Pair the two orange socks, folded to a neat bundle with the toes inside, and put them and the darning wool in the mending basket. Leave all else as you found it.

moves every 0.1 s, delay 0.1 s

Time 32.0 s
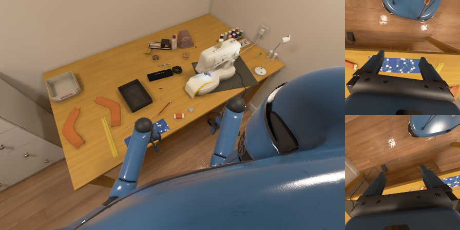C560 R566685336500600500410500457094e543650264 L470697319500600500409500457094e451648241

hold
B500501499
B499505498
B499509495
B498514492
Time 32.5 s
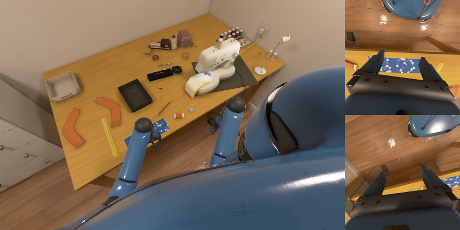C560 R565685336500600500410500457094e542650263 L469697318500600500409500457094e450648241

B498518490
B497523488
B497527486
B496531483
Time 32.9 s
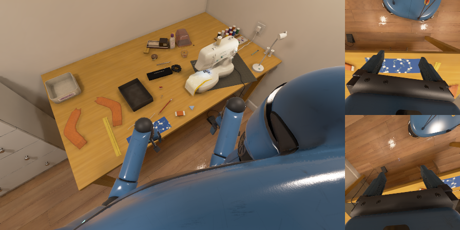C560 R565685336500600500410500457094e542650264 L470697318500600500409500457094e451648241

B496535481
B496538479
B496542477
B495545476
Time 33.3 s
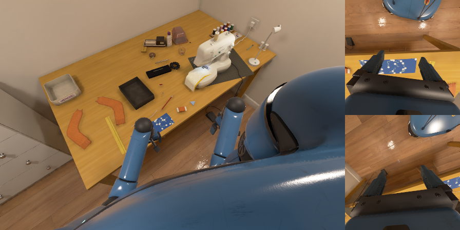C560 R565685336500600500410500457094e542650264 L470697318500600500409500457094e451648241

B495549474
B495551472
B494553471
B494555470
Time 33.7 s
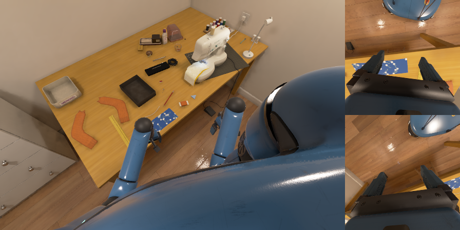C560 R566685336500600500410500457094e543650264 L470697318500600500409500457094e451648241

B494558469
B494559468
L499500500 B494560467
B494561467
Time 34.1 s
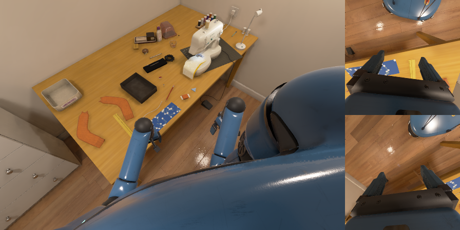C560 R566685337500600500410500457094e543650264 L470697319500600500409500457094e451648242

B494562467
B494562467
B494561467
B493561467
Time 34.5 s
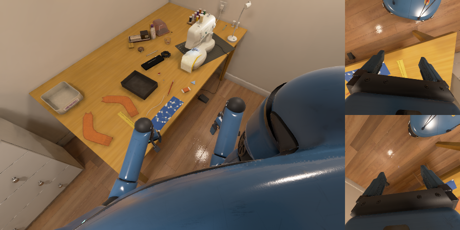C560 R566685337500600500410500457094e543650264 L470697319500600500409500457094e451648242

B494560467
B494559468
B494558469
B494556469
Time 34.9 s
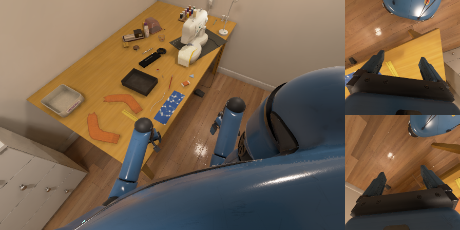C560 R566685337500600500410500457094e543650264 L470697319500600500409500457094e451648241

B495554470
B495551472
B495548474
B495545476
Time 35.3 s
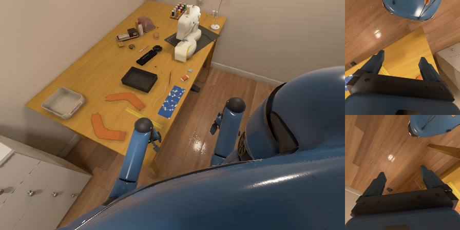C560 R566685337500600500410500457094e545650266 L470697319500600500409500457094e453648242

B495542477
B495539479
B496535481
B496531483
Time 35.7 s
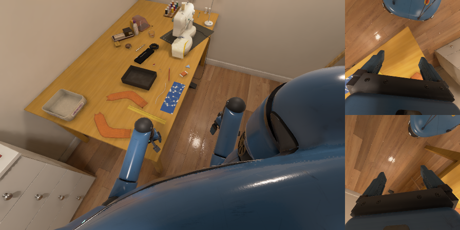C560 R566685337500600500410500457094e543650264 L470697319500600500409500457094e451648242

B497527485
B497523488
B498518490
B498514492
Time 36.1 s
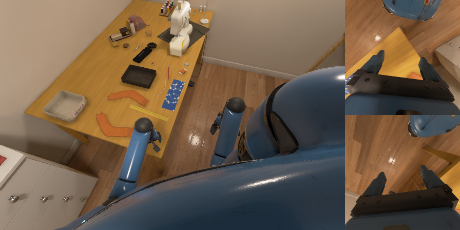C560 R566685337500600500410500457094e543650264 L470697319500600500409500457094e452648242

B499509495
B499505498
B501503498
B505507493
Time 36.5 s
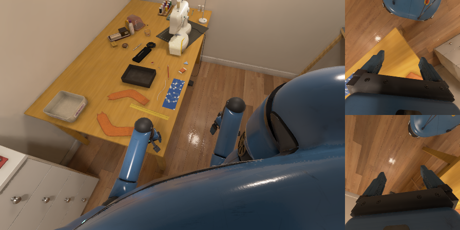C560 R566685337500600500410500457094e543650264 L470697319500600500409500457094e451648242

B510515486
B514524479
B519531473
B524537467
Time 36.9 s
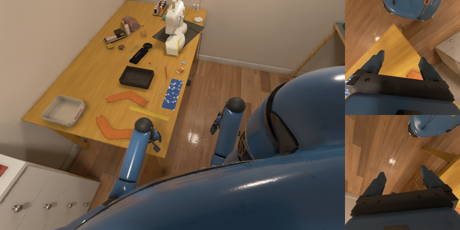C560 R565685337500600500410500457094e542650264 L469697319500600500409500457094e450648241

B528543461
B530547457
B533551453
B536554450
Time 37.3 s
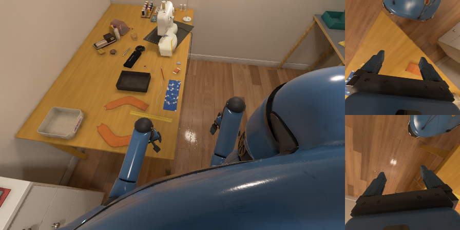C560 R565685337500600500410500457094e545650265 L469697319500600500409500457094e454648240

B537555449
B537556448
B537555449
B536554450
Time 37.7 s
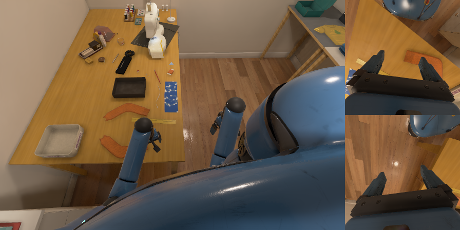C560 R566685337500600500410500457094e543650264 L470697319500600500409500457094e452648242

B534551453
B531547456
B527542461
B523537466
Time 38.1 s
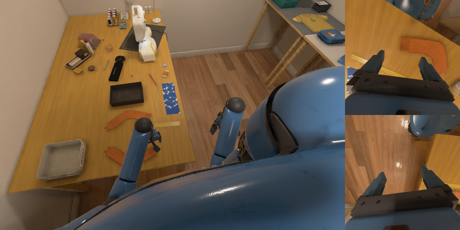C560 R566685336500600500410500457094e544650264 L470697318500600500409500457094e452648241

B519531472
B515524479
B510516486
B505508492
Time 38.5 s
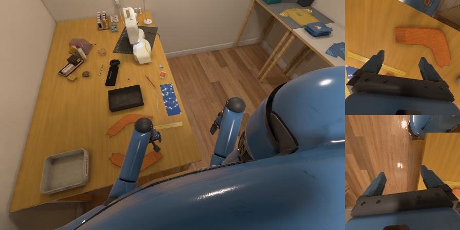C560 R566685336500600500410500457094e544650264 L470697319500600500409500457094e452648241

hold
hold
hold
hold
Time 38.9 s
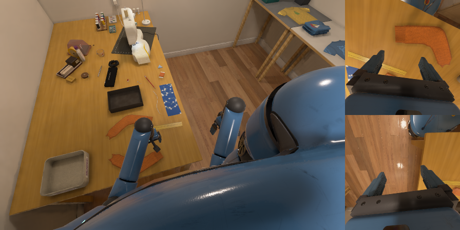C560 R565685337500600500410500457094e542650264 L469697319500600500409500457094e450648241

hold
hold
hold
hold
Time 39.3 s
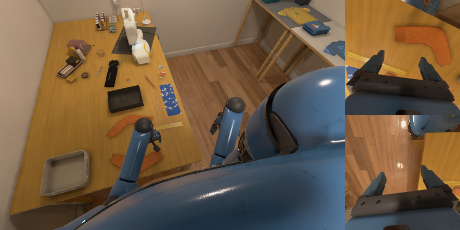C560 R566685336500600500410500457094e543650264 L470697318500600500409500457094e451648241

R497500501500498500460 L498499500500502500460
R479502506501488500460 L485499504500514500460
R459504513502476500460 L471499509500526500460
R450505516500471500500 L464499512500531500500
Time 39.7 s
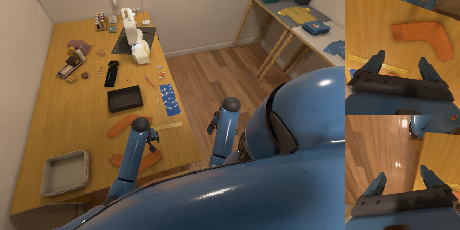C560 R556686339500600501419501441080e543650264 L463697321500600500403500477078e449648242

R449505516499471500464 L463499512500531500466
R450506516499471500500 L464499511500531500500
R450506516500471501500 L465498511500532501500
R451505516500471501500 L465498510500532501500
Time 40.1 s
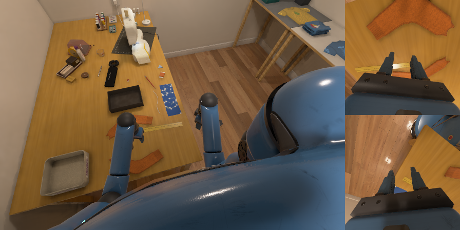C560 R534688346501600500453500412044e544650270 L447697325501600500403501525044e447647246

R450505515500470501500 L464498510500532500500
R449505516500470501500 L464499511501532500500
R449505516500471501500 L464499511501532501500
R450504516500471501500 L464498511500532501500
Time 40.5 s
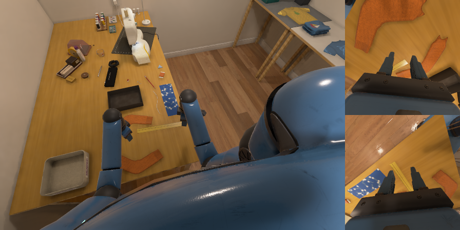C560 R512691353501600500496500400044e540649280 L431696330500600500427500568044e442645251

R450504516500471501500 L464498511500532500500
R450505516500471501500 L464499512500532500500
R450505516500471501500 L463500512500532501500
R449505517501470501500 L464503511501532501500
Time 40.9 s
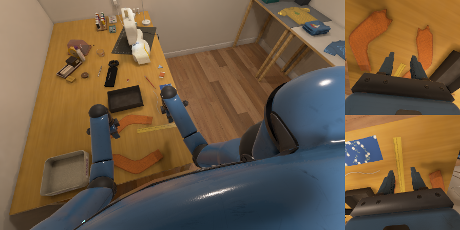C560 R490693360500600499540499408044e530646292 L414696335500600500468500595044e436642259

R449506516501471501500 L467507509501532500500
R451510515500471500500 L472511508500530500500
R455515514500471500500 L477514507500528501500
R464518512500475501500 L482514506500523501500
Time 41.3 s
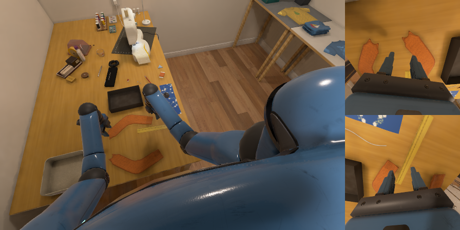C560 R469698366501600499576499435044e517639303 L402701339500600500514500599044e430638265

R473519509500479501500 L486512504500518500500
R483515506501485501500 L491508503501512500500
R490509503501491501500 L495505501501507501500
R495504501
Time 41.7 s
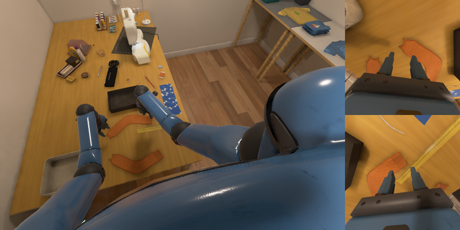C560 R459705369500600500589500455044e510634308 L397705340500600500534500594044e428636267

L499500500500501500500
L500500500
hold
hold
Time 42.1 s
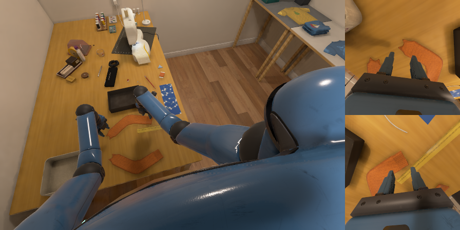C560 R459705369500600500589500455044e510633309 L397705341500600500534500594044e427636267

R501505500e500505500 L500505500e500506499
R501513500e500514500 L500513500e500514500
R500519500500499500500e500520500 L500519500e500520499
R500520500e500521500 L500520500e500522499
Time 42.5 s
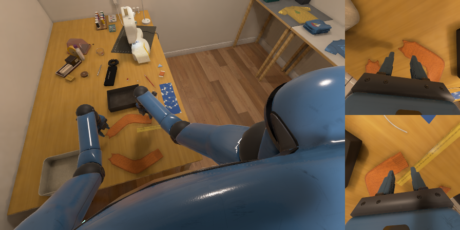C560 R459706369500600500590500456044e510632309 L397705341500600500534500594044e427635268

R500516500e500518500 L500516500e500518499
R500509500e500510500 L500508500e500510500
hold
hold
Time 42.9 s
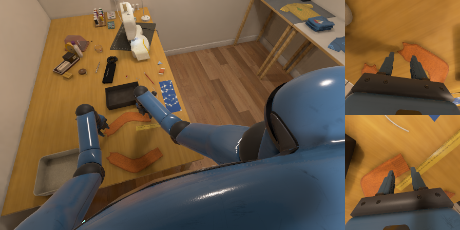C560 R459705369500600500590500456044e510633309 L397705340500600500534500594044e428636267

hold
hold
R499514500500502500500 L498515500500498500500
R498528500 L495529500500497500500
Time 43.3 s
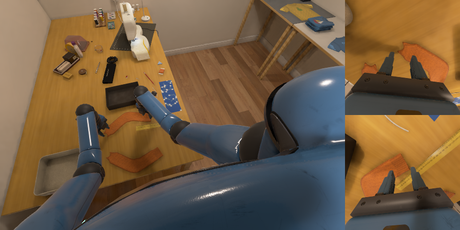C560 R459708369500600500589500454044e509633309 L396708341500600500533500594044e427636268

R498526500500501500500 L496527501500497500500
R499518500500501500500 L498518501
R500513500 L499513500
R501510499 L500510499
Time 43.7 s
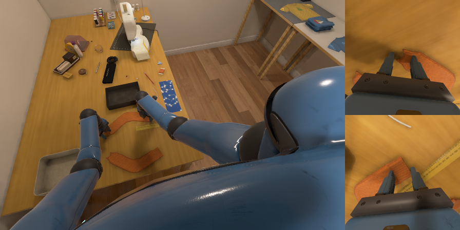C560 R458717369500600500588500453044e507630312 L395717341500600500531500595044e425633271

L501508498
R501507499
L500508499499500500497
L501508498498500500490
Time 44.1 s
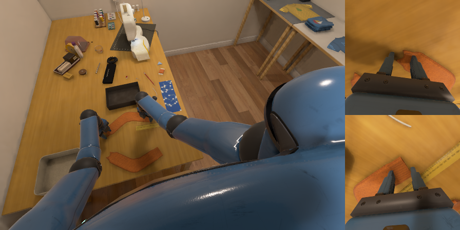C560 R458717370500600500588500453044e506629314 L394717342500600502531498595044e425633272

L501507498498500500490
L501508499498500500490
L500508498498500500505
L500507497498500500510
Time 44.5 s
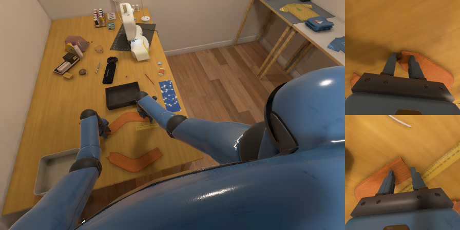C560 R458717370500600500588500453044e506629314 L394717342500600501530499595037e424633273

hold
hold
hold
hold
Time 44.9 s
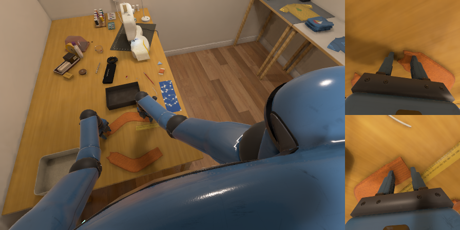C560 R458717370500600500588500453044e506629314 L394717342500600501530499595044e424633272

hold
hold
R498507501500500500490 L502507502498500500460
R495507502500500500490 L503507505498500500460
R494507503500500500490 L502507505498500500490
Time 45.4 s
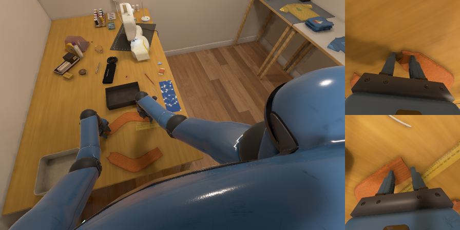C560 R457717371500600500588500453043e504628315 L395717344500600502530498595023e424632274

R494506503500500500490 L502507504498500500492
R493506503500500500490 L503507505499500500492
R492506504500500500490 L503507506499500500490
R495506503499500500490 L502507504499500500492
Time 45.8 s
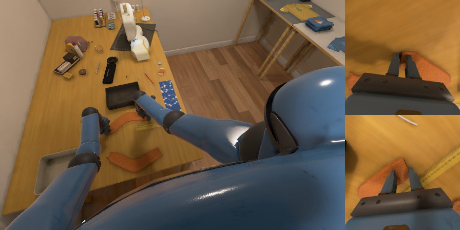C560 R454717372500600500588500453032e501623319 L396717346500600502530498595009e424629278

R499506501499500500490 L501507500498500500495
R501506500500500500490
R500506500500500500490
hold
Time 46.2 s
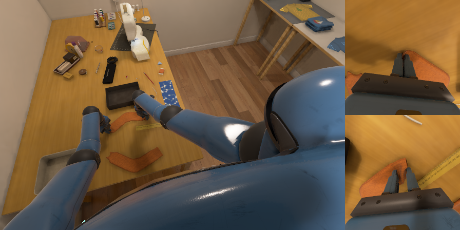C560 R453717373500600500588500453024e500621320 L396717347500600501530499595003e424628279

R501506500500500500490
R501506499500500500493
R502506499500500499494
hold
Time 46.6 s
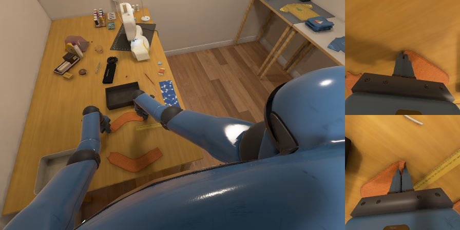C560 R453717373499600500588501453005e500622319 L396717347500600501530499595003e424628279

hold
hold
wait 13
R500493499499503501500 L501495498500498499500
R500479499498507502500 L501483499500496497500
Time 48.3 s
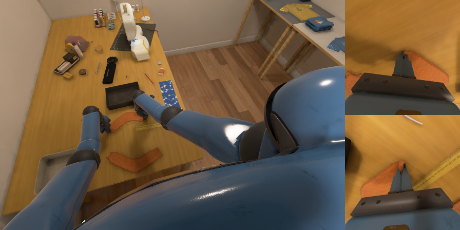C560 R454716372499600500587501451005e502624317 L397716346500600501529499596003e425630276

R499468499498509503500 L501473501500495497500
R499460498498510503500 L502464500500494497500
R499454497498511504500 L503459499501493496500
R500455493497512504500 L503458497501492495500
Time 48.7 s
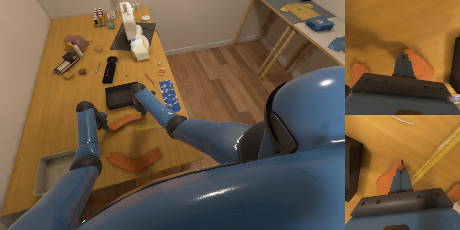C560 R453699371493600498579504439005e508631312 L397701346505600502520497598002e425633272

R501461487497513504500 L503462493501492495500
R504471477496516504500 L505469487500490495500
R506481466495519504500 L508476479499488494500
R509489455495521504500 L511484469499485494500
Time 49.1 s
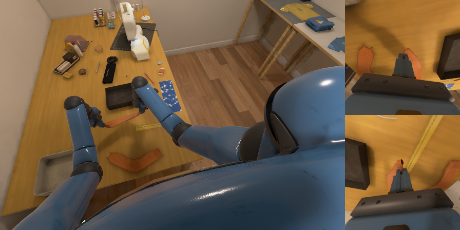C560 R455686361486599495561505421005e514637303 L400687340512599505504495600002e426637265

R511495448495522504500 L513492461499483493500
R511499445495522504500 L514497456499483493500
R511500444495521503500 L514499452498483494500
R512500444495521502500 L513501452498483495500
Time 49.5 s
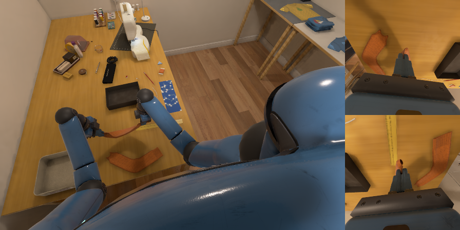C560 R459684339478597495532502405005e526647287 L406684322520598508478497598002e431645250

R514500445495521501500 L512502452497483497500
R515501445496520499500 L511502451497483501500
R517502445498520495500 L509503450496484505500
R518503446498519493500 L508504450495484507500
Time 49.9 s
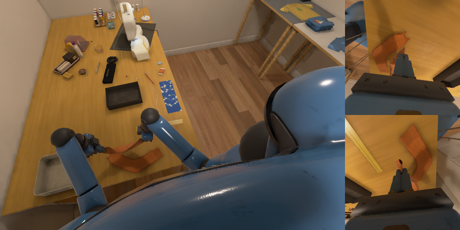C560 R467685312481598498497497400005e540650271 L411685298515598509452500587002e441650230

R518503446498519493500 L508504451495484507500
R517503447498519493500 L506506459494485505500
R517504449498519493500 L505508470494486504500
R513507463498517494500 L503513489495489504500
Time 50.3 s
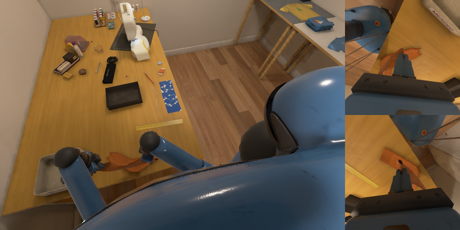C560 R473686292489599500472497404005e552650266 L413688283507600504435501576002e451650216

R508511481498515495500 L501519506497492503500
R504518500498513495500 L499521516498493503500
R500523515499511496500 L498521520499494503500
R498524522499510497500 L499521521499495502500
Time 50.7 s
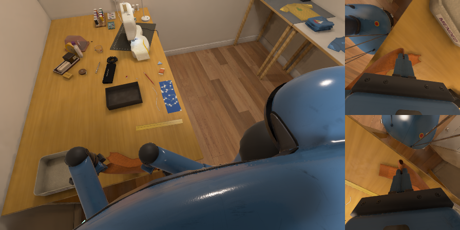C560 R475694290497600500453498412005e552650266 L413697288502600500427501568002e449650218

R498523523500510497500 L499521520500495502500
R498523522500506498500 L500520519
R497522521500502499500 L501519518
R497522518 L500519516
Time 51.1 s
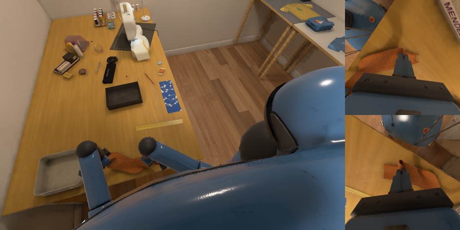C560 R474705300500600499444499417005e547650267 L413706296500600500424500565002e446650224

R497521516 L500519513
R499521512 L500518511
R499519509 L500517508
R500512505 L500511504
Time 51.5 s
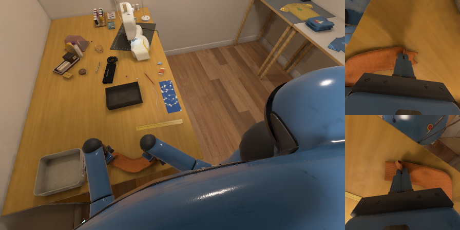C560 R473714305500600499444500417005e544650268 L413714301500600500424500565002e444650228

hold
hold
hold
R500500500501500500540 L499500500500500500540
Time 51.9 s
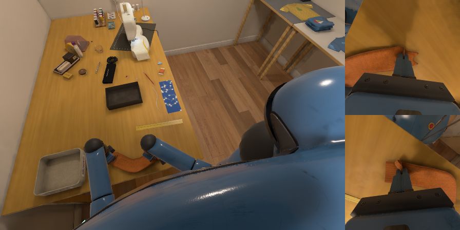C560 R473715306500600500444500417005e544650269 L413715302500600500424500565002e444650228

R501499501500501500540 L498499501499499500540
R503498503498506502540 L495498502498493498540
R505498505496513503540 L493498503498487496540
R506497506496517504535 L492497505497483494540
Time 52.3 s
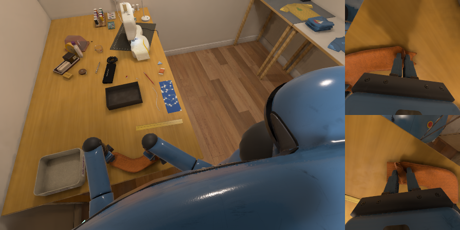C560 R475714307497600497436496423039e545650268 L411715302503600499418503557025e443650231

R506497507495518505500 L492497505496482494538
R506500506496516504500 L493499504497485495500
R505504504497511503500 L495503503498489496500
R502508501499506502500 L498508501499494498500
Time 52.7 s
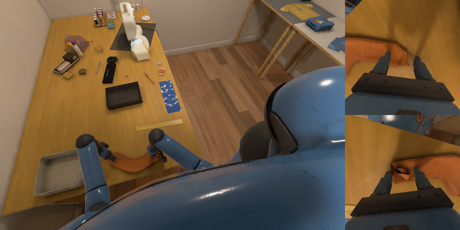C560 R477715310490599492421487440060e547650266 L408715304512599496408513536063e439649237

R500511500 L499511500
R500507500 L500507500
hold
L500507500499500499500
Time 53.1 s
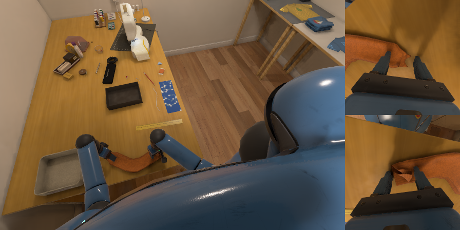C560 R477716311490599494420488442059e546650267 L407716305511599496407512535062e438649238

hold
R500506499499499501460 L501506499499500498460
R497506497499499501460 L505507498499500498460
R493506495499500501460 L509507496499500498460
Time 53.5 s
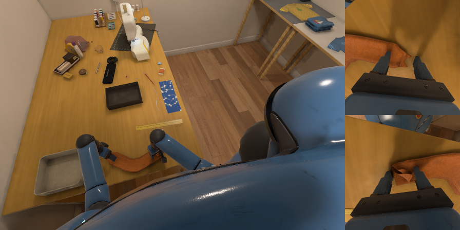C560 R477716310490599494420489441061e546650267 L407716305510599497407511534054e438649237

R490506493498500501460 L514506494499500497460
R487506491498500502460 L515506493499500498461
R487505490498499503460 L514505493499501498500
R488504490498499503500 L512505494
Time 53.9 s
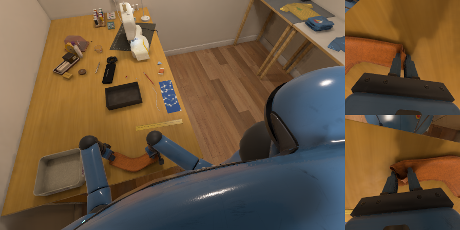C560 R473717307491599493420489442022e544650268 L412717303511599496407512534005e440649234

R493504494 L507506496
R496504498
hold
hold
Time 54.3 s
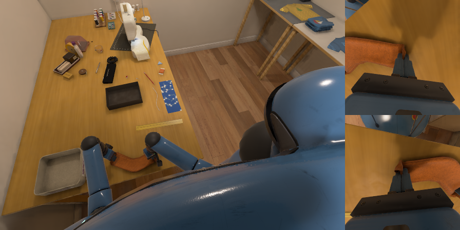C560 R471717306489599492420487442006e544650268 L414717303512599496407512535005e441650234

hold
hold
hold
R500498500494512510500 L507493496501497503500
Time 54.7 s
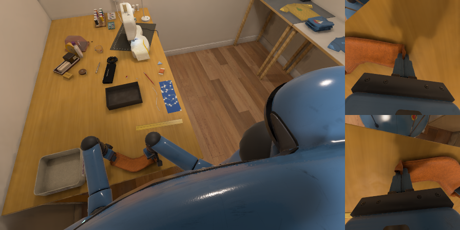C560 R471717306489599492420486442006e545650268 L414717303512599496407513535005e441650234

R499493500489522519500 L514480494502494507500
R500493500493516514500 L517474495502493510500
R501496499498506505500 L520476494502492509500
L523485493503490509500
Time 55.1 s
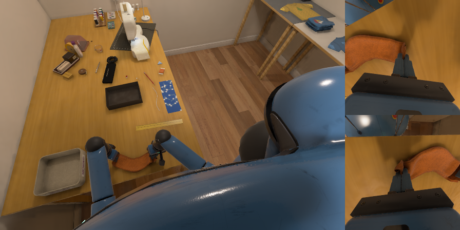C560 R471714305469594486414466463006e550650263 L421707300500600500403500525005e445650224

L525495492502488509500
L524505493501488508500
L522511495501489506500
L521515496501491505500
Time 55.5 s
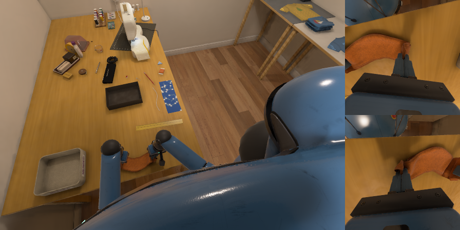C560 R472714305469594487414466463006e551650263 L432708297487599501401487507005e447650217

L518516496500493505500
L510510497500495503500
hold
hold
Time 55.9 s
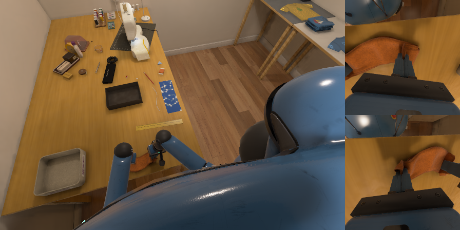C560 R471714305469594487414466463006e551650263 L437712296482598500402482500005e446650216

hold
L501500500500500500525
L502499500
L502499500
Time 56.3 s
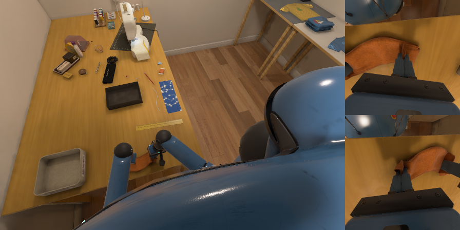C560 R471714305469594486414466463006e551650263 L437712296483598500402483500005e446650216

L504499500500500499500
L512500500500500491500
L519500500500500483500
L521496499500500480500
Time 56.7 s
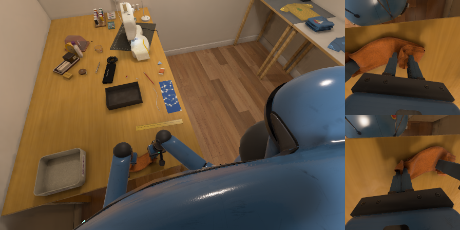C560 R471714305469594486414466463006e551650263 L442712296496600500400496500030e447650216

L519490499500500481500
L508476500500500488500
R499498500 L495466501500502496500
R493488497502502496500 L478471500501513501500
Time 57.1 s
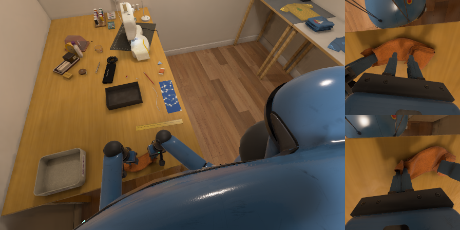C560 R471713305470594487413467463006e551650263 L445701296514599500401514504030e447650217

R487478493503505492500 L463482500501524503500
R483475492503506490500 L453490500501530503500
R481478492503506489500 L448493500502532503500
R478484492503508486500 L447494500502533504500
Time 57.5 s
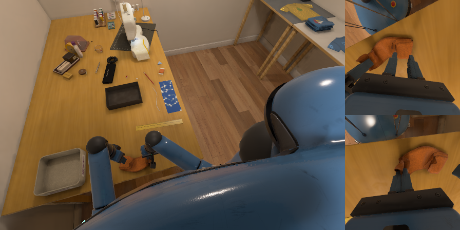C560 R464704302482598494407481468006e545650268 L427696296510599498410510542030e446650222

R476489491504510484500 L447495501502534504500
R476494491504511482500 L446495500502534504500
R476498492503511482500 L446495500502534504500
R476502493502510486500 L447495501502534505500
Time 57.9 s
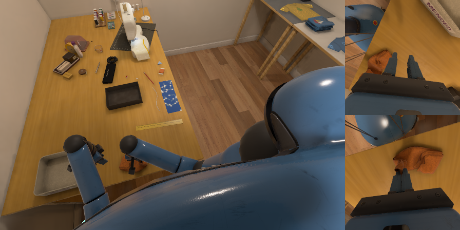C560 R454701298508600501402508484005e525648274 L403694296504600498442504582030e442650230

R477507493502508489500 L450495501502531504500
R479511494501507491500 L469496500501519503500
R480514495500506493500 L490499500501507502500
R481516496500506494500 L499500500
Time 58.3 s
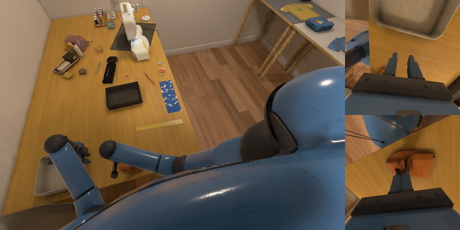C560 R444706296523597501403523495005e509643277 L390692296501600500469500595030e438649234

R483515497500506495500
R490508498
hold
R500500500500500500500
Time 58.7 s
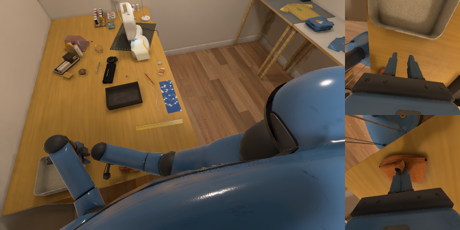C560 R439710295527596500404527500005e500638278 L390692296500600500469500595030e438649234

hold
hold
hold
hold
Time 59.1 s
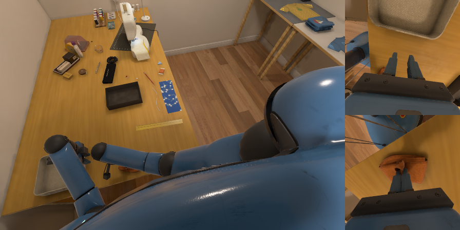C560 R439710295527596500404527500005e500638278 L390692296500600500469500595030e437649234

hold
hold
hold
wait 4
R499499500500500500525 L500500500500500500540
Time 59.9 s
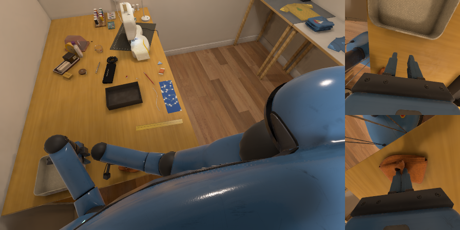C560 R439710295527596500404527500005e500638278 L390692296500600500469500595030e438649234

R498499500 L500500500500500500540
R497499500 L500500500500500500540
R496499500501501501500 L500500500500500500540
R489500500501501508500 L500500500500500500540
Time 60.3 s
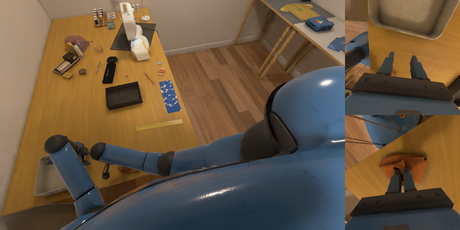C560 R438710295526596500404526500028e499638278 L390693296500600500469500595060e438649234

R481500500500500516500 L501499500500500500534
R479495501500500520500 L501499500
R482488501500500520500
R491474501500500517500
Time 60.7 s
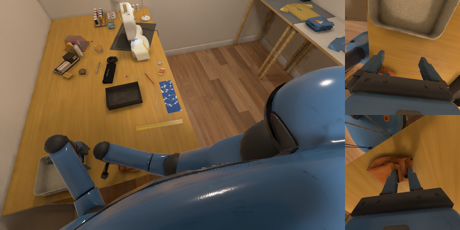C560 R429707295500600500400500500030e507642277 L390692296500600500469500595094e438649234

R503464503500499513500
R522472512500498507500
R539485520500496501500
R550493526500494498500
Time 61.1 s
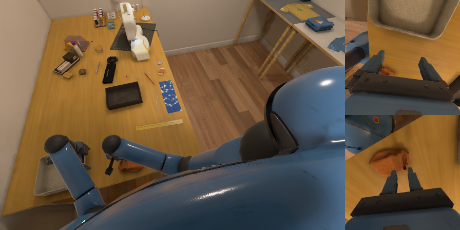C560 R438696300487599500401487497030e521647276 L390693296500600500469500595094e438649234

R556497529501494496500 L504500500
R558499530501494496500 L522501499500504500500
R559498530501494496500 L542502498500509500500
R559498529501494496500 L550503497500511500500
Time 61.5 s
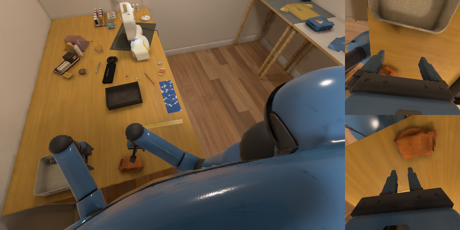C560 R462694313491600500401491488030e536650273 L400693296500600500476500597094e442650230

R559498529500494495500 L551503497500511500500
R559498530500494495500 L551504498500511500500
R557498530501494496500 L551504498500510500500
R550499526501495496500 L549505498500509499500
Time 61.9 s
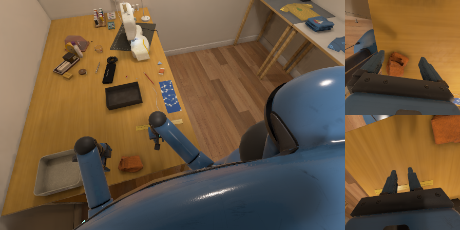C560 R487693326496600499402496478030e543650269 L422695295499600500492500600094e447650220

R542499521501496496500 L545507498500509499500
R531499515500497497500 L536509499
R519500509500498498500 L526510500
R509500505 L516509500500500499500
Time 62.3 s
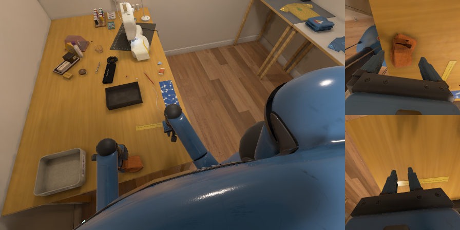C560 R501692333499600500404499474030e544650268 L438698295499600500500500600094e447650216

L509506500
R500500500 L504502500
R500500499500500499500
hold
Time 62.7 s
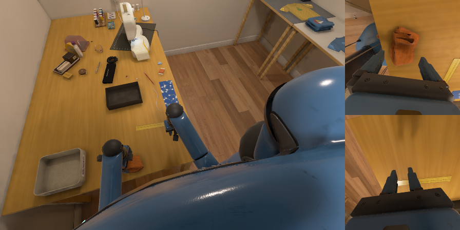C560 R502692334500600500404500473030e544650268 L441700295500600500500500600094e447650215

R500500500
L500502500
L497512498500496500500
L495522497500493500500
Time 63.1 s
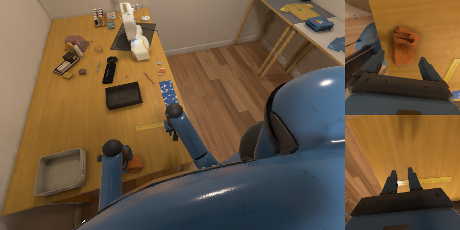C560 R502692334500600500404500473030e544650268 L440702294500600500497500600094e447650215

L497526498500495500500
L499525499
L500524499
L500522500
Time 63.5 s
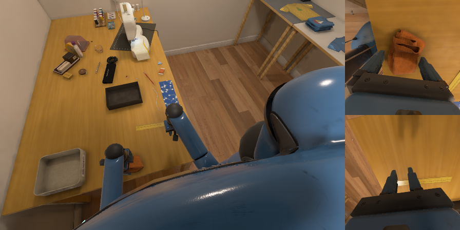C560 R502692334500600500404500473030e544650268 L439714294500600500493500600094e447650215

L500513500
L500504500
hold
hold
hold
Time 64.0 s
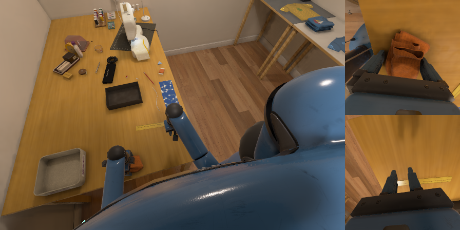C560 R502692334500600500404500473030e544650268 L439717294500600500493500600094e447650215

L500500500500500500460
L500500500500500500460
L500500500500500500460
hold
L500500499500500500460
L500500501500500500490
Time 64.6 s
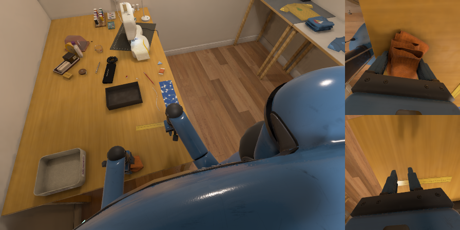C560 R502692334500600500404500473030e544650268 L439717294500600501493499600059e447650215

L500500501499500500490
L500500501500500500490
L500500500500500500490
L500500499500500500490
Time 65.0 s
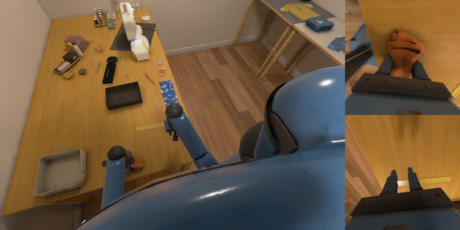C560 R502692334500600500404500473030e544650268 L439717294500600500493500600048e447650215

hold
hold
L500500501500500500490
L500500501500500500490
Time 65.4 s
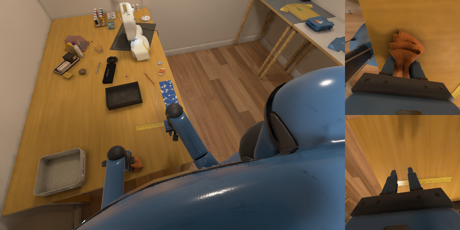C560 R502692334500600500404500473030e544650268 L439717294500600500493500600038e447650215

L500500500500500500490
L500500500500500500490
L500500500500500500490
L500500500500500500490
L500500500500500500490
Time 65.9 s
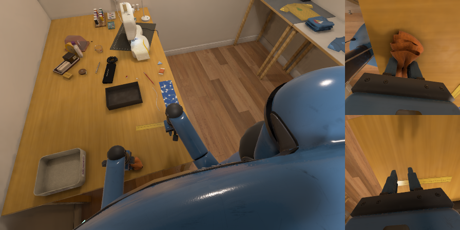C560 R502692334500600500404500473030e544650268 L439717294500600500493500600029e447650215

hold
L500500500500500500490
L500500500500500500490
L500500499500500500490
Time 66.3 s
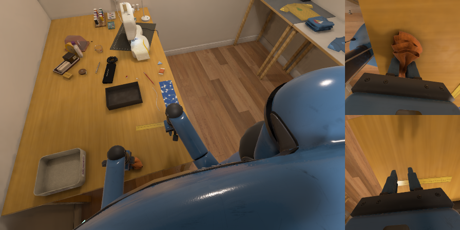C560 R502692334500600500404500473030e544650268 L439717294500600500493500600020e447650215

hold
L500500500500500500492
L500500500500500500492
L499488500500500500493
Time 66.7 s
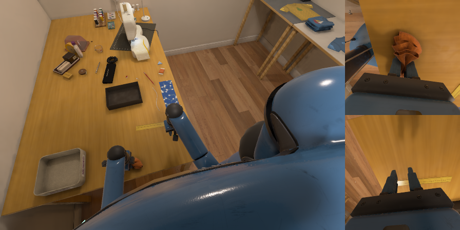C560 R502692334500600500404500473030e544650268 L439717294500600500493500600014e447650215

L496468500500500500493
L491456499
L486455497
L476464495500499500500
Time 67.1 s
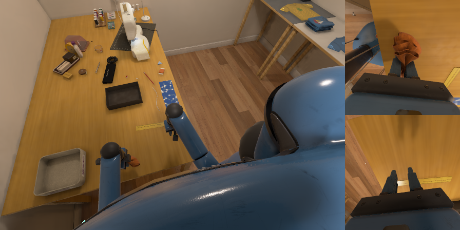C560 R502692334500600500404500473030e544650268 L436700293500600500493500600014e448650215

L463478494500498500500
L451489492500496500500
L442496490500495501500
L437500489500495501500
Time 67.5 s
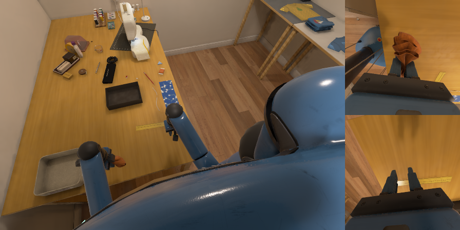C560 R502692334500600500404500473030e544650268 L415694290501600501487500599014e448650218

L436501489499495501500
L436501489499496501500
L435501489500496501500
L435501489500495501500
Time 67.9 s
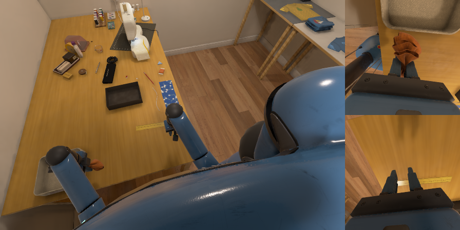C560 R502692334500600500404500473030e544650268 L388695284501600500481500598014e441650228

L435500489500495501500
L439500489500495501500
L446500490500495502500
L458500492500496502500
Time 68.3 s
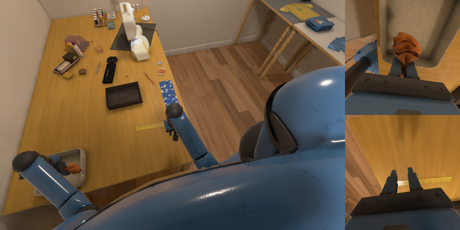C560 R502692334500600500404500473030e544650268 L362695280501600500474500597014e427647235

L473500495
L485499498
L494499499500499500500
hold
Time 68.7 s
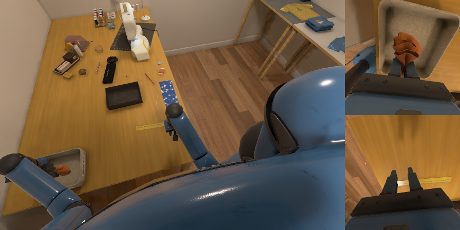C560 R502692334500600500404500473030e544650268 L354695278500600500473500596014e422646237

hold
hold
L496515499
L493529498
L495531499
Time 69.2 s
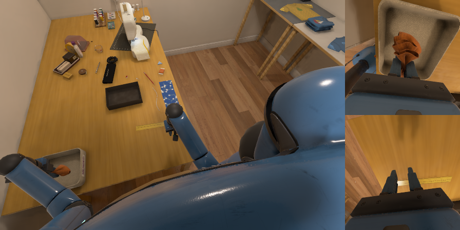C560 R502692334500600500404500473030e544650268 L353700278501600500472500596014e421645237

L498528500
L499527500
L500525500
L500514500
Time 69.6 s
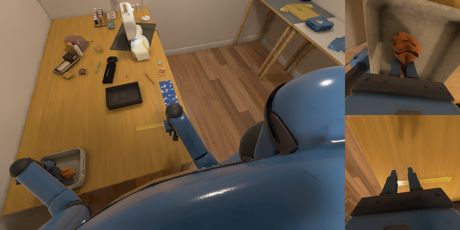C560 R502692334500600500404500473030e544650268 L352713278501600500472500596014e420645238

L500504500
hold
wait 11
L500500500500500500540
L500500500500500500540
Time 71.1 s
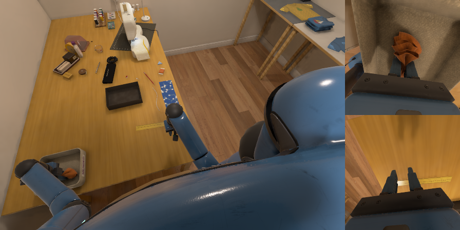C560 R502692334500600500404500473030e544650268 L352715278500600500472500596014e420645238

L500500500500500500540
L501500500500500500540
L500499500500500500540
L500499500500500500535
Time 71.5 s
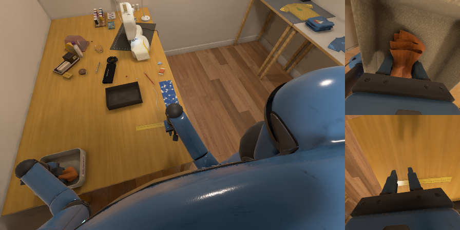C560 R502692334500600500404500473030e544650268 L352715278500600500473500596069e420645238

hold
hold
L500491500
L500468500
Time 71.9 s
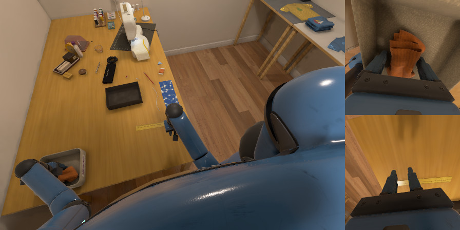C560 R502692334500600500404500473030e544650268 L352713278500600500473500596082e420645238

L500451500
L500450499
L500459499
L500471500
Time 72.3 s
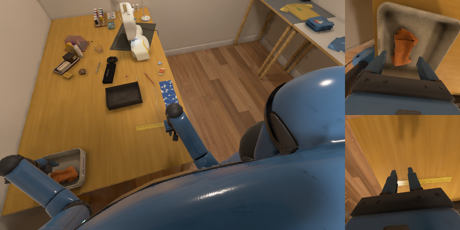C560 R502692334500600500404500473030e544650268 L351693278500600500473500596082e420645238

L500483500
L500493500
L500498500
hold
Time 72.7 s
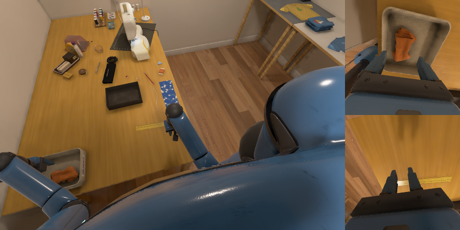C560 R502692334500600500404500473030e544650268 L352689278500600500473500596082e419645238

hold
B499499499
B493492497
B484483493
B477475489
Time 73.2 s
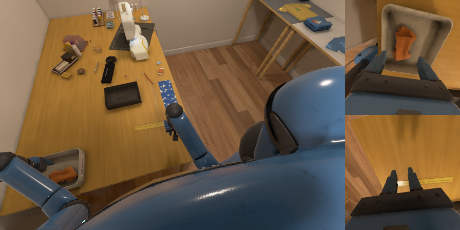C560 R503692333501600500404501473030e547650267 L353690277501600500473501596082e422645237

B473471487
B471469487
B473471487
B480478490
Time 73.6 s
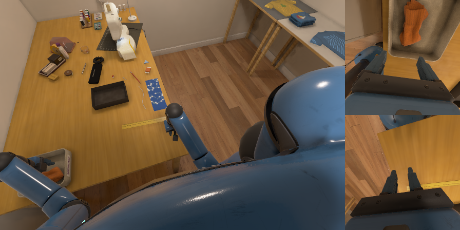C560 R501692334500600500404500474030e542650268 L351688278500600500473500596082e418645238

B489488494
B496495497
B500491497
B500481494
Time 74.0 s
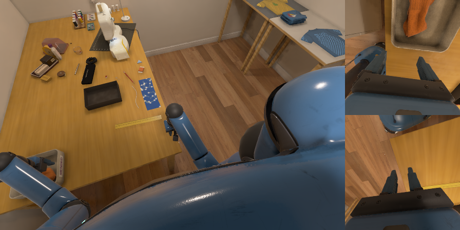C560 R502692334500600500404500474030e546650269 L352689278500600500473500596082e421645239

B498469490
B497459487
B496451485
B496447483
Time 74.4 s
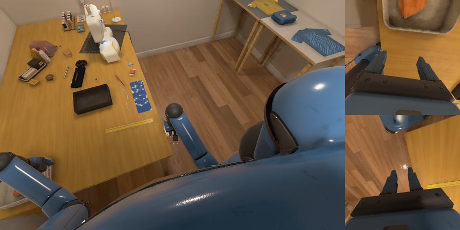C560 R501692334500600500404500474030e544650268 L351689278500600500473500596082e419645238

B496446482
B496448483
B496452484
B497457485
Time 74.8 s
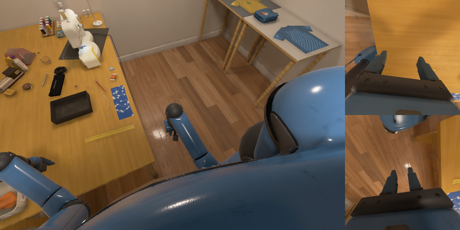C560 R502692333500600500404500473030e544650268 L352689277500600500473500596082e419645238

B498464488
B499474492
B499486495
B501494497
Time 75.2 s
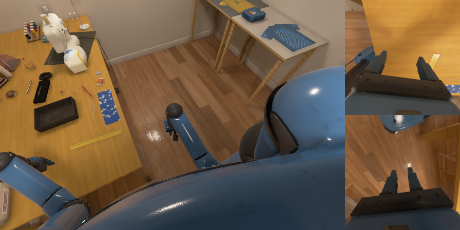C560 R501693333499600500404499474030e542650267 L351688277500600500473500596082e417645237

B507491497
B515481493
B521469488
B527460484
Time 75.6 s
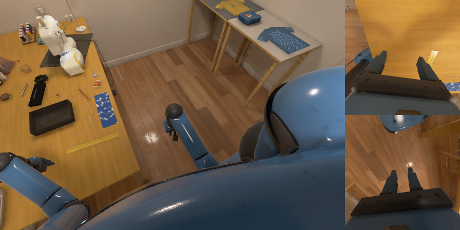C559 R503692335501600501404501473030e547650271 L353690279501600501473500596082e422645241

B531453482
B534451482
B533452482
B531455482
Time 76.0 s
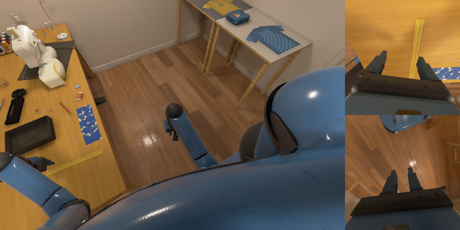C560 R501693333500600500404500474030e543650267 L351689277500600500473500596082e419645237

B527460484
B522468488
B516477491
B508488495
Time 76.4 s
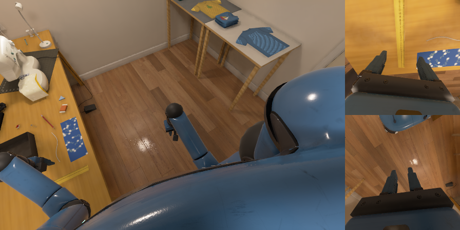C560 R501693333500600499404499474030e542650266 L351688277500600499473501596082e418645235

B504497498
B505500498
B511498496
B517495495
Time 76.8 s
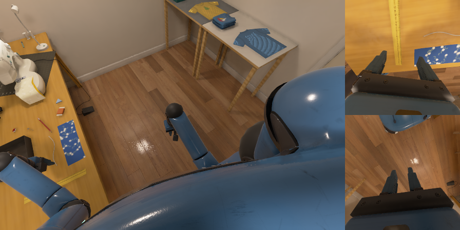C559 R502692335500600501404500473030e545650270 L352689279500600501473499596082e420645239

B523493493
B528491491
B531491489
B533490489
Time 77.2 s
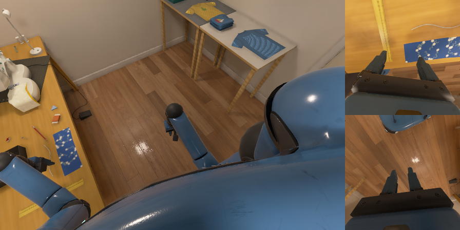C560 R501692333500600500404500474030e544650267 L351689277500600500473500596082e419645237

B535490489
B537490488
B537490487
B536489488
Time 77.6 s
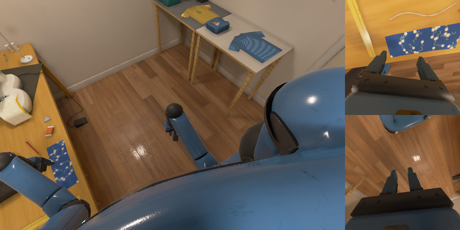C560 R502692334500600500404500473030e544650268 L352689278500600500473500596082e419645238

B535489488
B533490489
B529492490
B525493492
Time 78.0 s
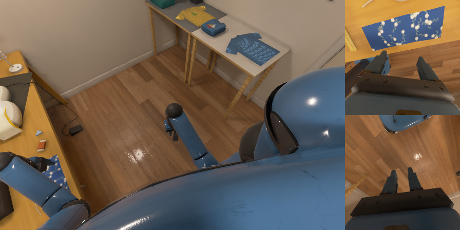C560 R502692333500600500404500473030e544650266 L352689277500600500473500596082e420645236

B521494493
B515496495
B509498497
B505499498
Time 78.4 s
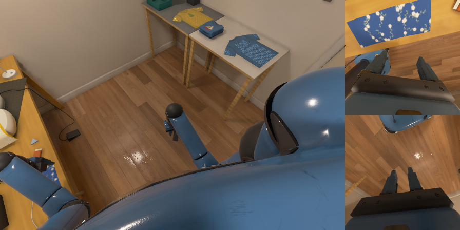C560 R502693333500600500404500473030e544650267 L352689277500600500473500596082e419645237

B505501498
B511505496
B519509493
B526512491
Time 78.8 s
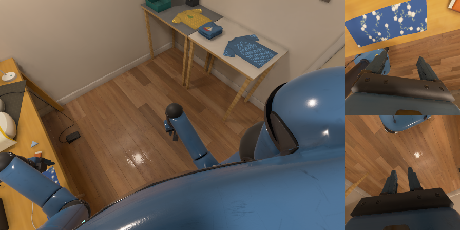C560 R501692334500600500404500474030e543650270 L351688278500600500473500596082e418645240

B531514490
B532514489
B530513489
B527512490
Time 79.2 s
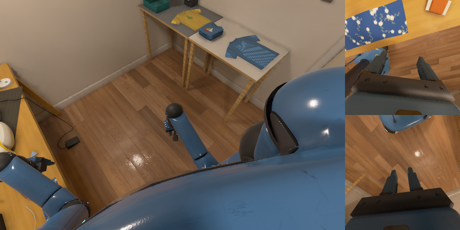C560 R502692333500600500404500473030e545650267 L352689277501600500473500596082e420645237

B521510492
B513506495
B506502498
hold
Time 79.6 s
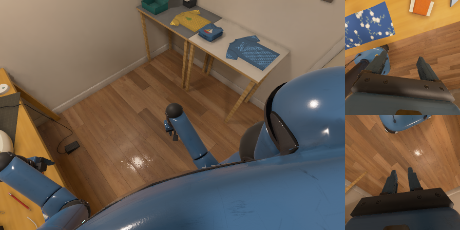C560 R502692333500600500404500473030e545650267 L352689277501600500473500596082e420645237

hold
hold
hold
hold
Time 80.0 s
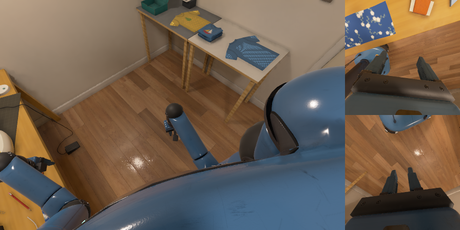C560 R501692334500600500404500474030e544650268 L351689278500600500473500596082e419645238

L478510499500500501512
L458519496500501501500
L450521495500501501500
L450521495499501502500
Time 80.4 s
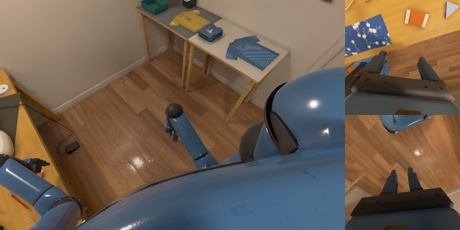C560 R502692334500600500404500473030e544650268 L337696276500600500473500596094e409640241

L454519496499501502500
L461516497500501502500
L472511498
L483506498500500502500
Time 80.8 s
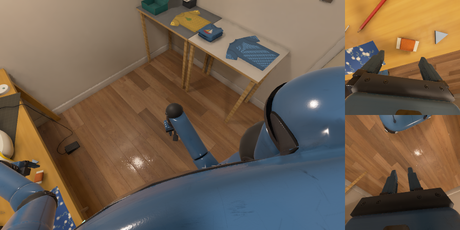C560 R502692334500600500404500473030e544650268 L320704275498600499475500597094e394630245

L492502499
hold
hold
hold
L497514502500498503500
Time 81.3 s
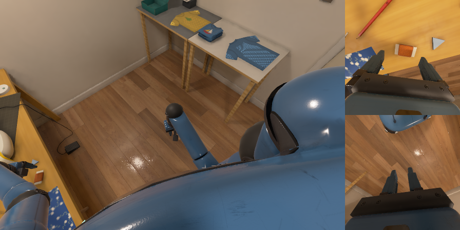C560 R502692334500600500404500473030e544650268 L318704275497600499475500597094e392629245

L493528504500496505500
L494530503500497504500
L496524501
L499514500
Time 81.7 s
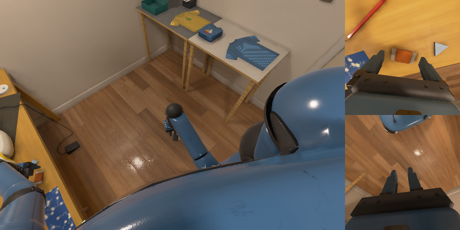C560 R502692334500600500404500473030e544650268 L316715276492600498471499596094e388624248

hold
hold
hold
L500500500500500500464
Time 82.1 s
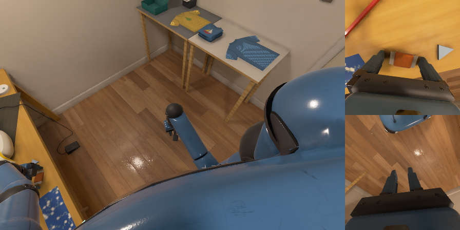C560 R502692334500600500404500473030e544650268 L316717276492600499471499596094e387623248

hold
hold
hold
hold
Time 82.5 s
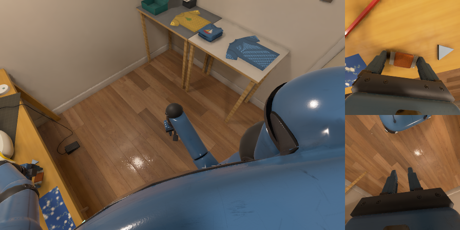C560 R502692334500600500404500473030e544650268 L316717276492600498471499596070e387623248

hold
L500497500
L501486501
L502474502500496500500
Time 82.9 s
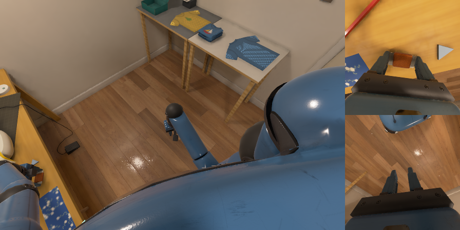C560 R502692334500600500404500473030e544650268 L316716276492600498471499596069e389625247

L505472503501481499500
L508476505502465498500
L509481508502458498500
L510485508501457498500
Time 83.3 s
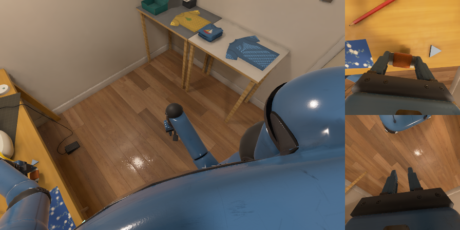C560 R502692334500600500404500473030e544650268 L318704278494600498438497579069e393629247

L510486508501457498500
L509486508502457499500
L509486508502457499500
L509487508502458499500
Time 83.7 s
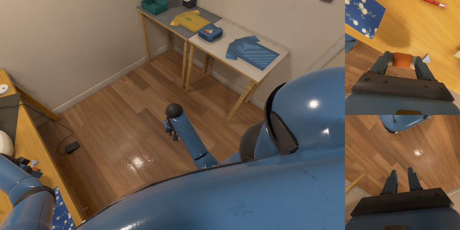C560 R502692334500600500404500473030e544650268 L323698281497600498403498524069e396631248

L508488507502463499500
L507490506502469498500
L505493504501478498500
L503496503500487499500
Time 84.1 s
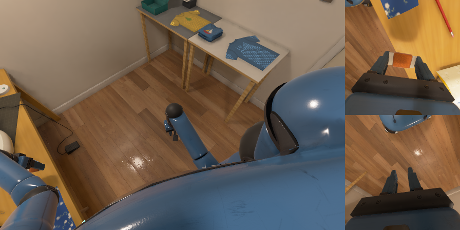C560 R502692334500600500404500473030e544650268 L326693284500600500404500472069e397631248

L501498501500494500500
L500499500
hold
hold
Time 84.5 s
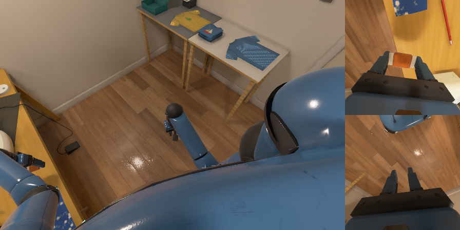C560 R502692334500600500404500473030e544650268 L327693285500600500407500464069e397631248

B496499501
B486497504
B472494508
B459492511
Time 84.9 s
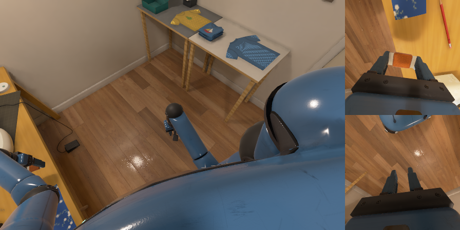C560 R502693332500600499404500473030e546650266 L327694284501600499407500464069e399631246

B450490514
B445488516
B443488516
B447489515
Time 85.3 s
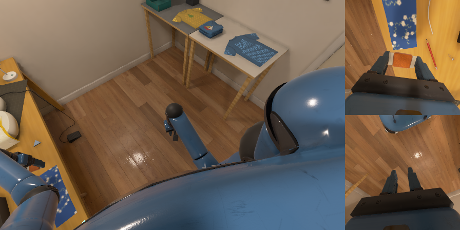C560 R501692334500600500404500473030e544650269 L326693285500600500407500464069e397631249

B455490513
B465492510
B478496506
B491499503
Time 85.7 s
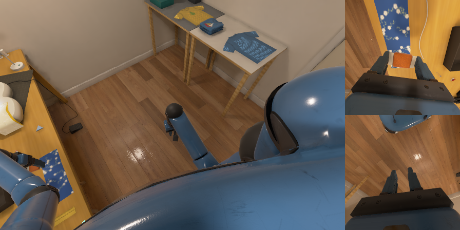C560 R501692334500600500404500474030e543650269 L326692286500600500407500464069e396631249

B494503502
B487508504
B476513507
B468516510
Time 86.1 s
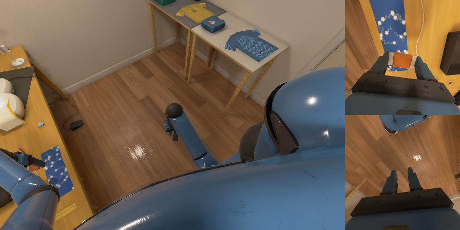C560 R502693332500600499404500473030e545650267 L327693284500600499407500464069e398631248

B461520512
B455523513
B453524513
B453523514
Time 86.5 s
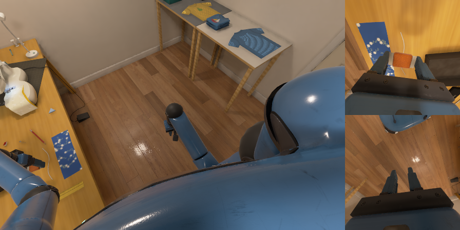C560 R502692334500600500404500474030e544650269 L326693285500600500407500464069e397631249

B455523514
B458522513
B463519511
B469516510
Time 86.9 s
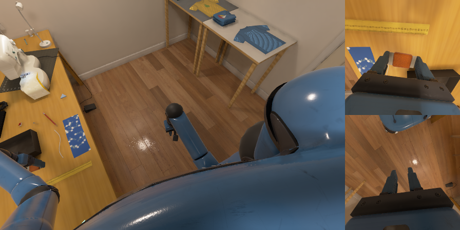C560 R502692334500600500404500473030e544650269 L327693285500600500407500464069e397631249

B477512507
B487507504
B495503502
B498505502
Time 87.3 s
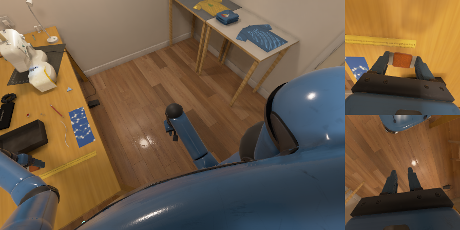C560 R502692334500600500404500473030e544650269 L327693285500600500407500464069e397631249

B496512503
B492520505
B488526508
B485532510
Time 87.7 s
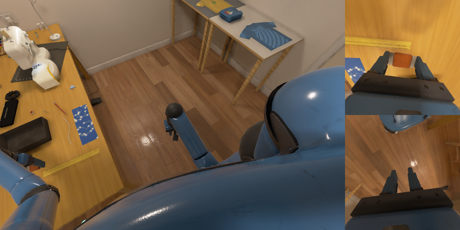C560 R502692333500600500404500474030e545650269 L326693285500600499407500464069e398631250

B484537511
B483540512
B482542513
B482542513
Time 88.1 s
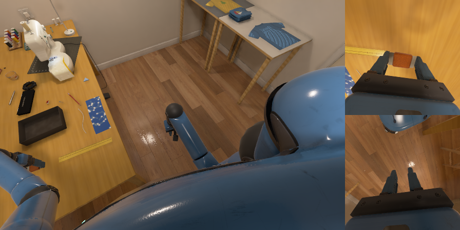C560 R502692333500600500404500473030e544650268 L326693285500600499407500464069e397631248

B482542512
B483540512
B484536511
B487531510
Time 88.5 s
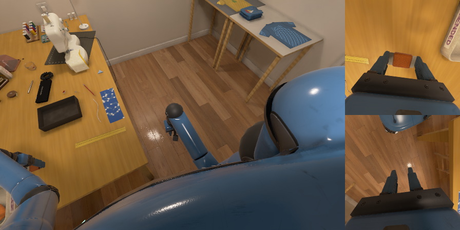C560 R502692334500600500404500473030e545650269 L327693285500600500407500464069e398631249

B489526508
B492519506
B495512503
B498506502
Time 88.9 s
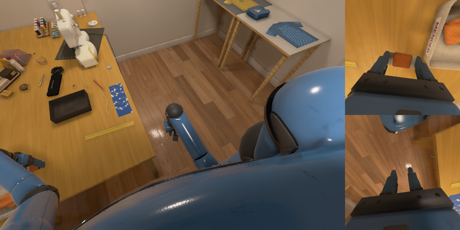C560 R502692334500600500404500473030e545650269 L327693285500600500407500464069e398631249

B502509503
B506520506
B509534509
B512545512
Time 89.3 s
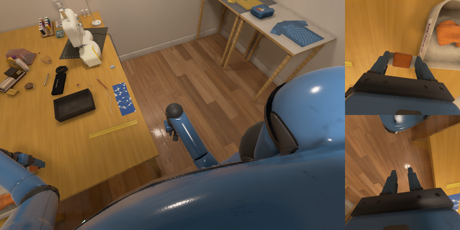C560 R500693333499600500404499474030e541650267 L325691284499600499407499464069e394631247

B514553514
B515555515
B514552514
B512545512
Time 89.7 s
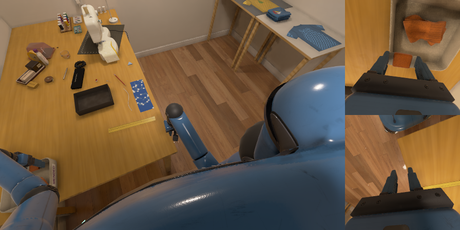C560 R503692334500600500404500473030e546650269 L327694285501600500407501464069e399631249

B509534510
B506521506
B502509502
hold
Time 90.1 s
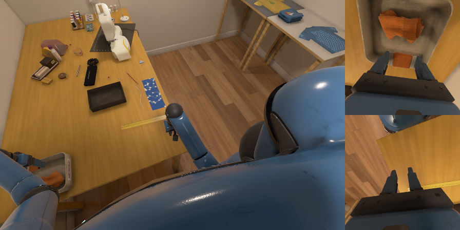C560 R502692334501600500404501473030e546650268 L327693285501600500407501464069e399631248

hold
hold
hold
hold
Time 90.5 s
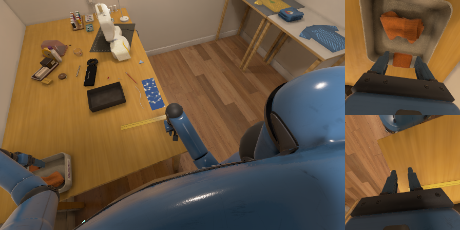C560 R501692334500600500404500474030e543650268 L326692285500600500407500464069e397631248

hold
hold
hold
hold
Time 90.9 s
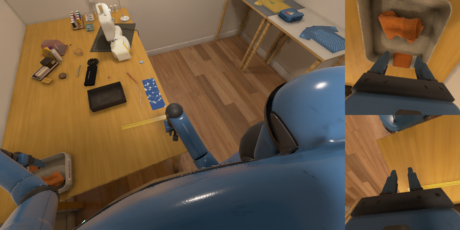C560 R502692334500600500404500473030e544650268 L327693285500600500407500464069e397631248

L503516506500499500500
L505533512500498500500
L504536510
L502531504501499501500
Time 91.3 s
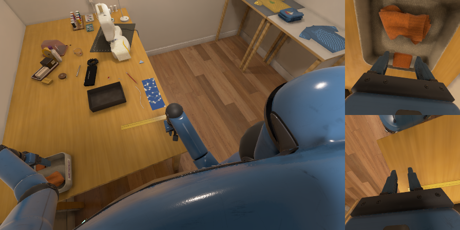C560 R502692334500600500404500473030e544650268 L328704288501600499407500462069e396630250

L501528501
L500526500
L500515499
L500504500
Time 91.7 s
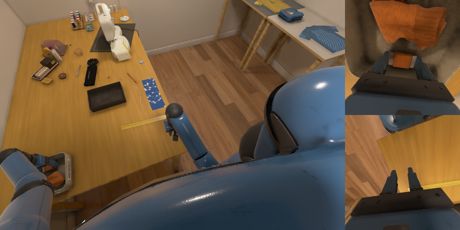C560 R502692334500600500404500473030e544650268 L328714289500600500408500462069e393627252

hold
hold
L500499499500500500517
L500500499
hold
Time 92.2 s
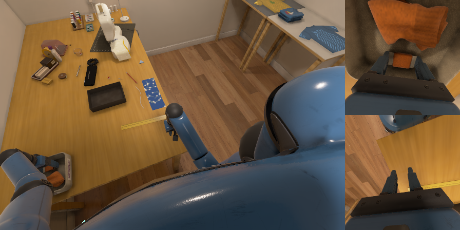C560 R502692334500600500404500473030e544650268 L328715288500600500408500462069e393627252

hold
hold
hold
L500496500
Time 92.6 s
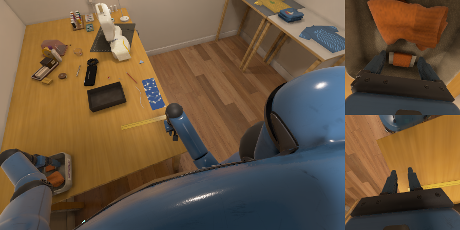C560 R502692334500600500404500473030e544650268 L328714288500600500408500462086e394627252

L500481500
L501467499
L504465494
L506472487
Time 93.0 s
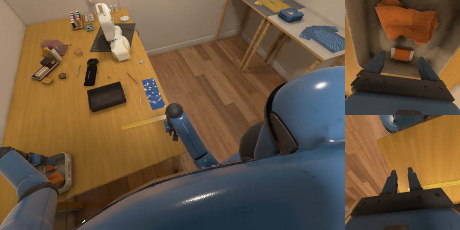C560 R502692334500600500404500473030e544650268 L329703288499600500408499462086e398632249

L509483477
L512492470
L512497471
L510498476
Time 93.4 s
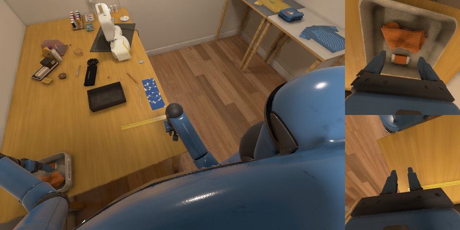C560 R502692334500600500404500473030e544650268 L333698276499600500408500462086e406638242

L507499483
L504500490
hold
L500500499
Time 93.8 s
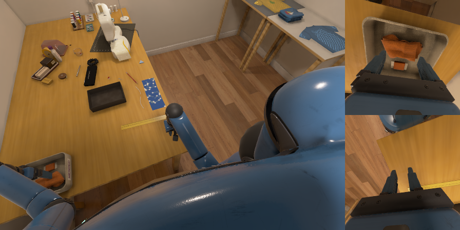C560 R502692334500600500404500474030e544650268 L335698271500600500408500462086e409640239

hold
hold
L501502499500500500460
L503506499500500500460
L503508499500500500460
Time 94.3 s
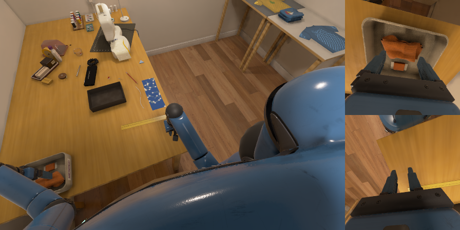C560 R502692334500600500404500473030e544650268 L336699271500600500408500462085e409641239

L502508499
L502514499500500500470
L501522499
L501526500
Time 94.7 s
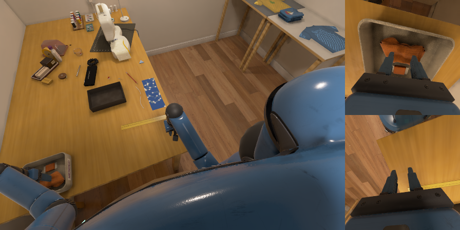C560 R502692334500600500404500473030e544650268 L337707271500600500408500462046e410641239

L500524500
L500514500500500500494
L500504500
hold
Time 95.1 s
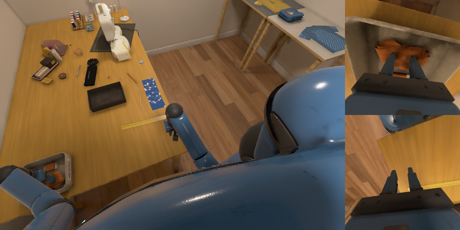C560 R502692334500600500404500473030e544650268 L336712271500600500408500462039e409640239

hold
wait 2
L501501500500500500504
hold
L500491500500500500540
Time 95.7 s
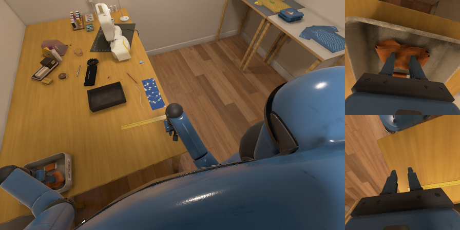C560 R502692334500600500404500473030e544650268 L337712271499600500408499462043e409641239

L500472500500500500537
L501459499
L505457497
L512459494
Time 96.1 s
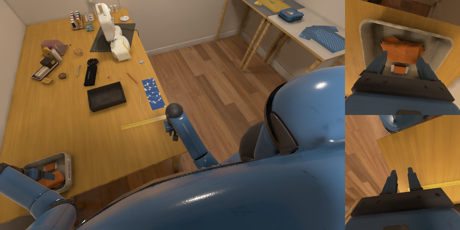C560 R502692334500600500404500473030e544650268 L338697270499600500408499462080e411642238

L520463491501500500500
L524469489501500501500
L524475489500500501500
L519482492500500501500
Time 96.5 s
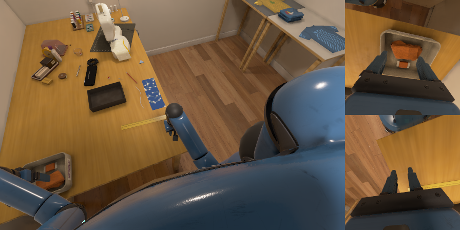C560 R502692334500600500404500474030e544650268 L348682266497600501408497462080e419645234

L513488495
L507494497
hold
hold
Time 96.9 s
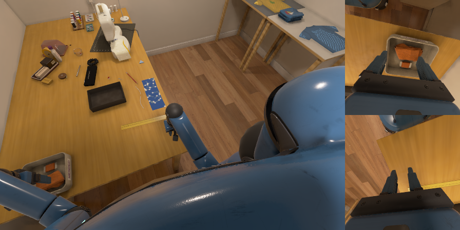C560 R502692334500600500404500473030e544650268 L350680265497600501408497462080e422646233

hold
hold
L501499500
hold
hold
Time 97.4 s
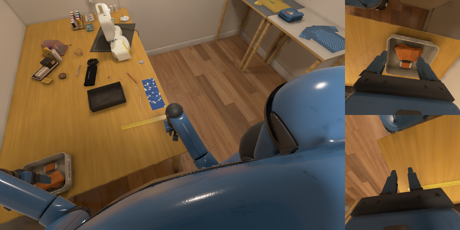C560 R502692334500600500404500473030e544650268 L350680265497600501408497462080e422646233

hold
hold
hold
hold
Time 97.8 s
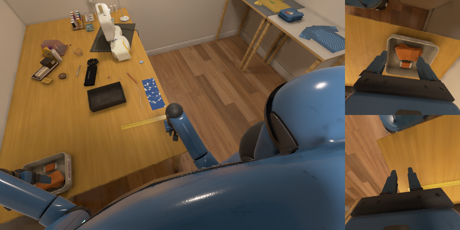C560 R502692334500600500404500473030e544650268 L350680265497600501408497462080e422646233

hold
hold
hold
hold
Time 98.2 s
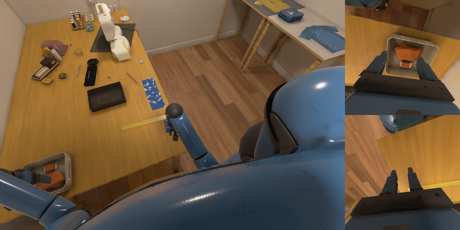C560 R502692334500600500404500473030e544650268 L350680265497600501408497462080e422646233

done
